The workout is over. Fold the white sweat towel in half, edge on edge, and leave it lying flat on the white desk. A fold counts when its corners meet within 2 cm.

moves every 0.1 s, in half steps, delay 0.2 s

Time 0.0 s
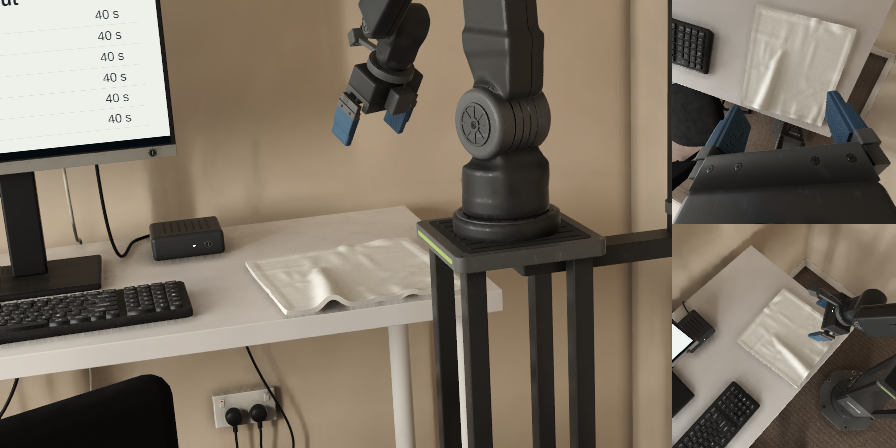C515 R505575669467585541578499563094

hold
R498506494498498501500
R496516487494496500496
R490536472487490499500
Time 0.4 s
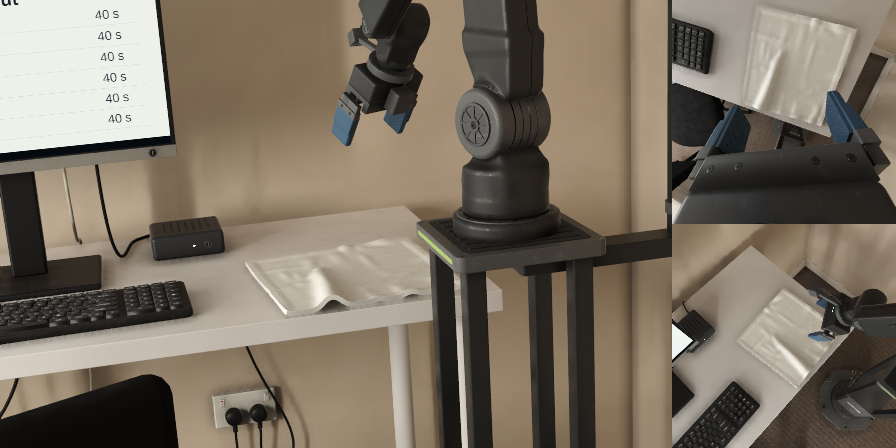C515 R505575669467585541577499563094

R482556451481482499492
R475566436477476500500
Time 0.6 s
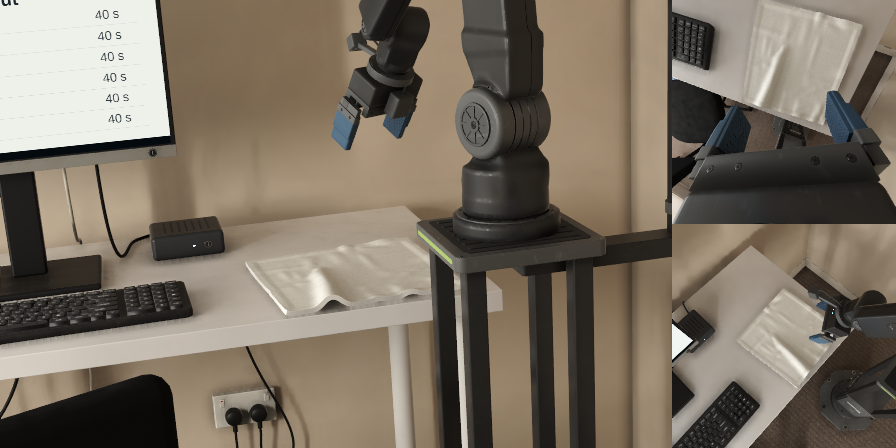C515 R504579666466587536575502566094

R467564430478476504488
R459556429480476510500
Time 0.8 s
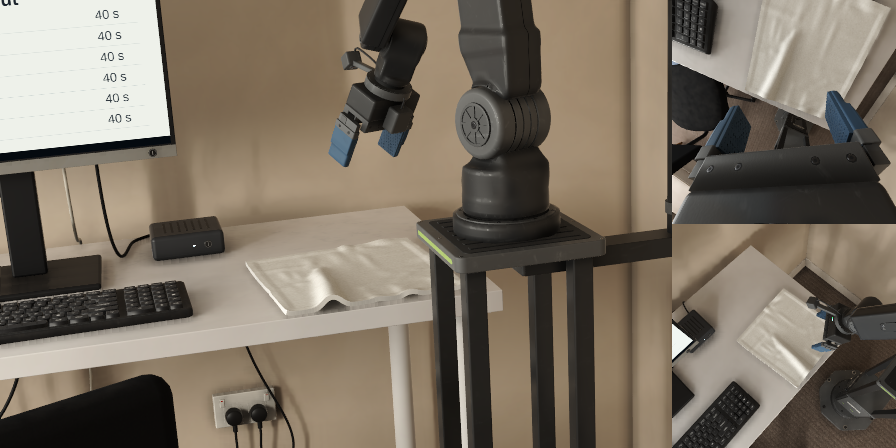C515 R501586659464589526570507571086

R450552429481474514494
R441548432485476519500
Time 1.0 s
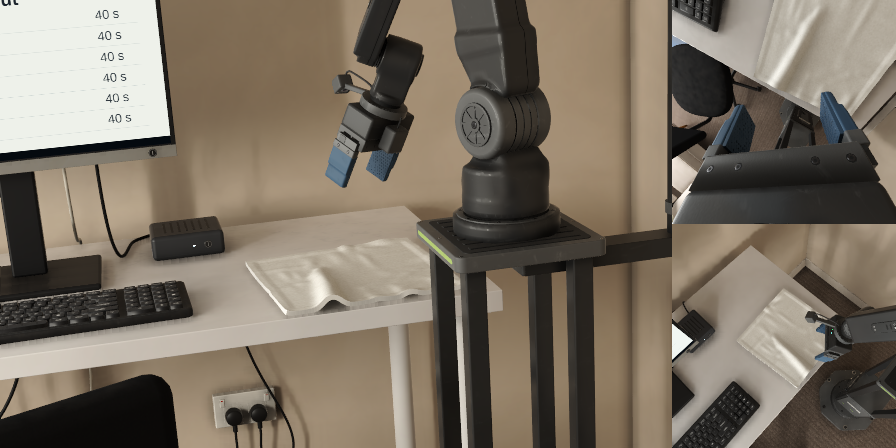C515 R497592652459590516563515576082

R432544438490478524492
R425540451497480526500
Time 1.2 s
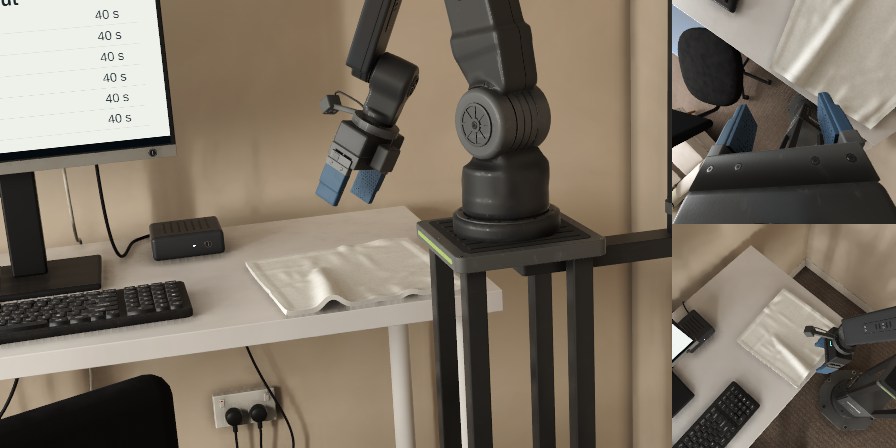C515 R491598644452588507555523581076

R420538469506486527500
R424540489515492525491
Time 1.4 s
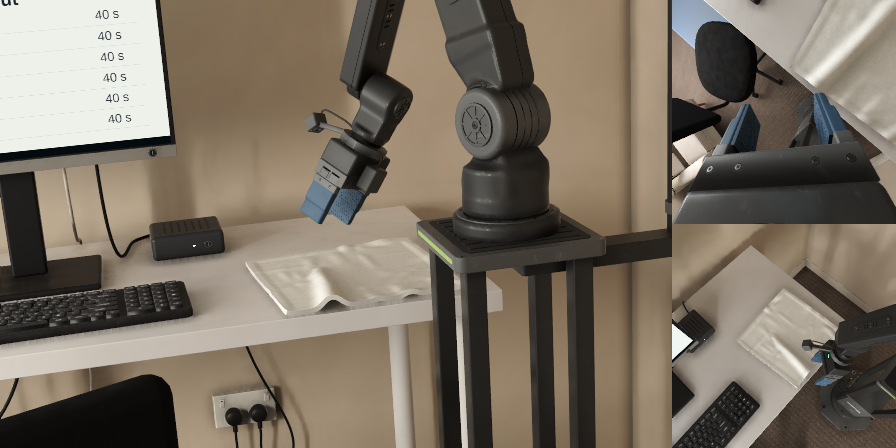C515 R483602639444583502546529584068

R434546511526498519500
R451554527531502512491
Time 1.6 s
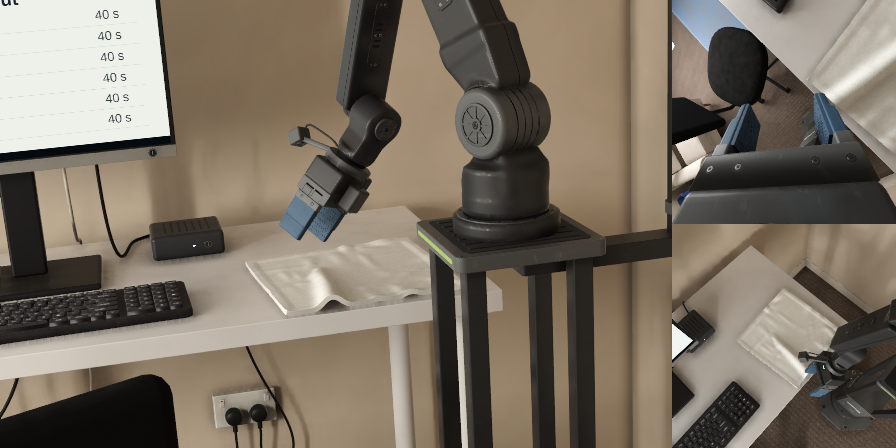C515 R474607637437578504541528587059

R469560538532506501500
R486566537530506496489
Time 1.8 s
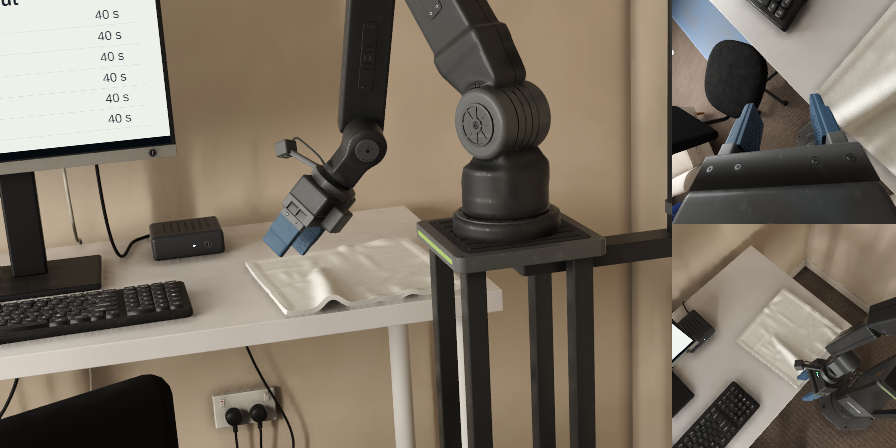C515 R469612640434574513541520589051

R498568530526506490500
R506558521519504493494
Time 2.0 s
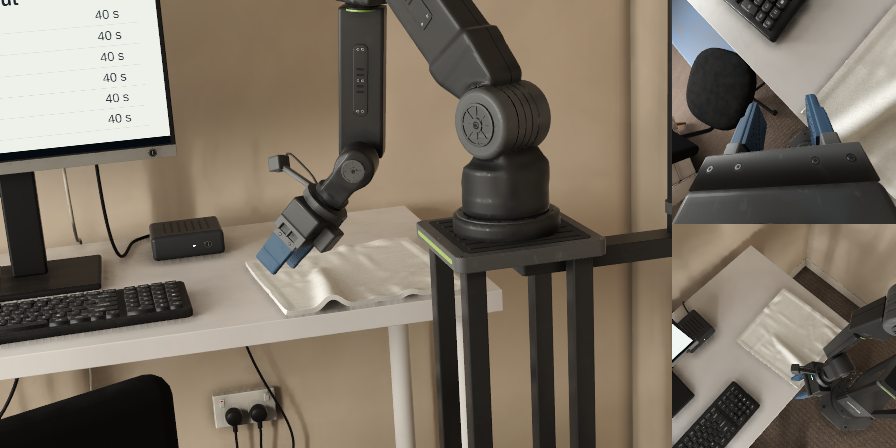C515 R467619644436573523543510590041

R505540511509502495500
R503522503
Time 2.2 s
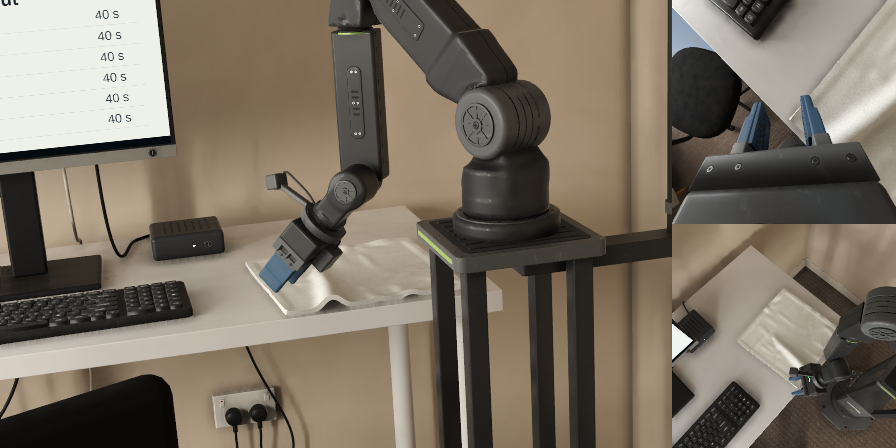C515 R467626646438573529545502590035

R502508499
hold
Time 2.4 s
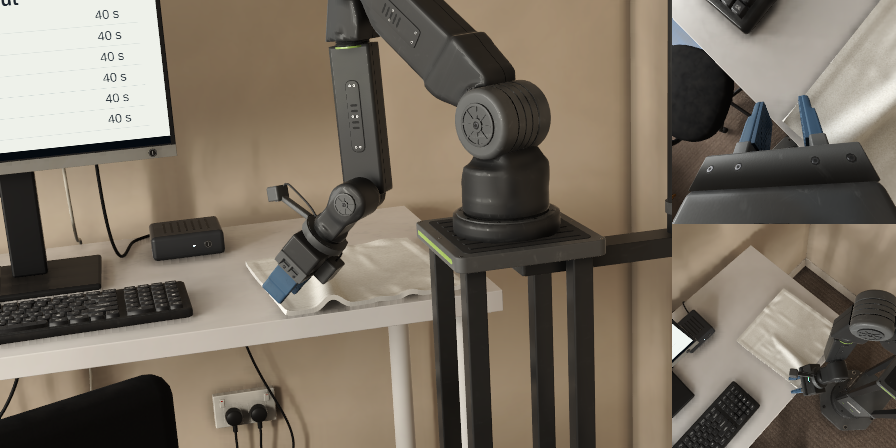C515 R468629647439573530545500589035

hold
hold
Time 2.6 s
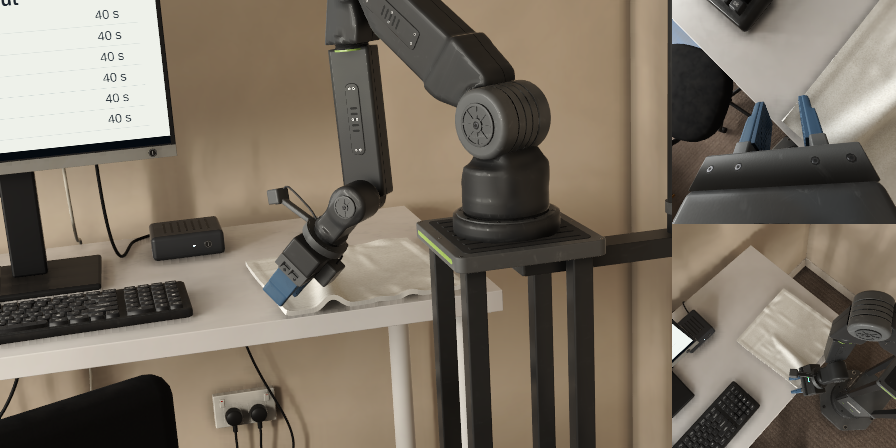C515 R468629647439573530545500589035

R498504501
R496508501
R497510503
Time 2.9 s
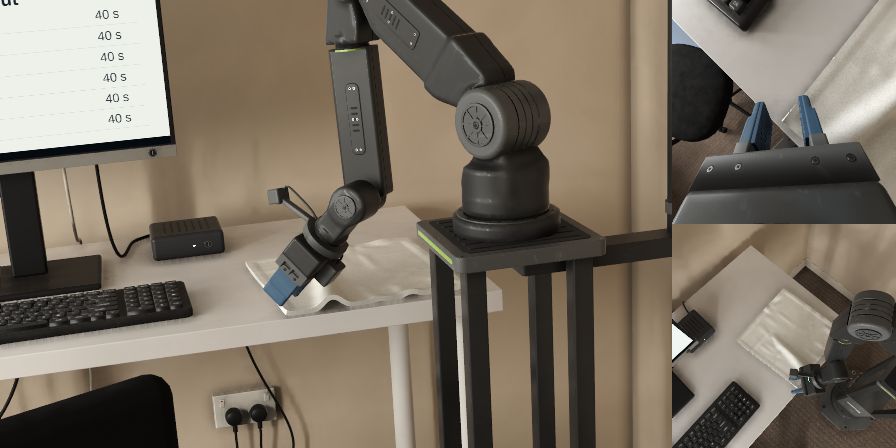C515 R468629647439573530545500589035

R495510504
R495510504
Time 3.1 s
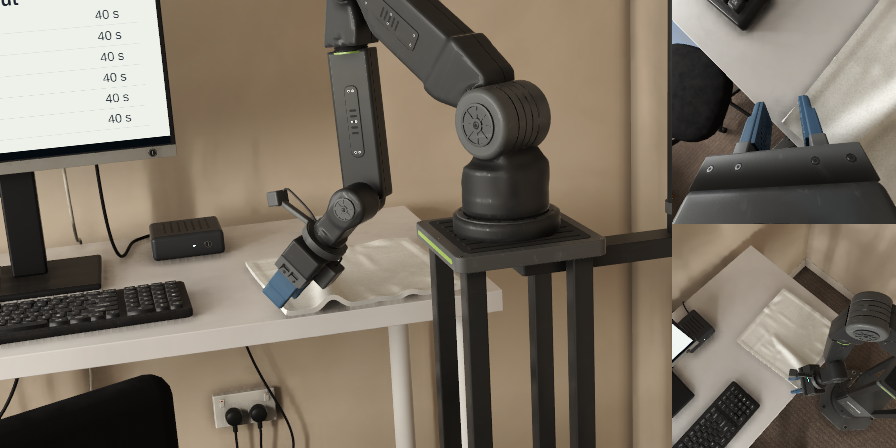C515 R467630647439573530545500589035

R496510501
R498510501
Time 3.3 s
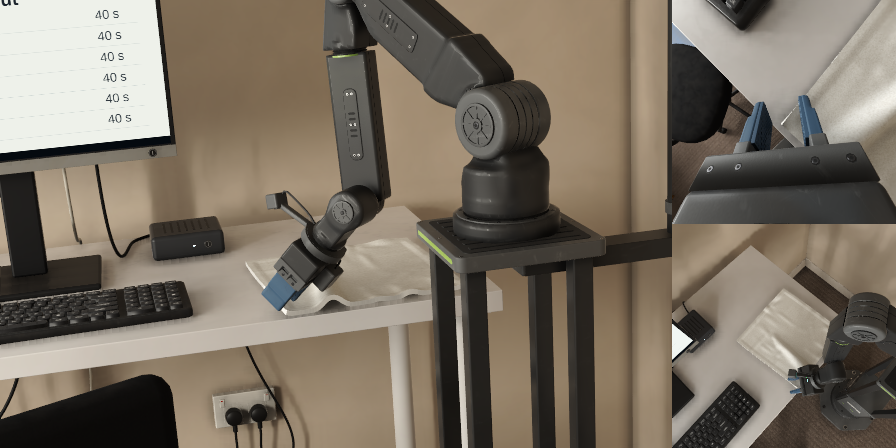C515 R467631647439573530545500589035

R498510501
R500512500
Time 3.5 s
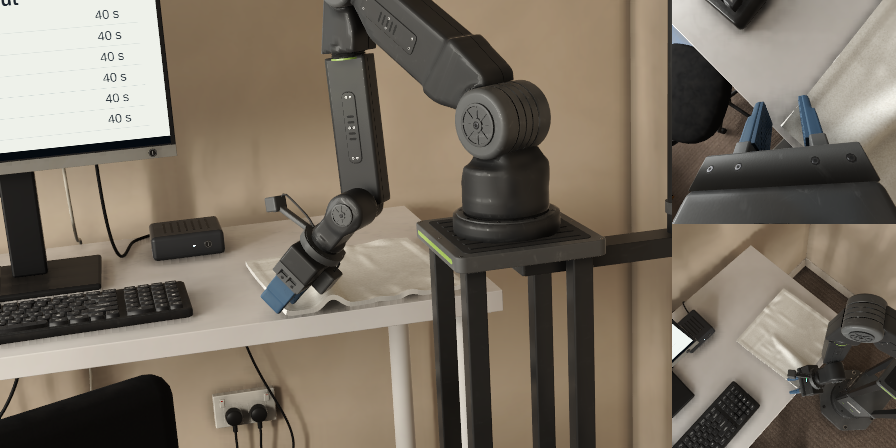C515 R467632647439573530545500589035

R502512499
R502512499
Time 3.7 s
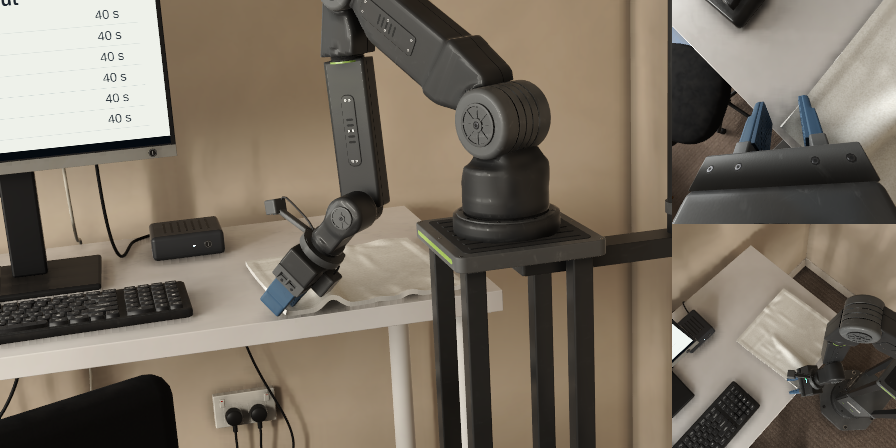C515 R466634647439573531545500589036

R500500500
hold
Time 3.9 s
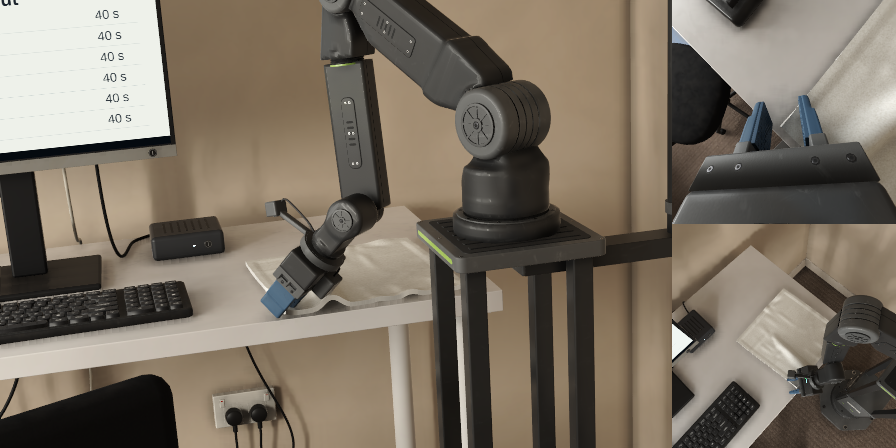C515 R467634648439573531545500589035

hold
hold
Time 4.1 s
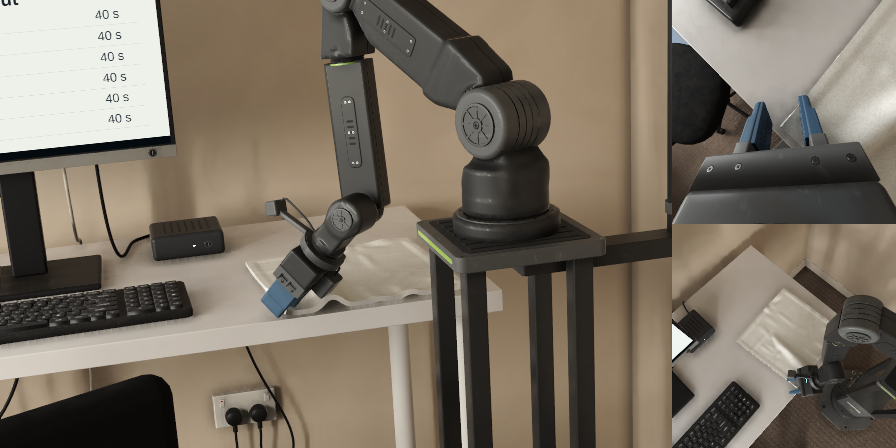C515 R467633648439573531545500589035

hold
hold
R500502500500500500494
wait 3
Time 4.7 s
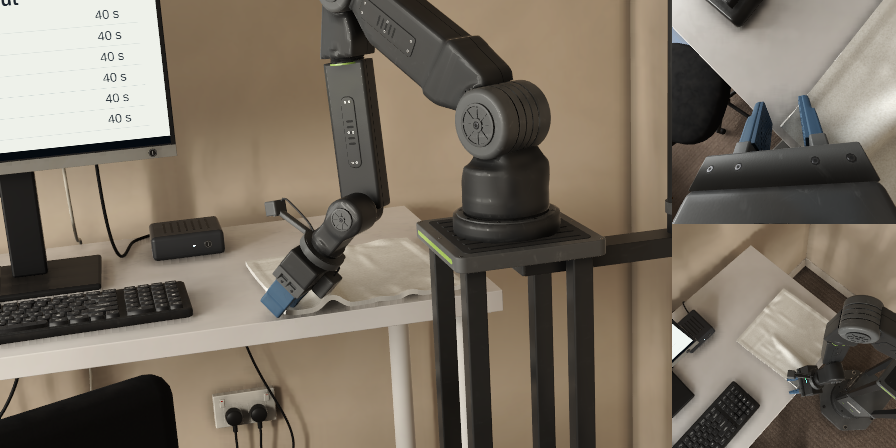C515 R467634648439573531545500589035

R500500500500500500494
hold
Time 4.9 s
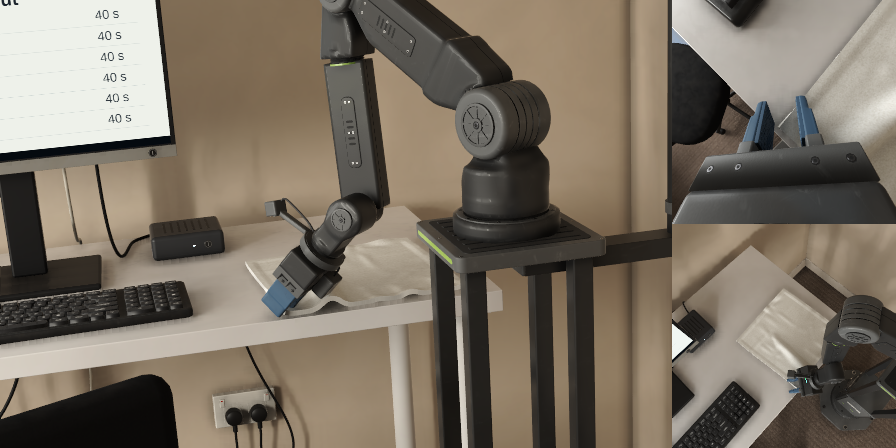C515 R467634648439573531545500589030

R501502498500500500494
hold
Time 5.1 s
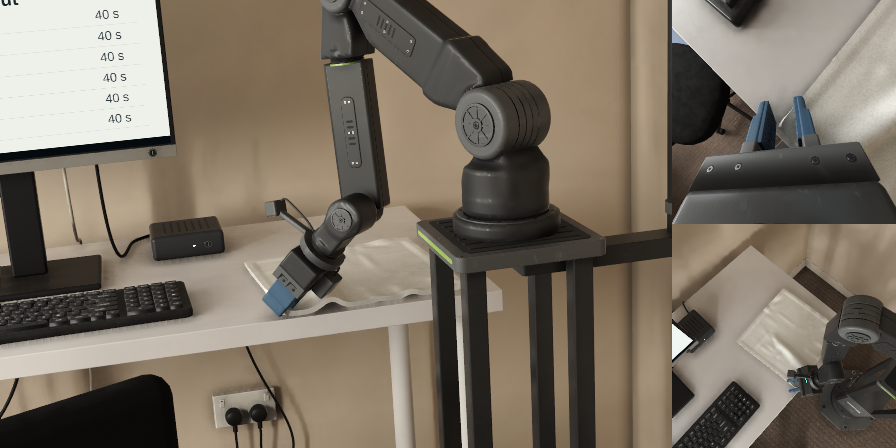C515 R467633648439573531545500589024

R499500498498500501494
hold
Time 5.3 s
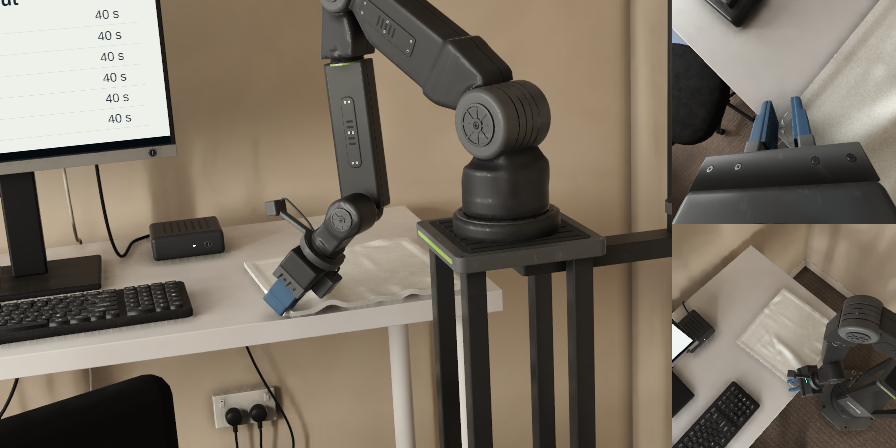C515 R467634648439573531545500589018

R500502500500500500496
hold
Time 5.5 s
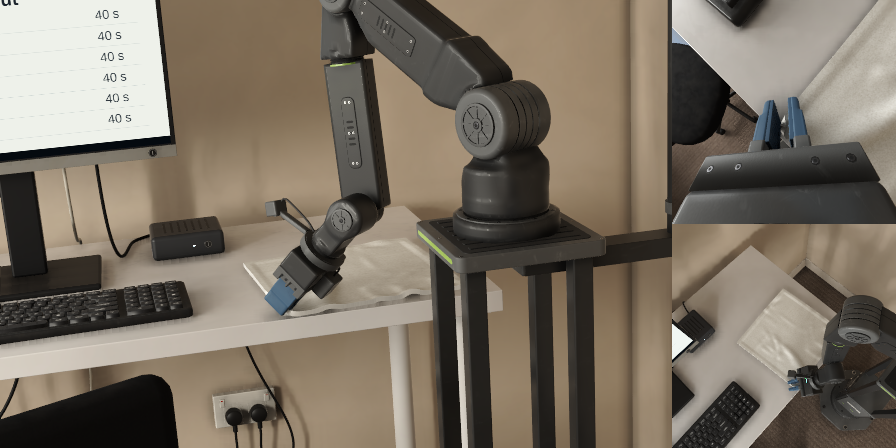C515 R467633647439573531545500589012

R500500500500500500497
hold
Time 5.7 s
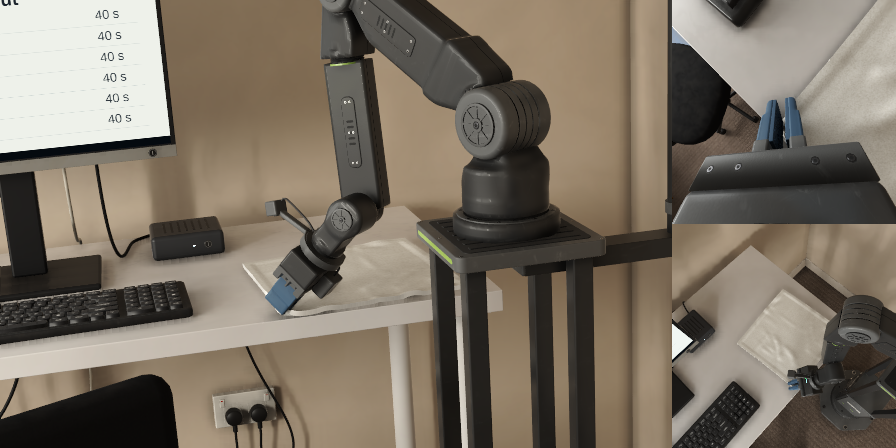C515 R467634647439573531545500589007

R500502500
hold
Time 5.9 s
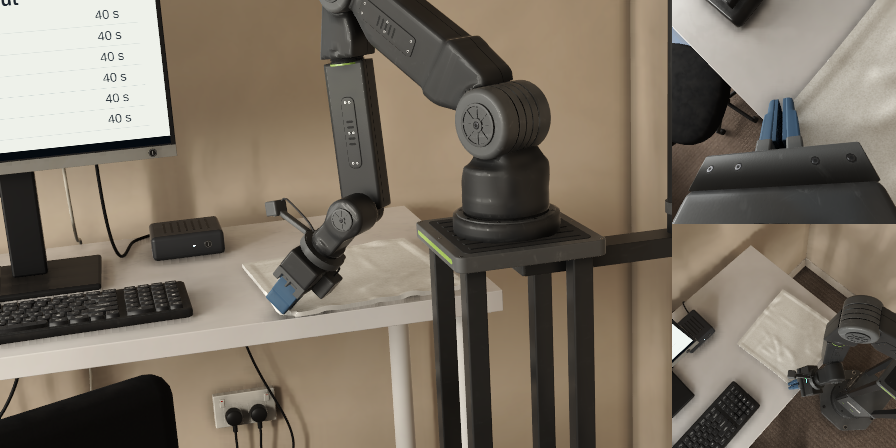C515 R467633647439573531545500589003

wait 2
R499490502
R498474509500502500500
R493454525500506500500
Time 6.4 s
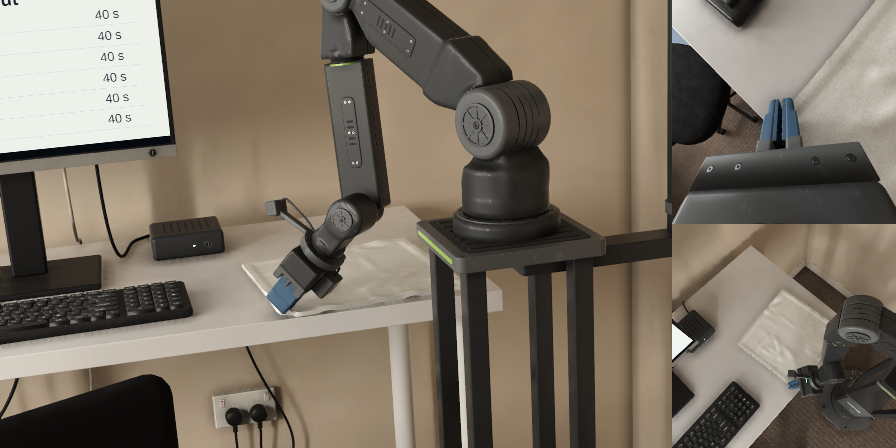C515 R467633647439573531545500589003

R486438544500506500500
R480440560501506502500
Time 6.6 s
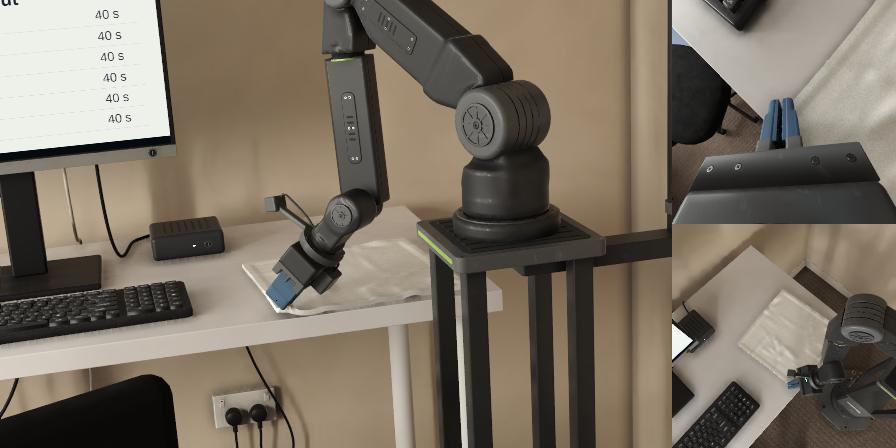C515 R466630649439573531546500589002

R478450569501506502500
R476462576502506501500
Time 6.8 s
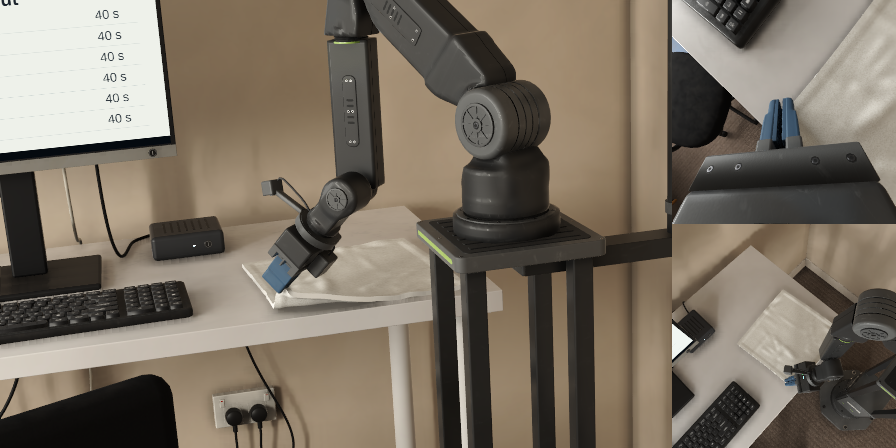C515 R465623654440573533548500588002

R474472582502506501500
R472482585501506502500
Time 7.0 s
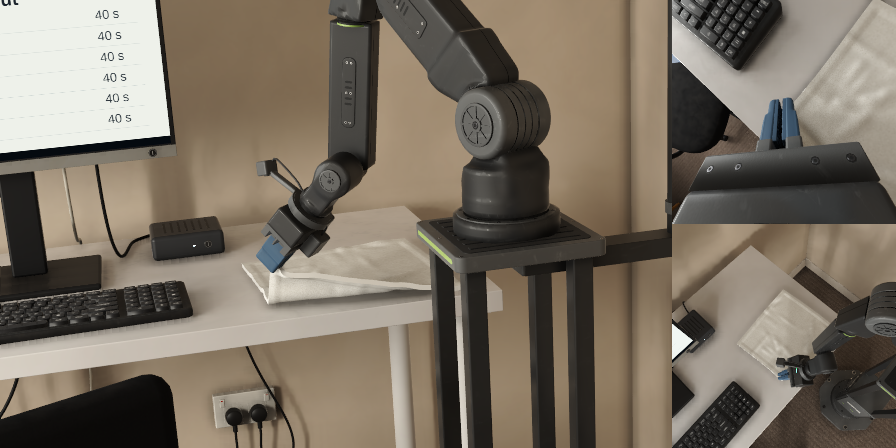C515 R462618662440572534550500587002

R474490584501506502500
R474496584502506501500
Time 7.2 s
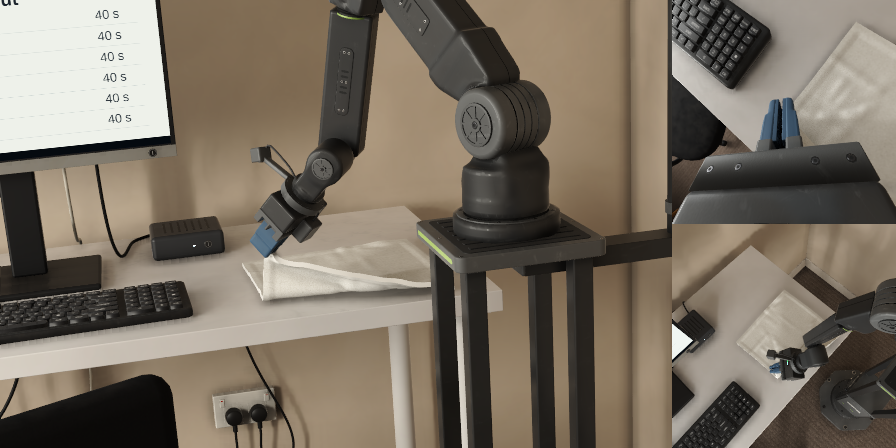C515 R459615671440572536552500586002

R474502584502506501500
R472508583501506504500
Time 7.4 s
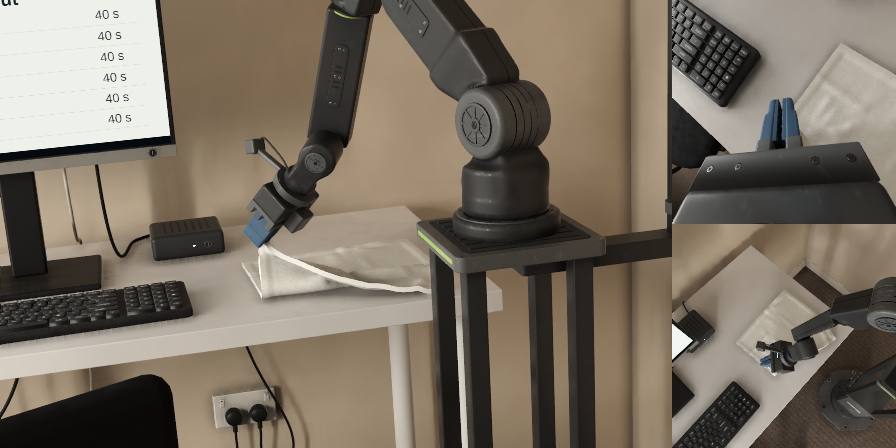C515 R456615680441571537554500584002

R474516582501506504500
R476524582503508503500
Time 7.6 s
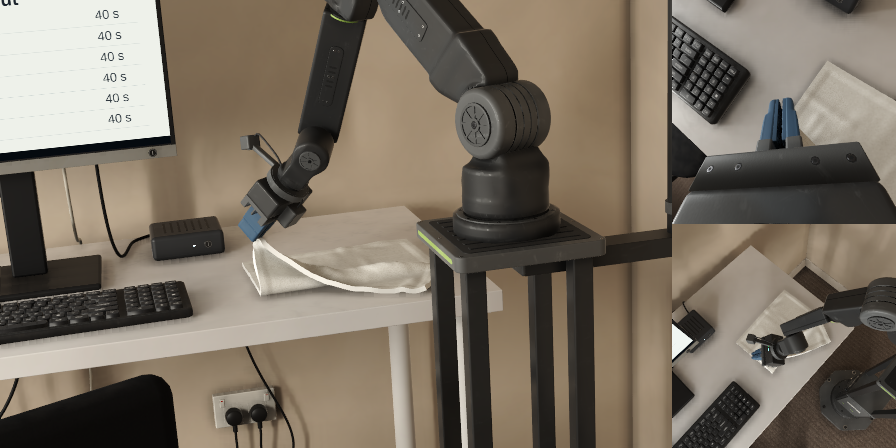C515 R454615689441571539555500583002

R477532578503508503500
R480538566503506503500
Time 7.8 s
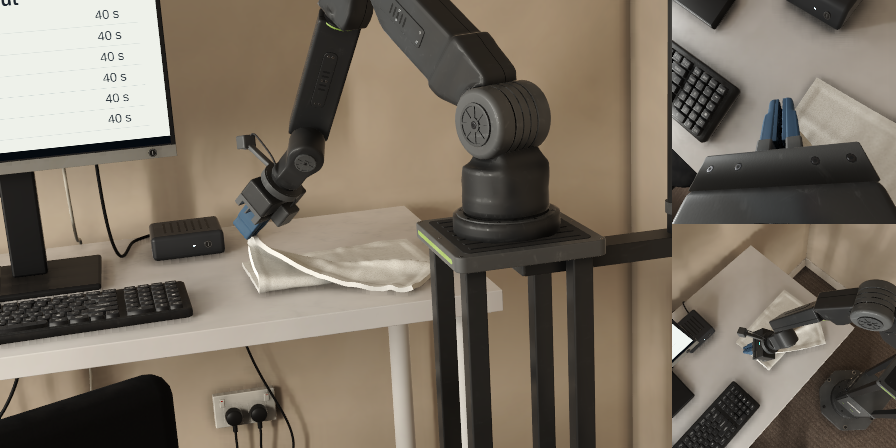C515 R451617698441570541557500582002

R484540553503506503500
R489532532
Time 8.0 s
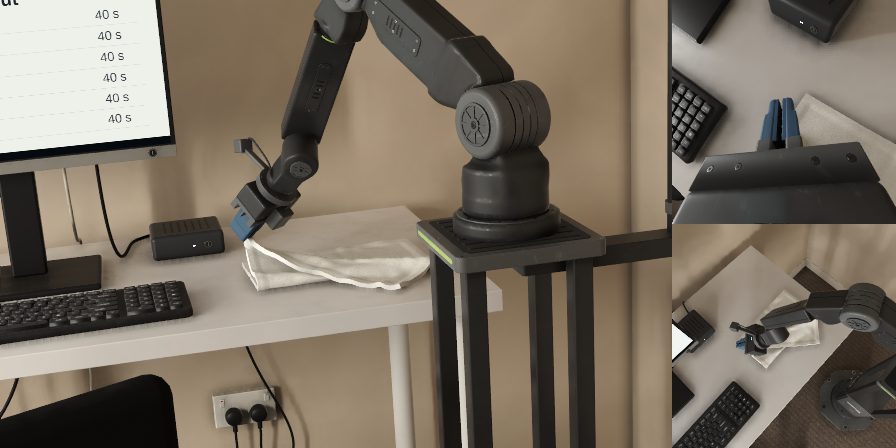C515 R448621706441568543559500581002

R494522516
R498510507
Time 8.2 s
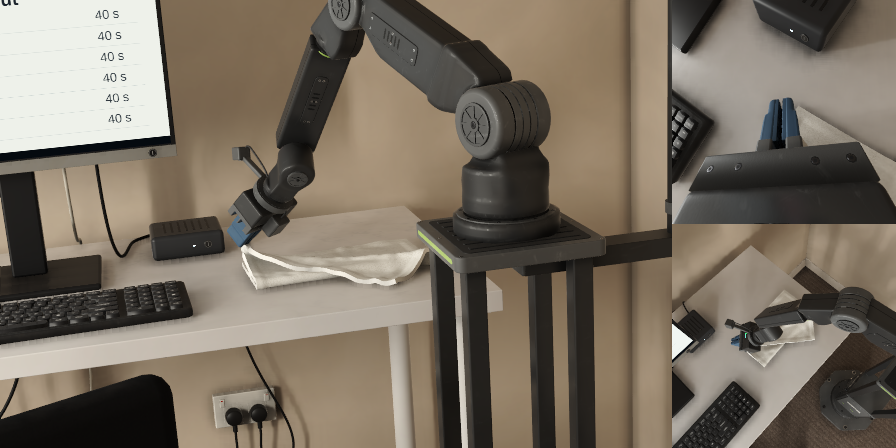C515 R447625711441568545561500579002

R499502502500502500500
hold
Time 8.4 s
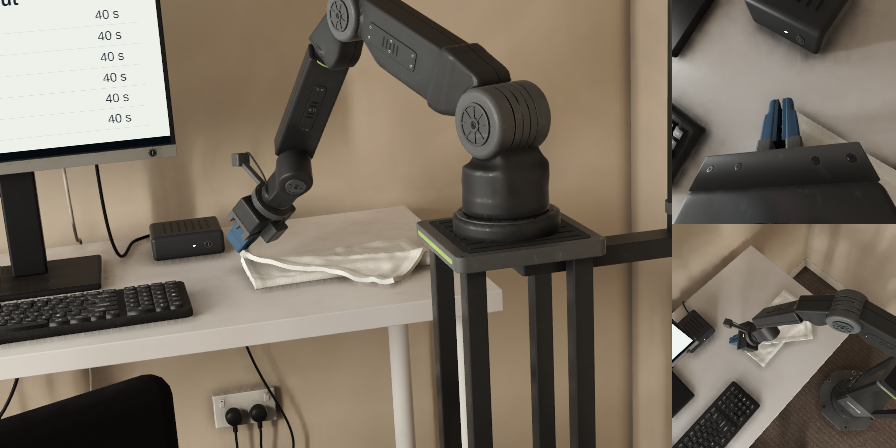C515 R446627712441567545561500579002

R500500500
hold
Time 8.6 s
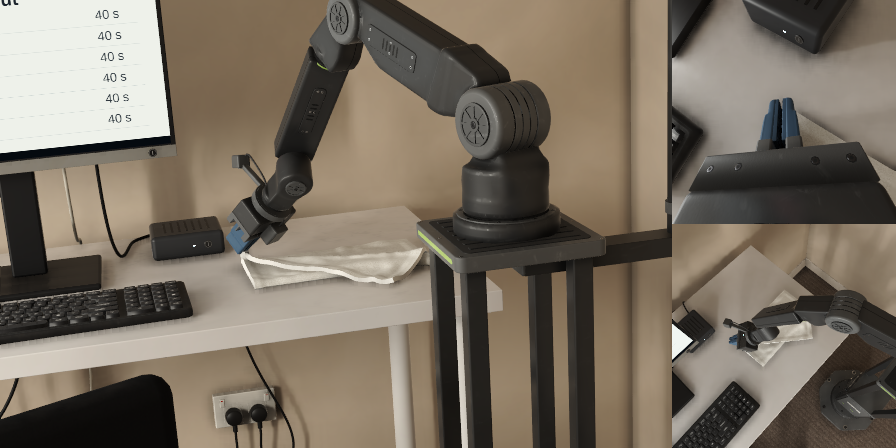C515 R446627712442567545561500579002

R500500506
R497500511500500500533
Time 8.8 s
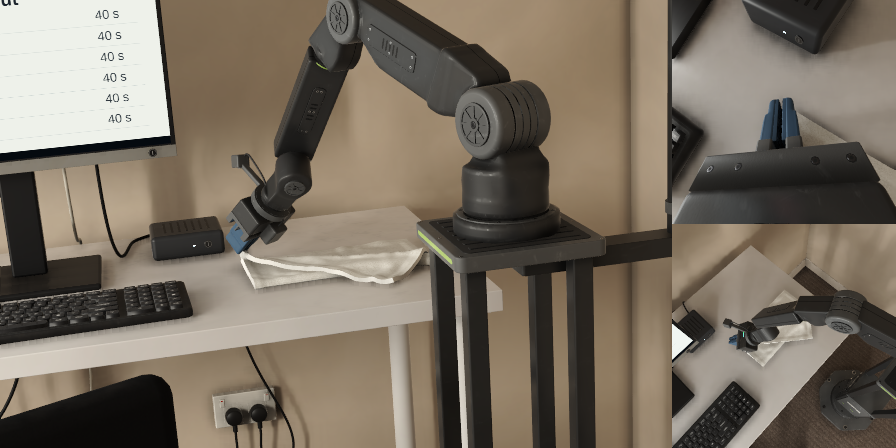C515 R446627712442567545561500579002

hold
hold
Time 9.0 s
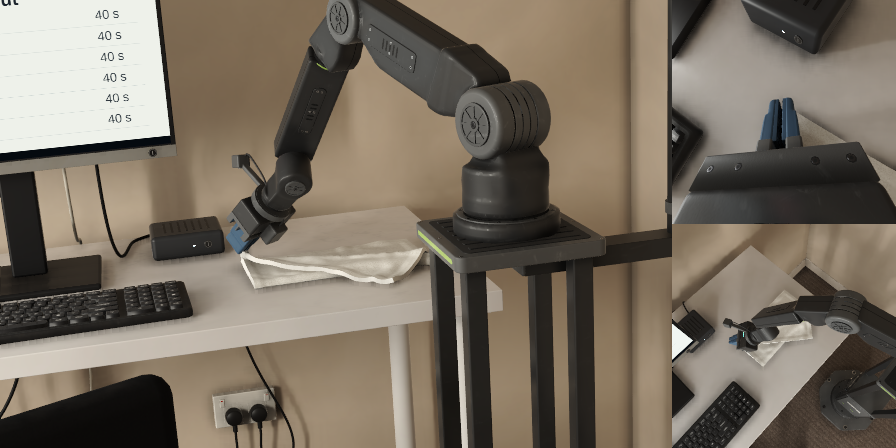C515 R446627713442567545561500579002

hold
hold
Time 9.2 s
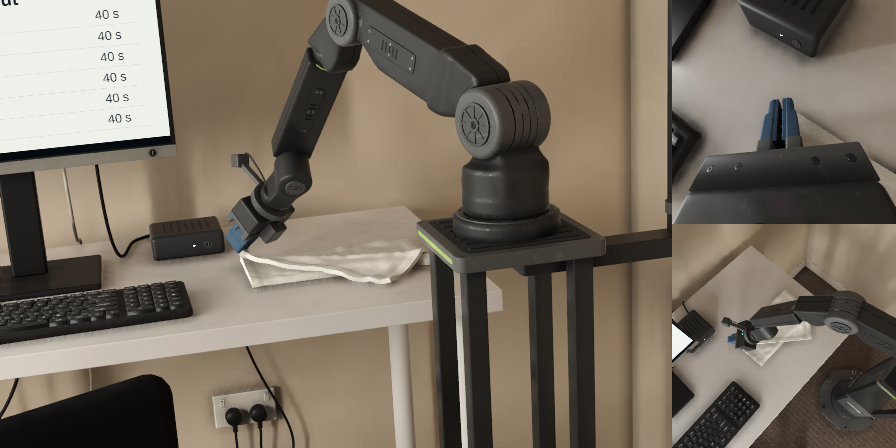C515 R446627714442567545561500579010

hold
hold
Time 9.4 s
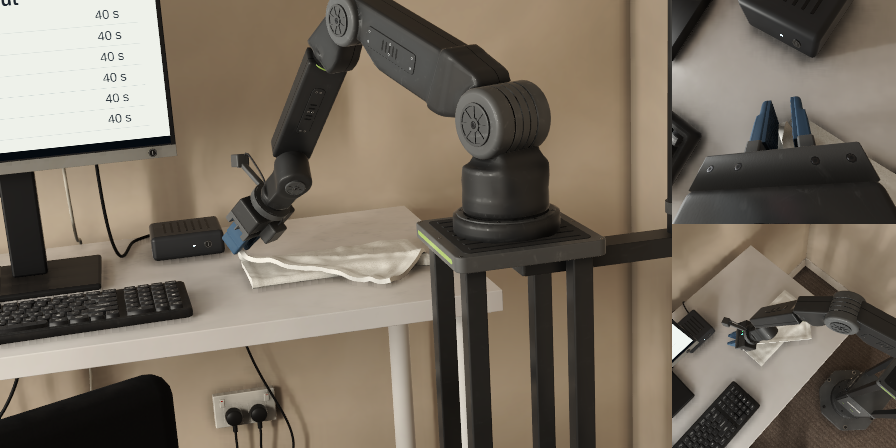C515 R446627714442567545561500579028

hold
R500498500
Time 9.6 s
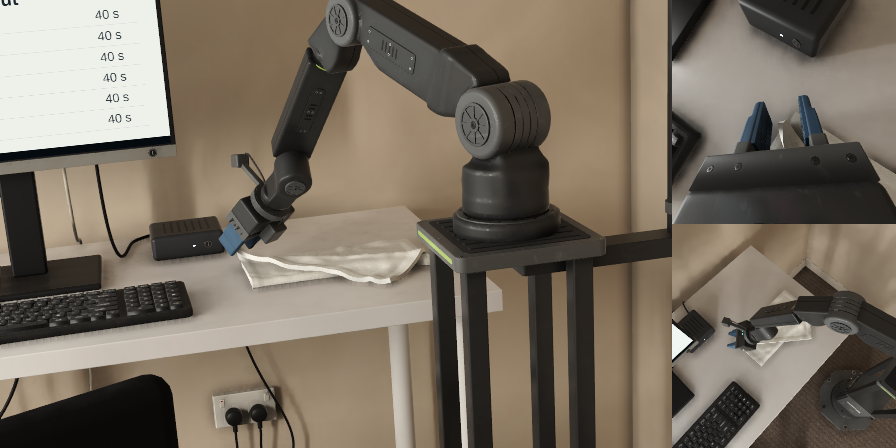C515 R446627714442567545561500579035

R502486499500498500500
R509470495500496500500
R532454482499494498500
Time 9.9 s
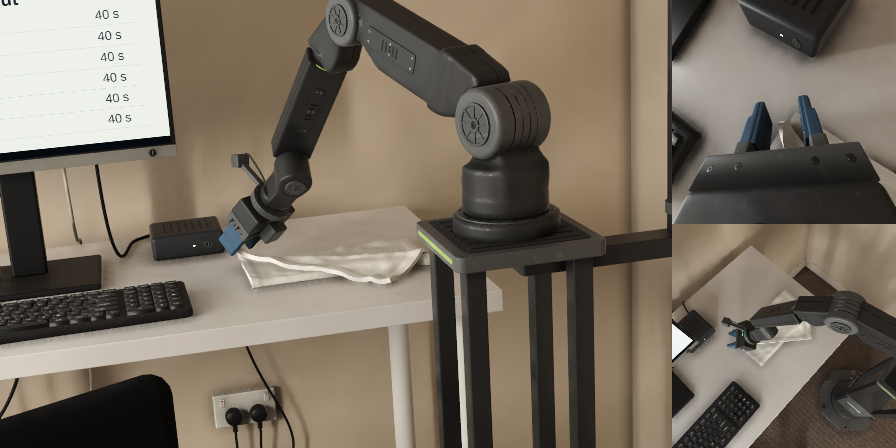C515 R446627714442567545561500579035

R558444471499494498500
R576450461498494499500
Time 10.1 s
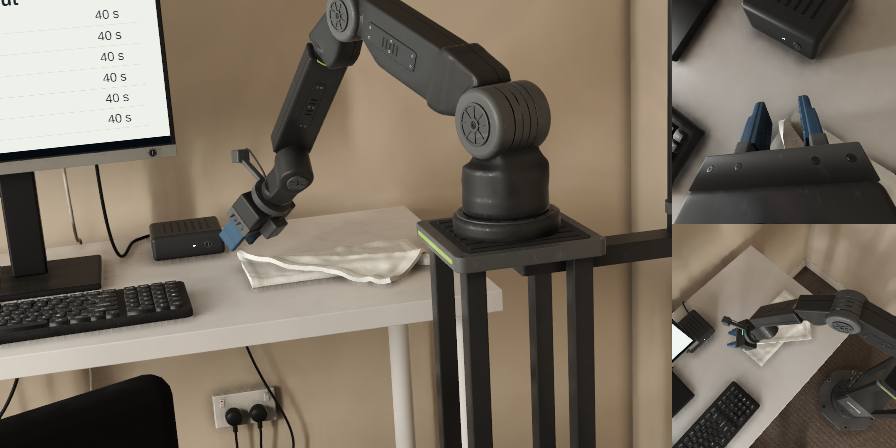C515 R448623713441568544560500580035

R585464457497494497500
R591476453497494497500
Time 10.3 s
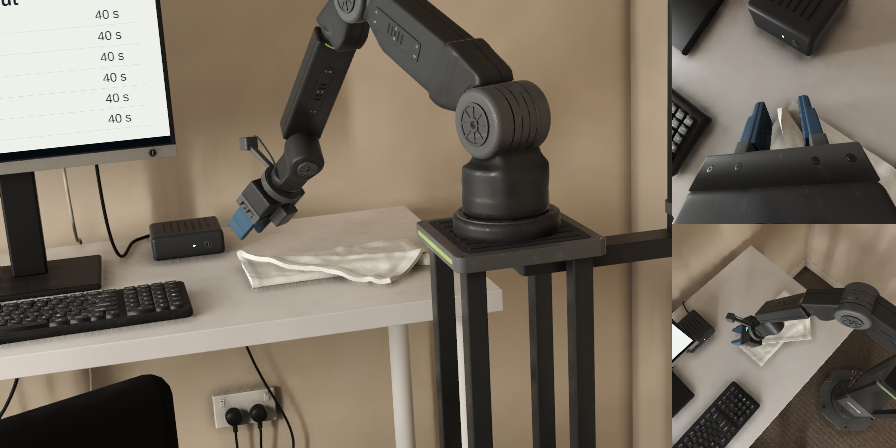C515 R455617709441568543558500581035

R592484451497494497500
R592492451497494497500
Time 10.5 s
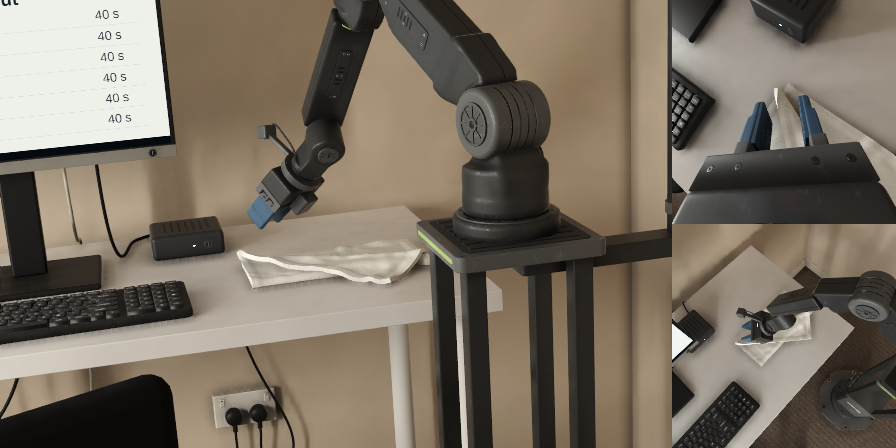C515 R464613705440569541556500583035

R592498451499494496500
R591506449499494496500
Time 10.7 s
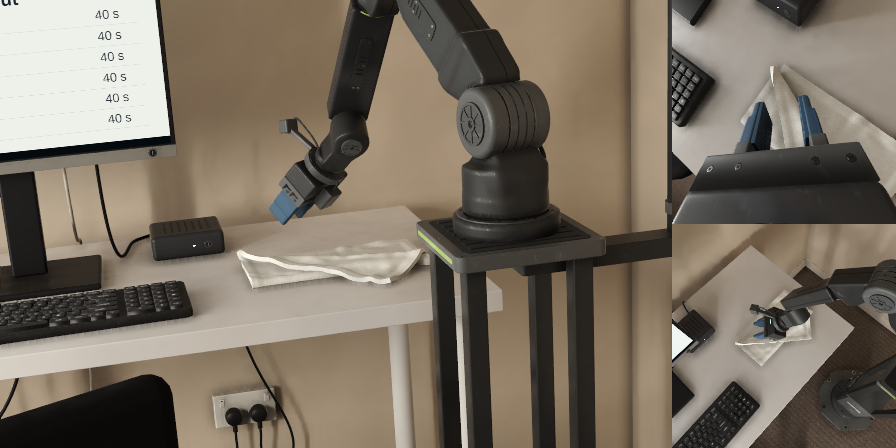C515 R474612699440570539555500584035

R589514447498494499500
R586522446498494499500
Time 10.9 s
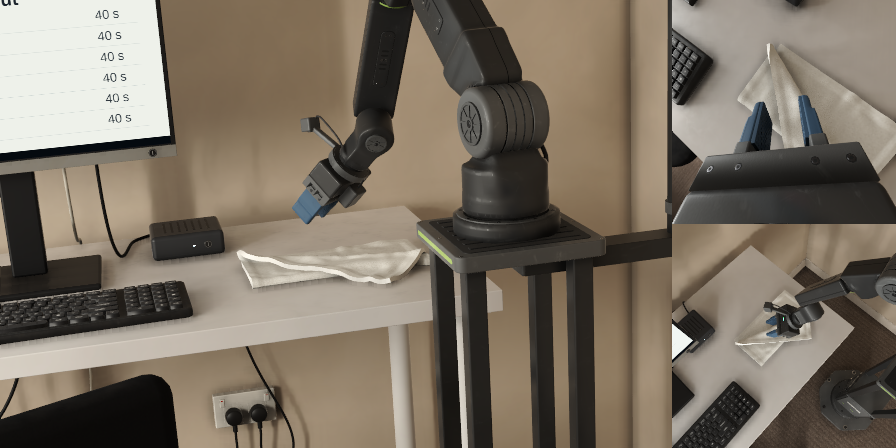C515 R484611694441571537553500585035

R583530447499494498500
R565540452499494498500
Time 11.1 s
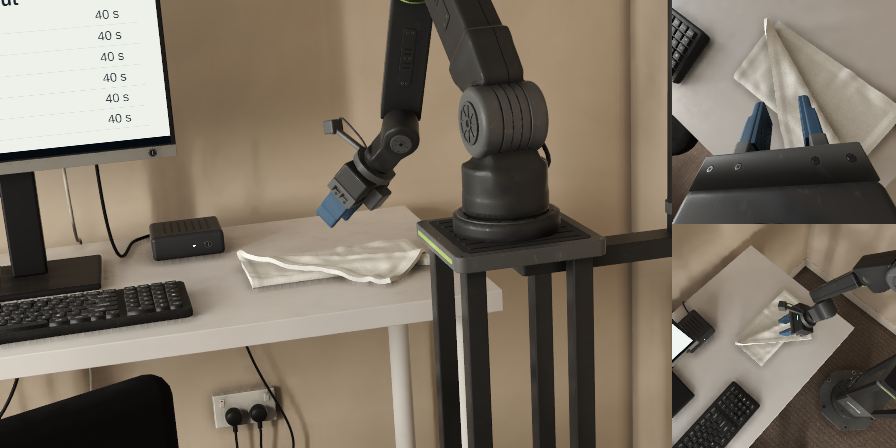C515 R493613688440572536551500586035

R549548459499494498500
R527540471
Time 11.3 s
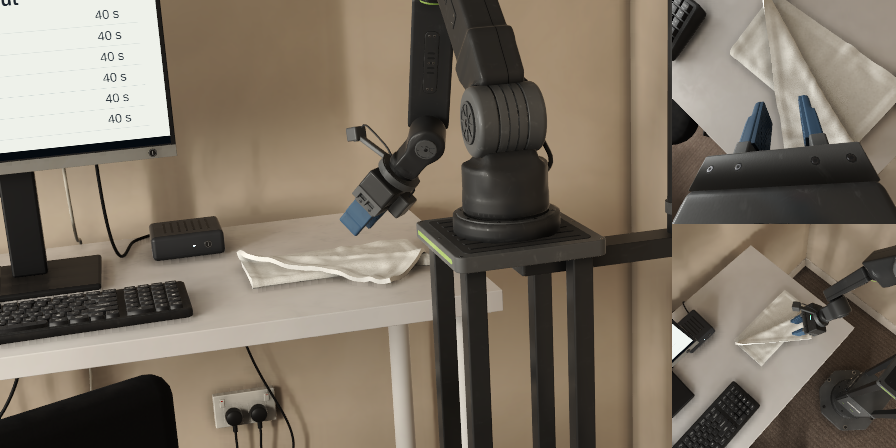C515 R502617683440572534549500587035

R512528484498496499500
R504516493498498499500
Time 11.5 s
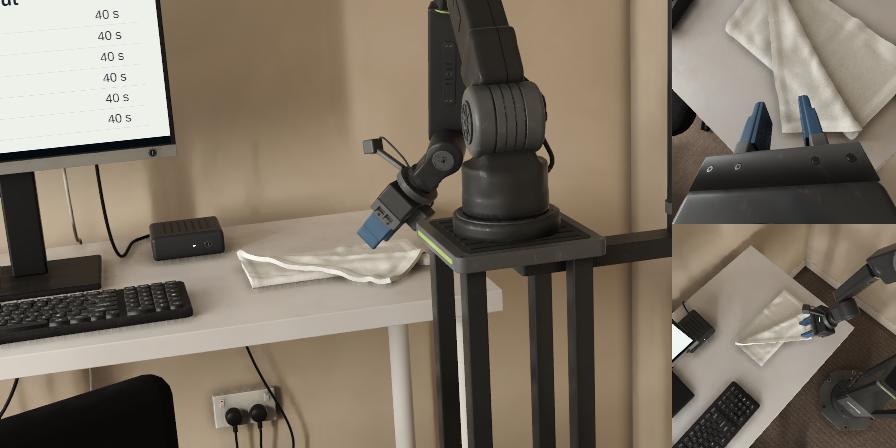C515 R506622679439572533547500588035

hold
R500500500
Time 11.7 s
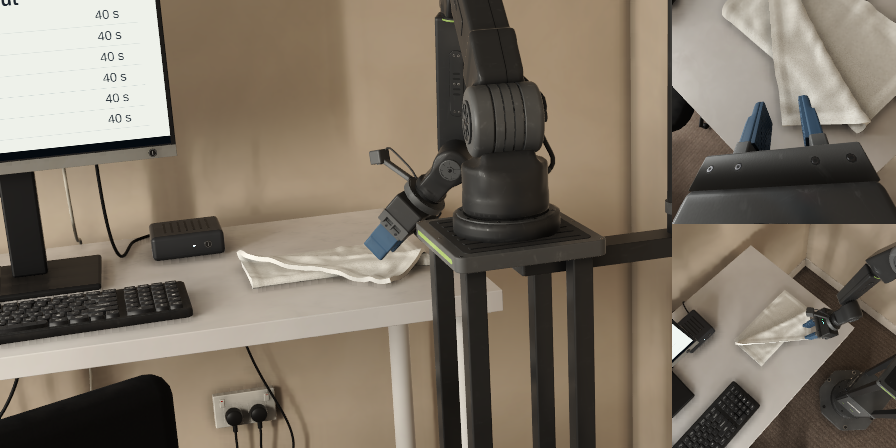C515 R507624677439573532546500589035

hold
R498500501
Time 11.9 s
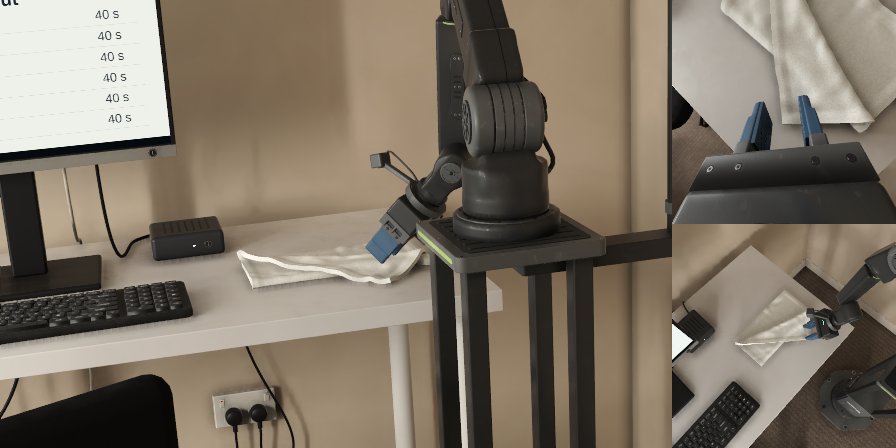C515 R507624677440573532547500589035

R494504502500494500500
R490512503500490500500
R488524503500488500500
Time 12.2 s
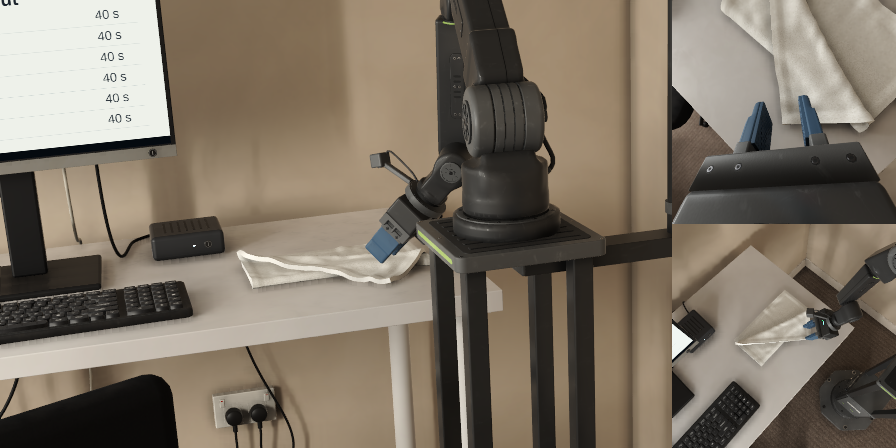C515 R507625677439573531546500589035

R488532503500488500500
R492534502
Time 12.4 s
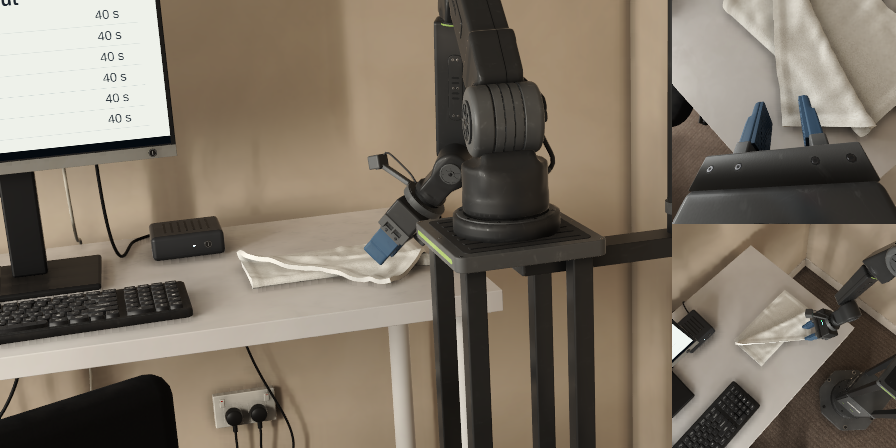C515 R506626678438573529542500591035

R496530501
R500520500
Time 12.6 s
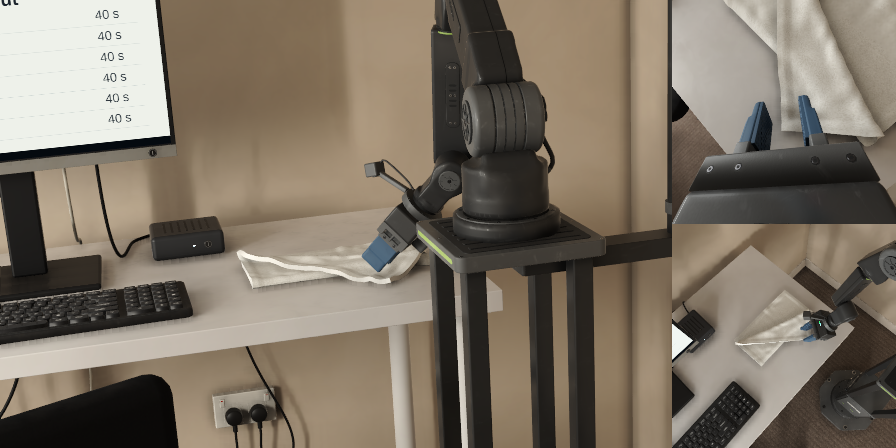C515 R504630678437573526538500592035

R501510502
R501506502
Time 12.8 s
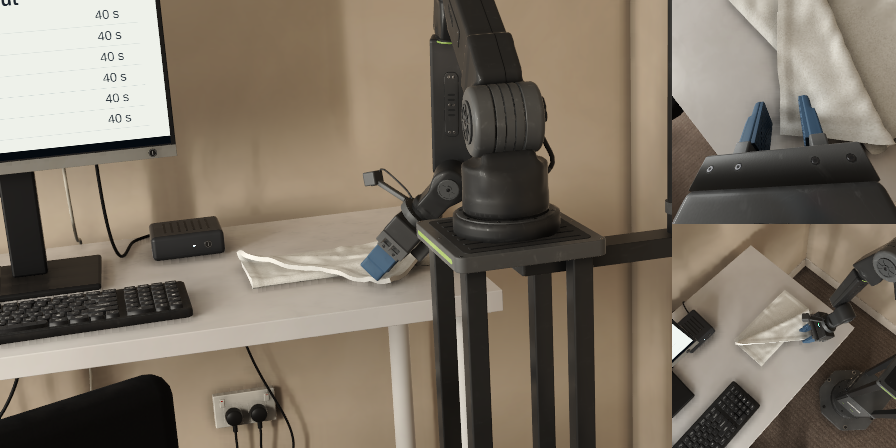C515 R504633678437573526538500592035

hold
R500502500500500500500
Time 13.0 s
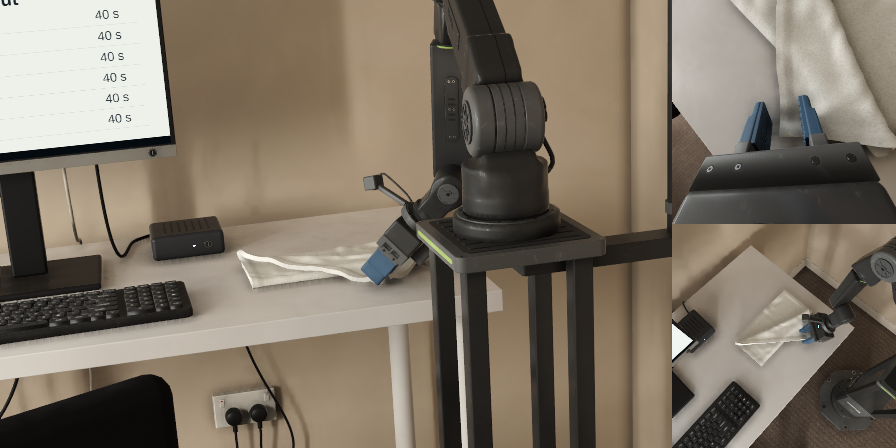C515 R504634678437573526538500592035

R500502500500500500494
hold
hold
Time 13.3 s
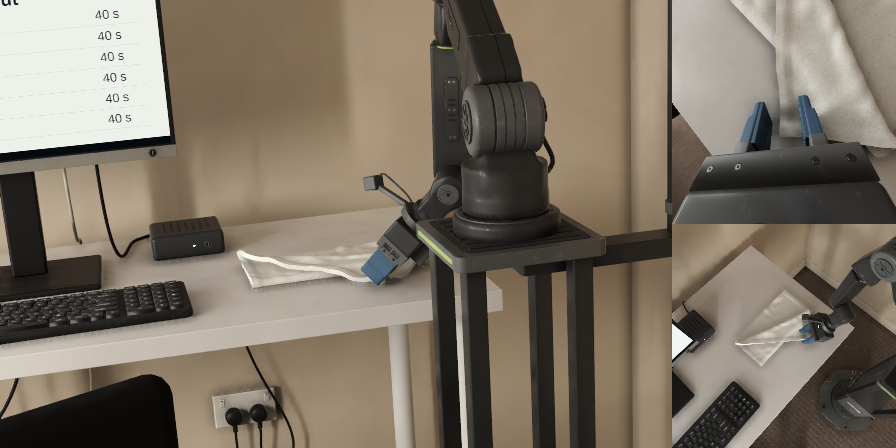C515 R504634678437573526538500592035

R500504500500500500494
hold
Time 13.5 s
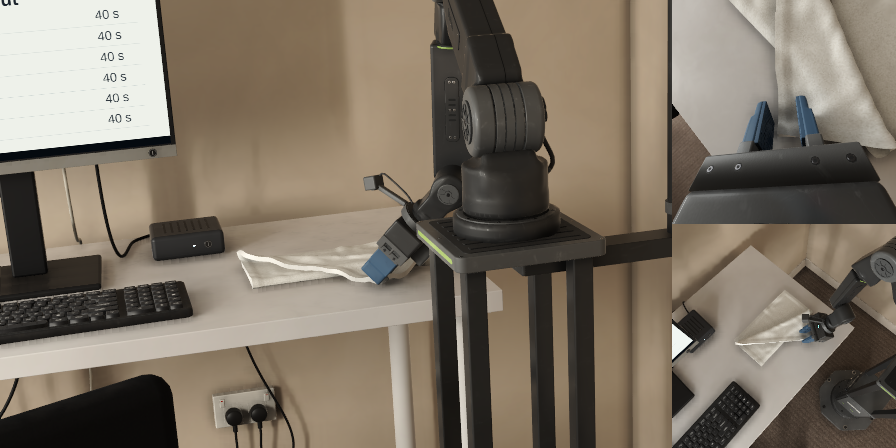C515 R504634678437573527538500592029

R501502498498500501494
hold
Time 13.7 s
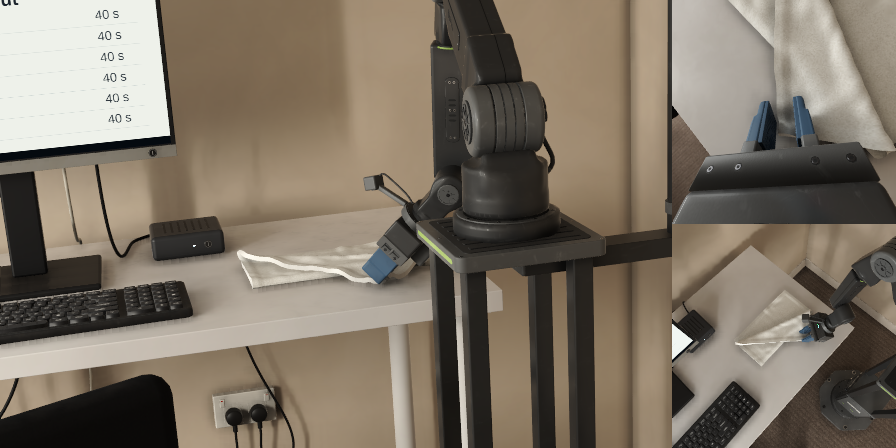C515 R504634678437573527538499592024

R499504498499500498494
hold
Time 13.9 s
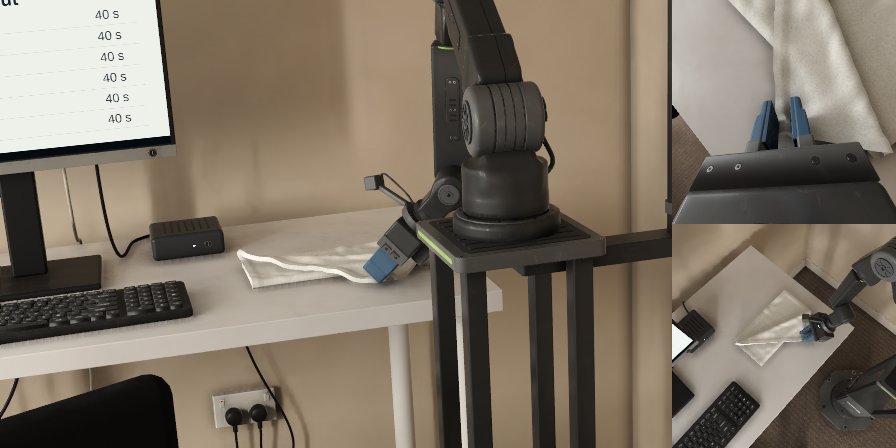C515 R504633678436572527538500592018

R499502498498500501496
R499502498498500501500
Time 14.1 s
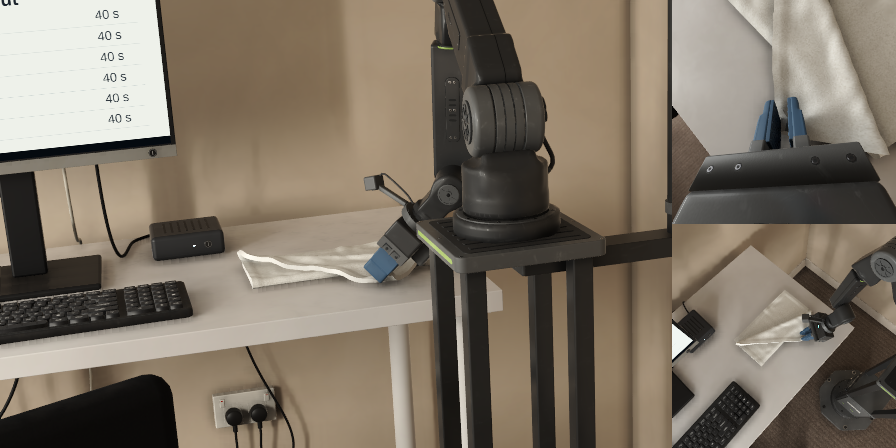C515 R504634678437573527538499592013

R499504498500500500497
hold
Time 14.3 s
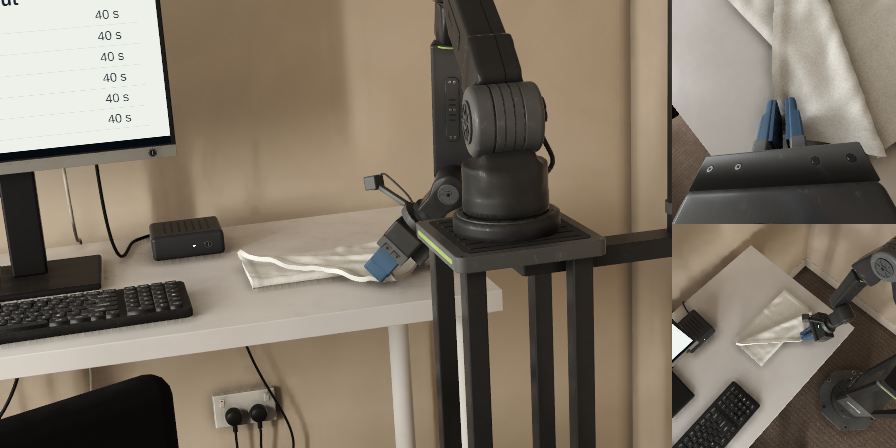C515 R504634678437573527538500592008

hold
hold
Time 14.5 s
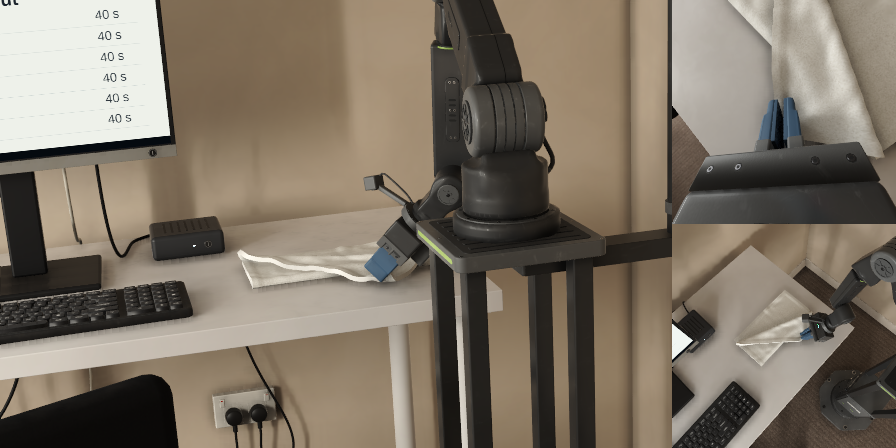C515 R504634679437572527538499592005

R499504498498500499497
hold
hold
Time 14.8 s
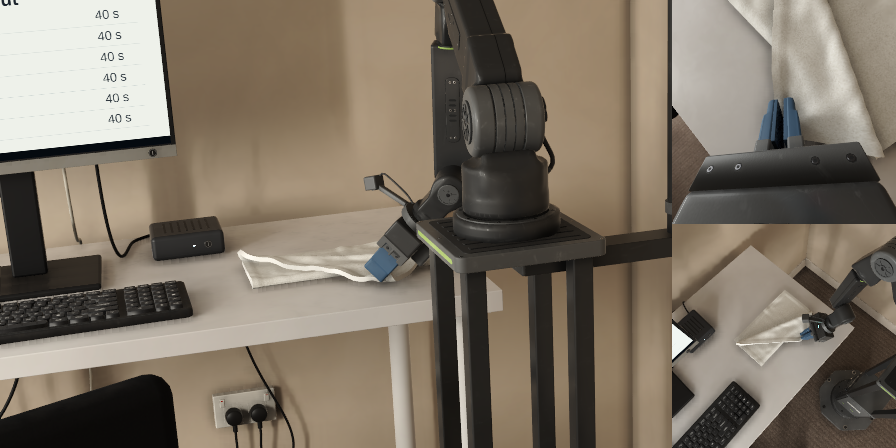C515 R504634678437573527539499592004

R500490500500500500504
R502474508
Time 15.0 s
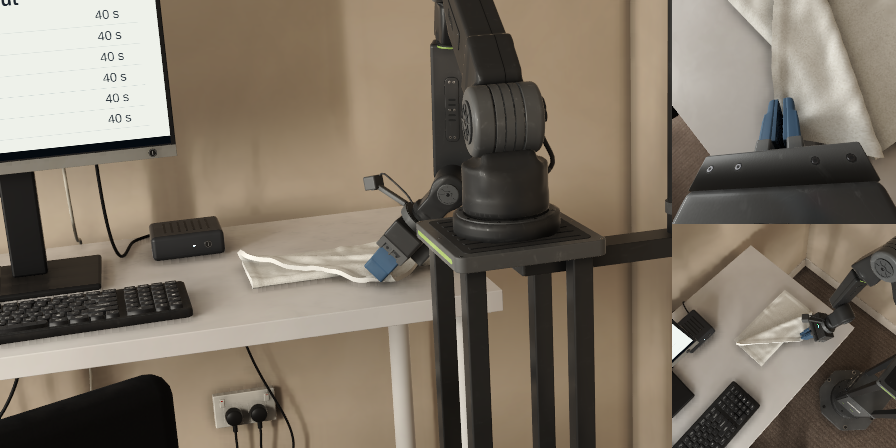C515 R504634679437573527539499592004

R505450526498504501500
R506432544498506501500
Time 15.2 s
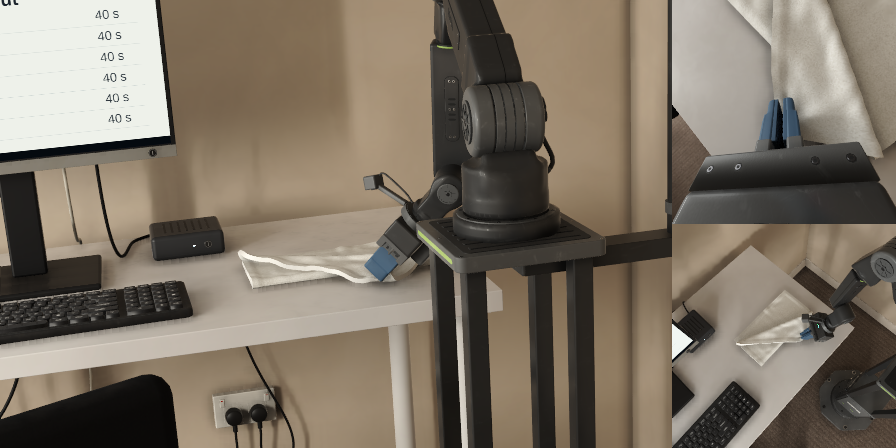C515 R504632679437573527539499592004

R510432562501506502500
R511444576501506502500
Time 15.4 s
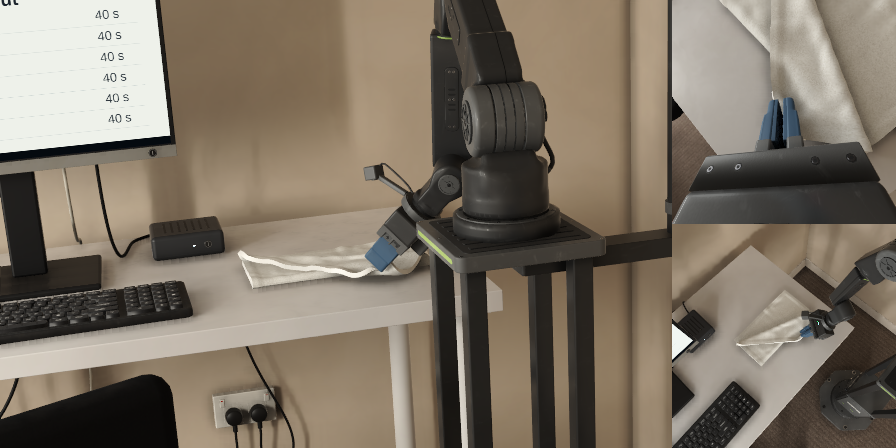C515 R505626682437573527540500592004

R514460585501506502500
R516474591501506502500
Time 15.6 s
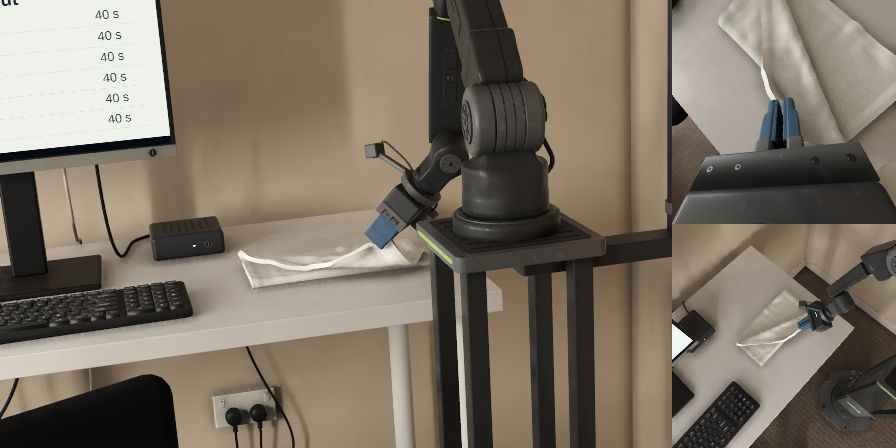C515 R506619689437572529542500591004

R516490593501508502500
R516504593501508502500
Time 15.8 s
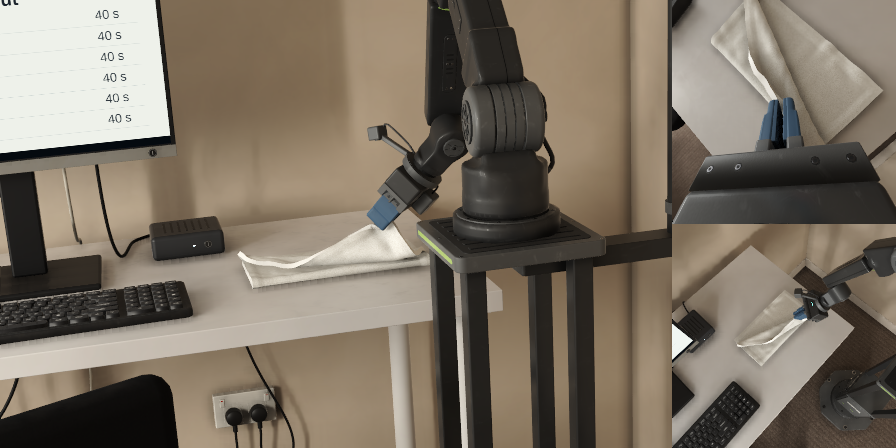C515 R508615699437572530544500590004

R516520591502508501500
R514534585502508501500
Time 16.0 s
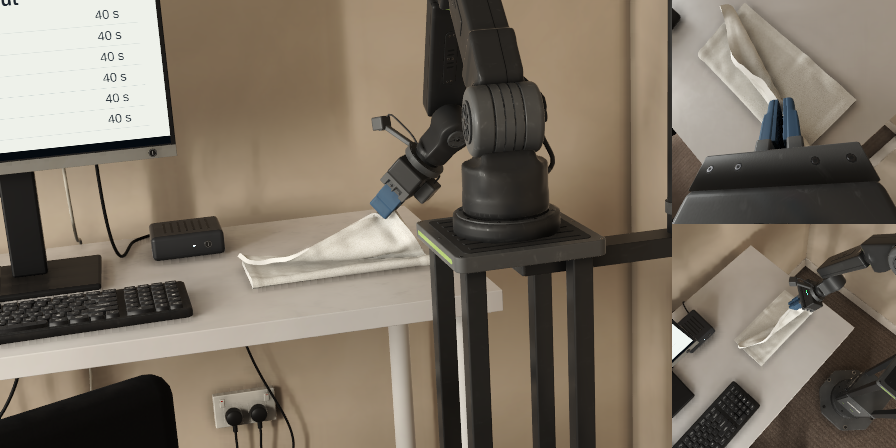C515 R509614709438571532546501589004

R512546571502506501500
R509548554502506501500
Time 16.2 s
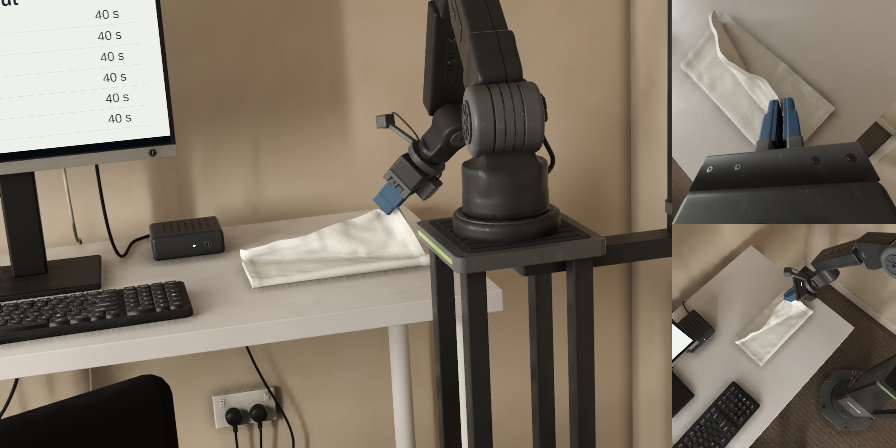C515 R511617718438571534548500588004

R506540534
R503528518501504502500
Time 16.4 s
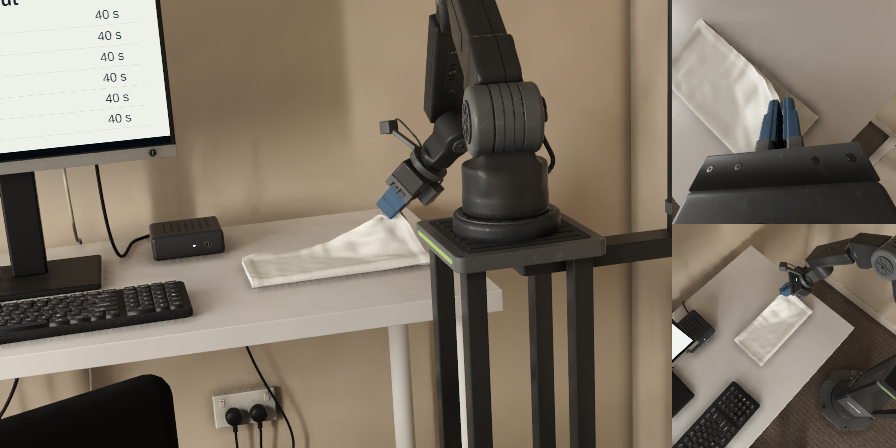C515 R512622726438570535550500587004

hold
R500504500
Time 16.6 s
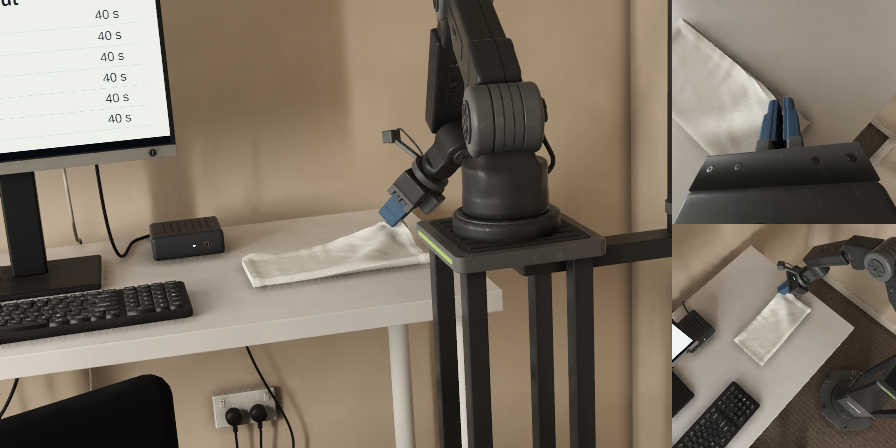C515 R513626729438570536551500586004

hold
hold
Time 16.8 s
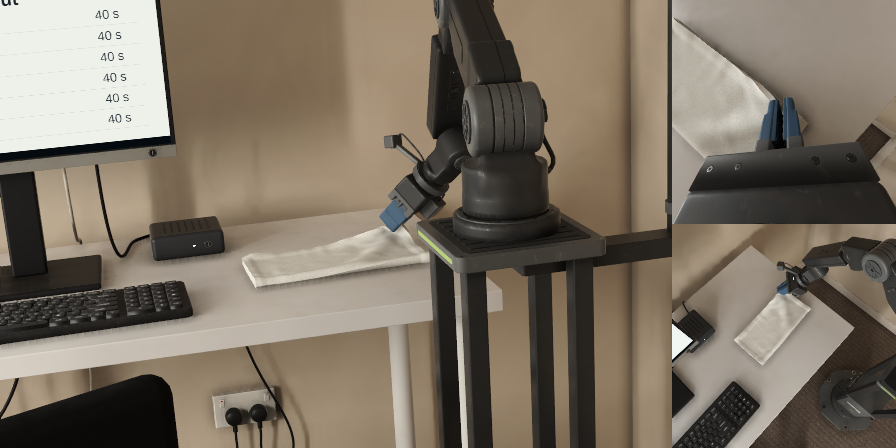C515 R513627729438570537552501586004

R500500500
R500500500500500500532
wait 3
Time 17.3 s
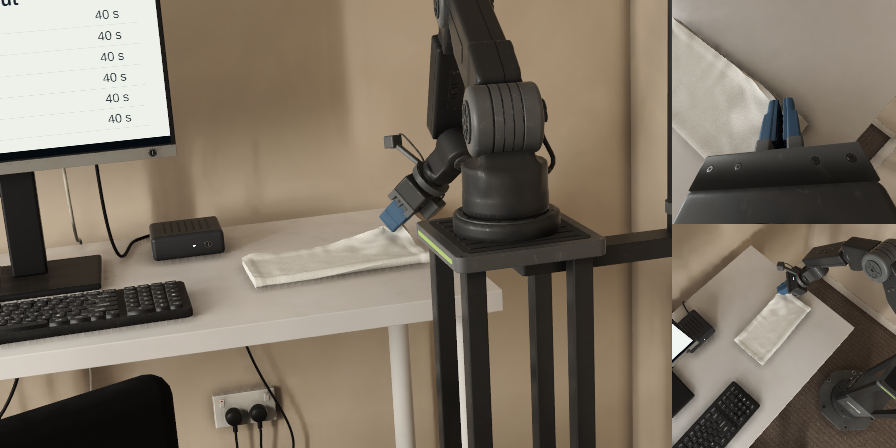C515 R513627729438570537552501586004

hold
hold
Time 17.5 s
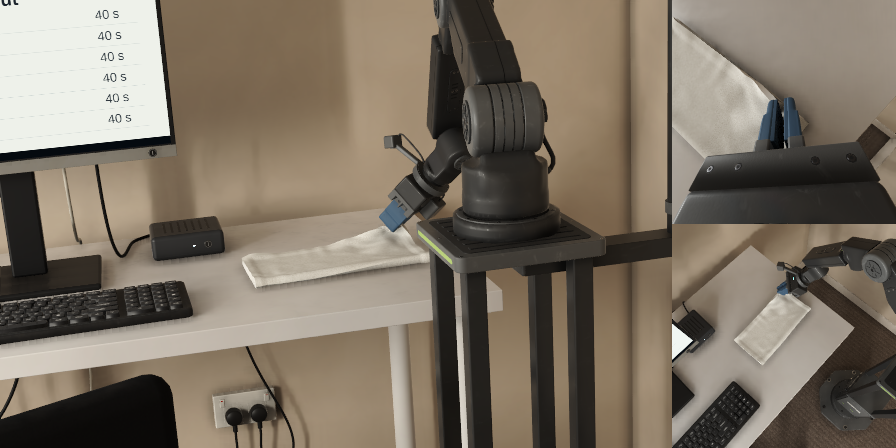C515 R513627729438570537552501586015

hold
hold
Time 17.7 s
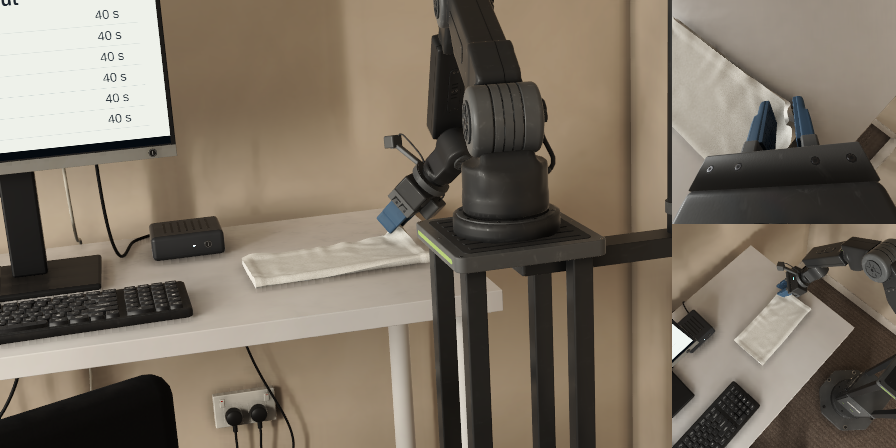C515 R513627729438570537552501586033

R501500502
R503504510
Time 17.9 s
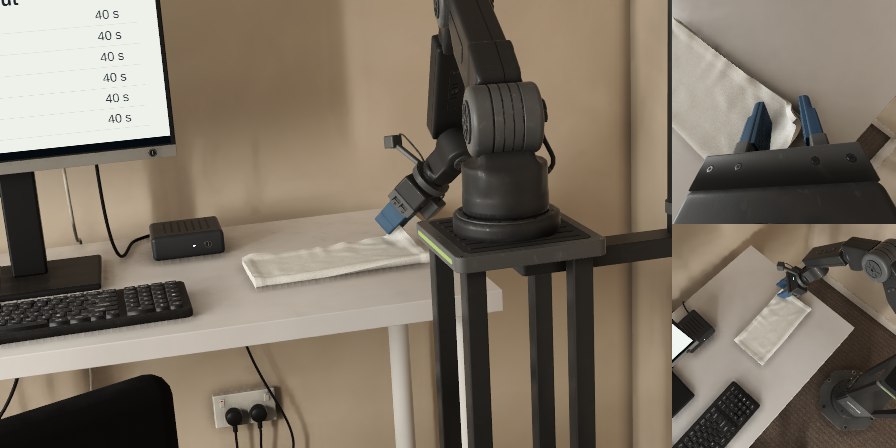C515 R513627729438570537552501586036

R507510519
R513514530
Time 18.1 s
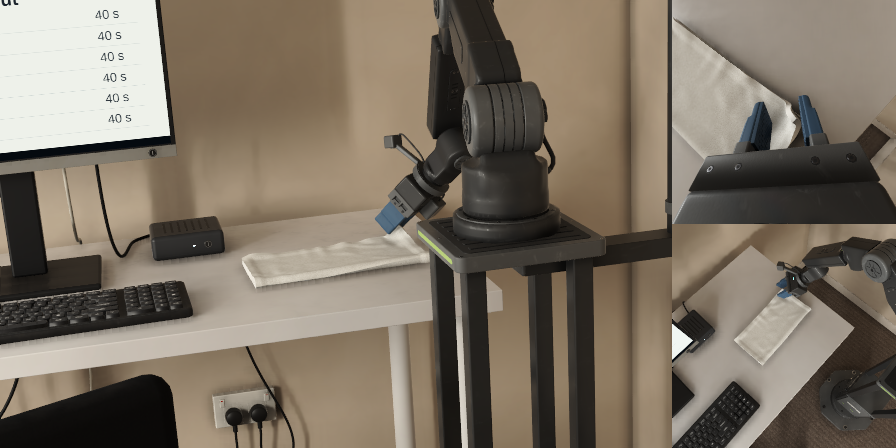C515 R513627730438570537552500586036

R517516539
R520518542
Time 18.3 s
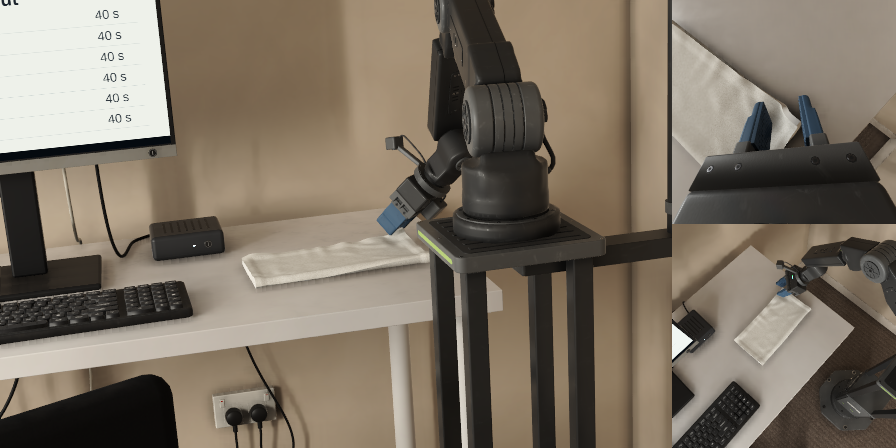C515 R514629733438570537552501586036

R522514541
R518508532
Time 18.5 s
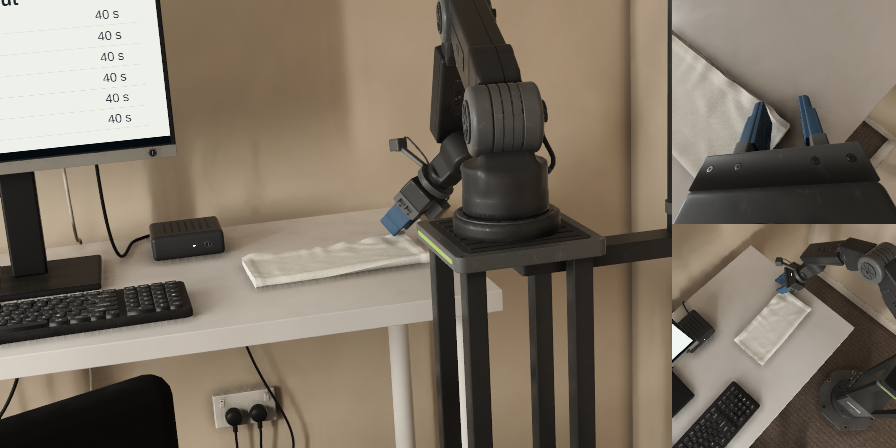C515 R516631737438570536551501586036

R512502519
R505490509
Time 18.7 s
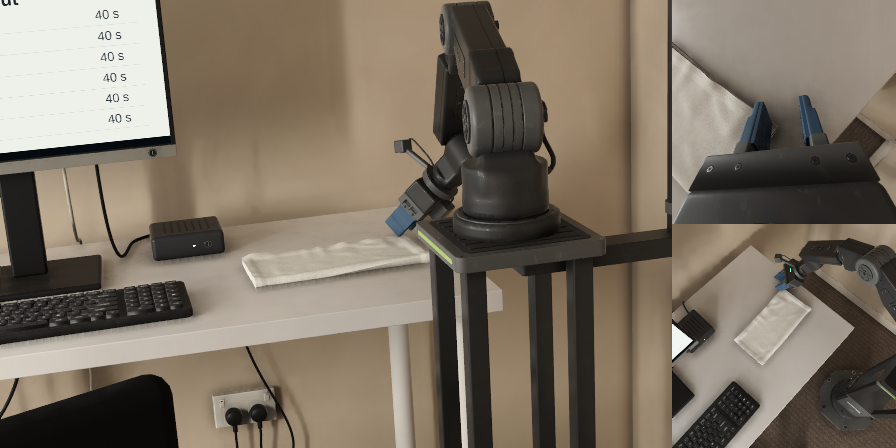C515 R519632741438570536551501586036

R501476502502502499504
R495452491502506501500
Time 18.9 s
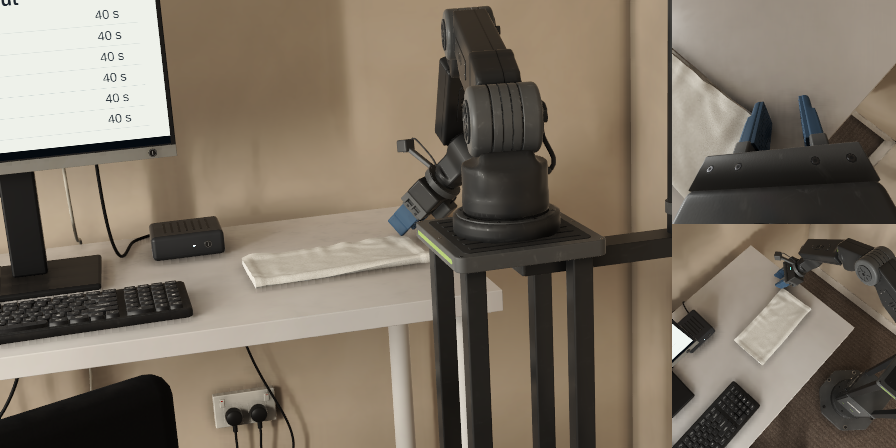C515 R519631742438570537551501586036

R488432481503508503507
R477422465502508501500
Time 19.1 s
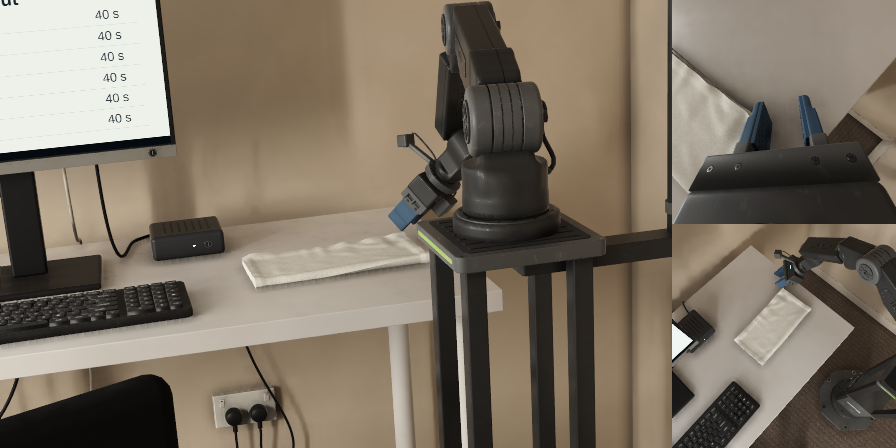C515 R519626741439569539553500585036

R469420451499508498510
R462424440497508497500
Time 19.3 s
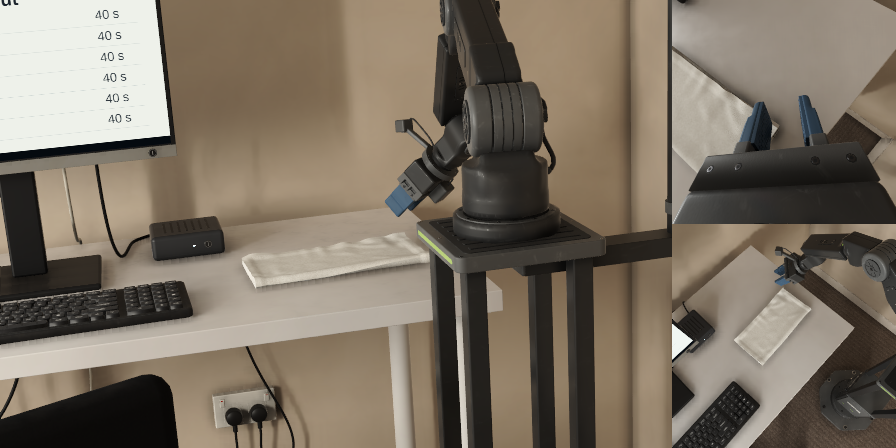C515 R517618738439568541556499583043

R455432432497506497500
R452442427497506497500
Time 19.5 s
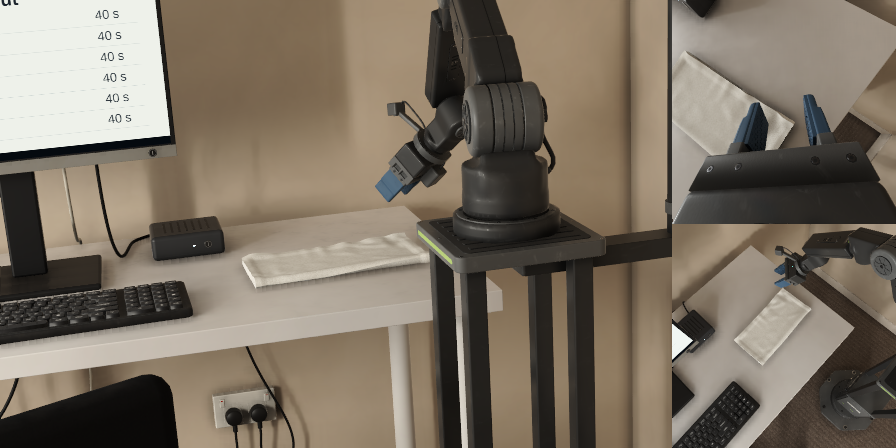C515 R513609732442569543559499581046

R451446423498506499504
R450450421498506499500
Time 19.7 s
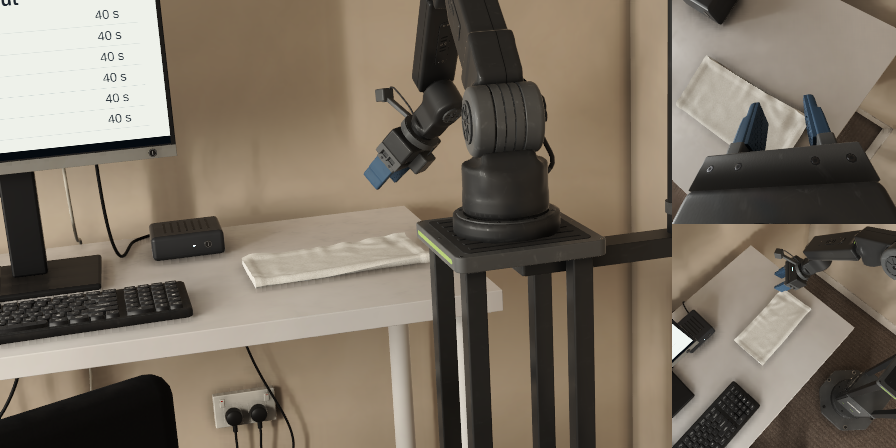C515 R508603724444570543560499580046

R450454421498506499500
R454462426
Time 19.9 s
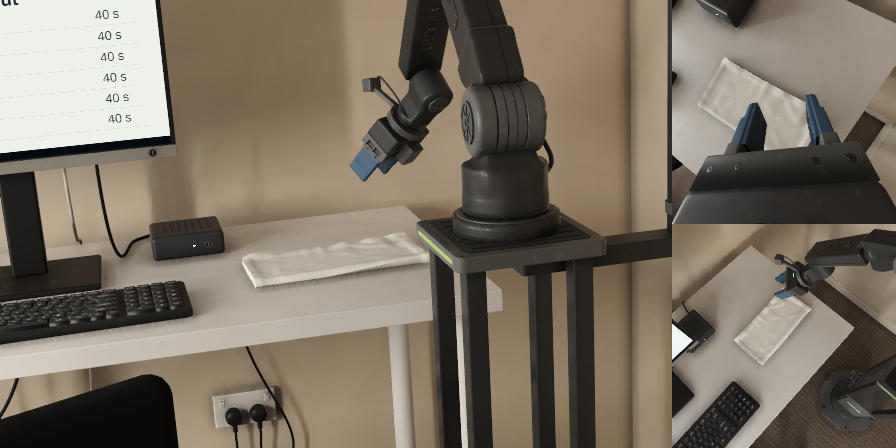C515 R503597715445571544562499578050

R459470437500502500500
R470480454500502500500
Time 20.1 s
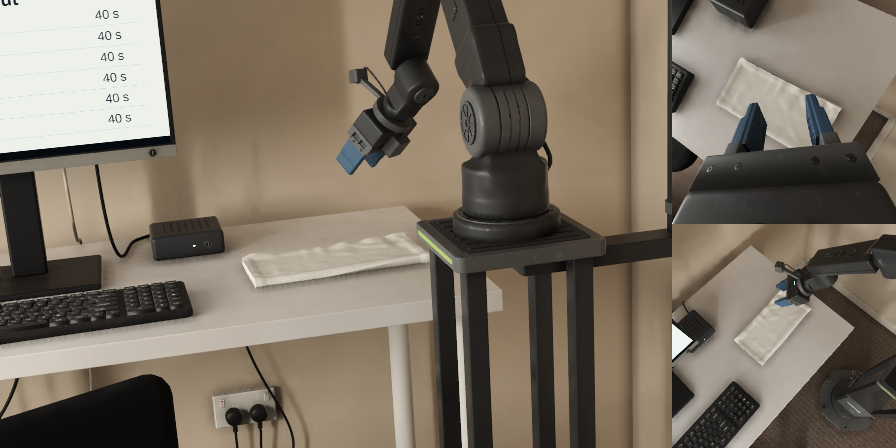C515 R498593707446571545564500577050

R482488472
R492494488
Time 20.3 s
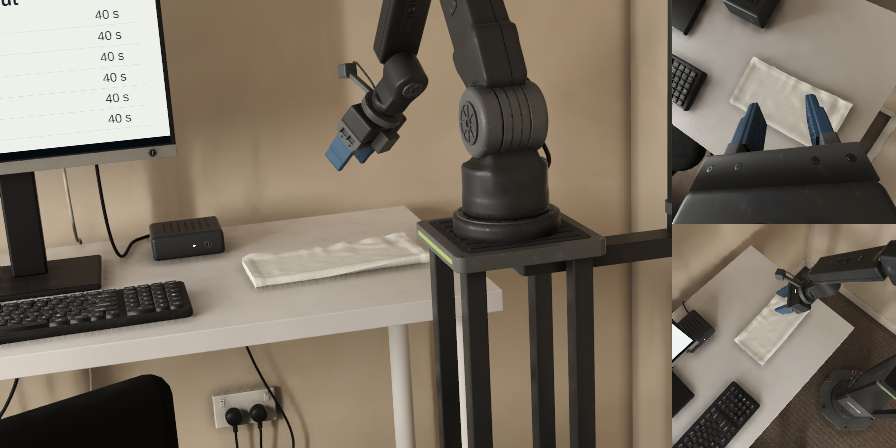C515 R494591702447571546565499576050

hold
hold
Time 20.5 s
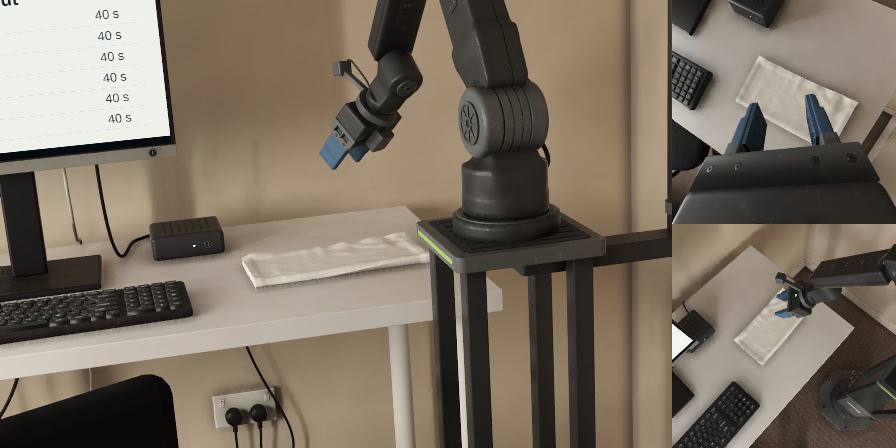C515 R493590700447571546565499576050

hold
R500500500
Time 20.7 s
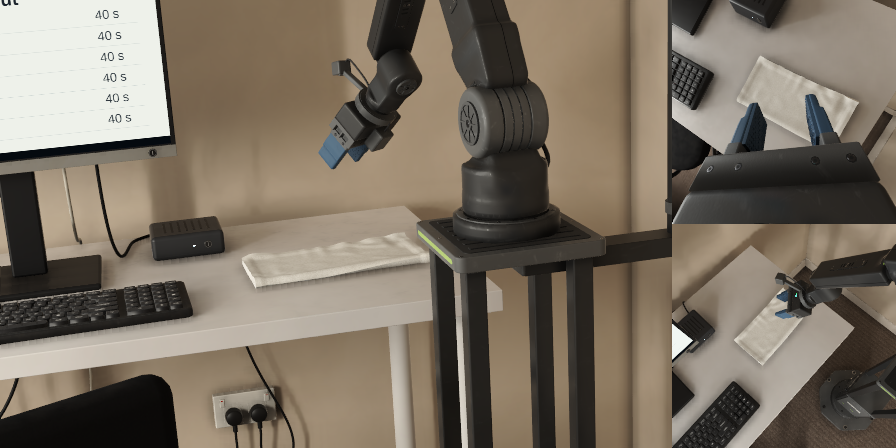C515 R493590700447571546565500576050

hold
hold
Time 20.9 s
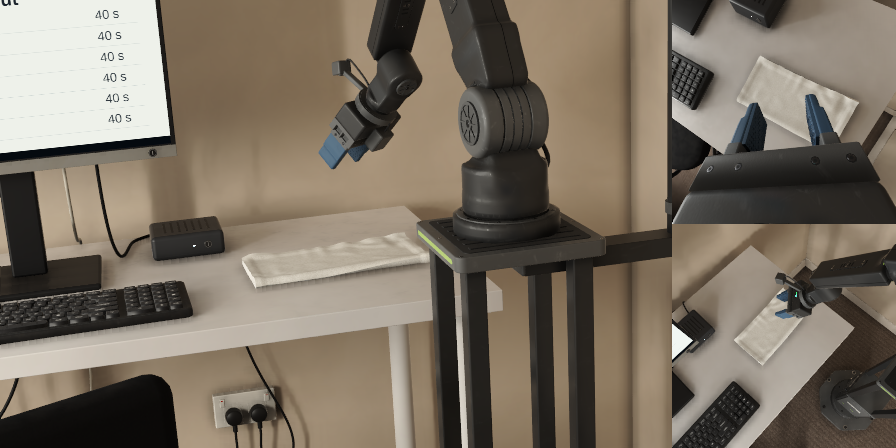C515 R493590700447571546565500576050

hold
hold
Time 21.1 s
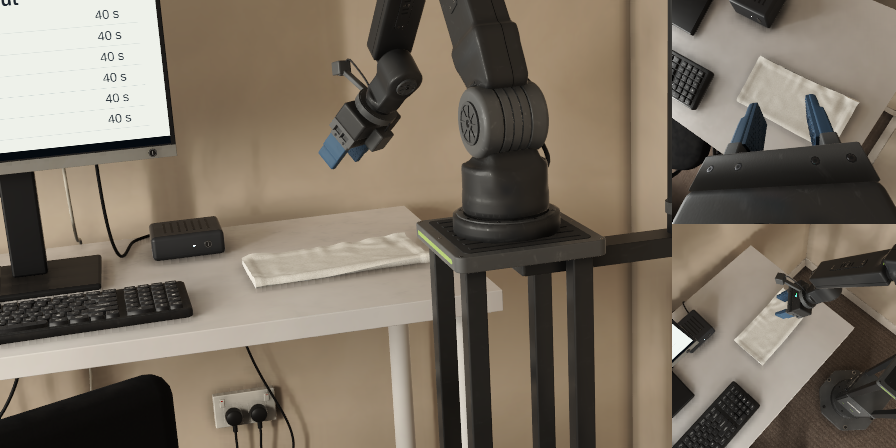C515 R493590700447571546565500576050

hold
hold
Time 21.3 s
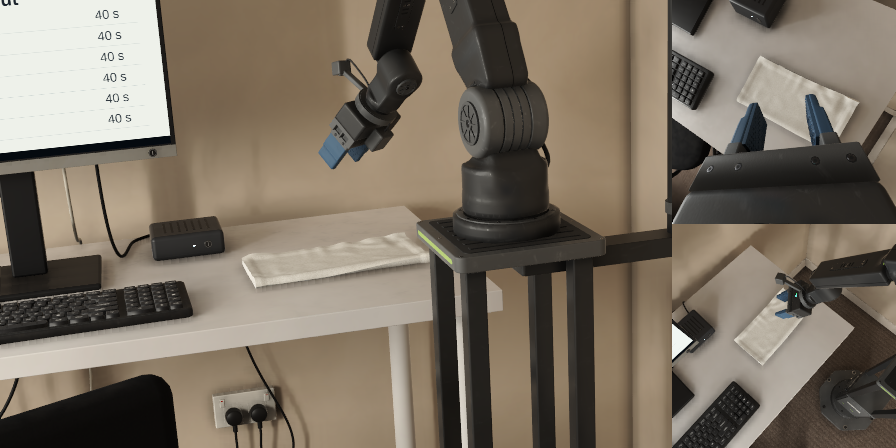C515 R493590700447571546565500576050

done
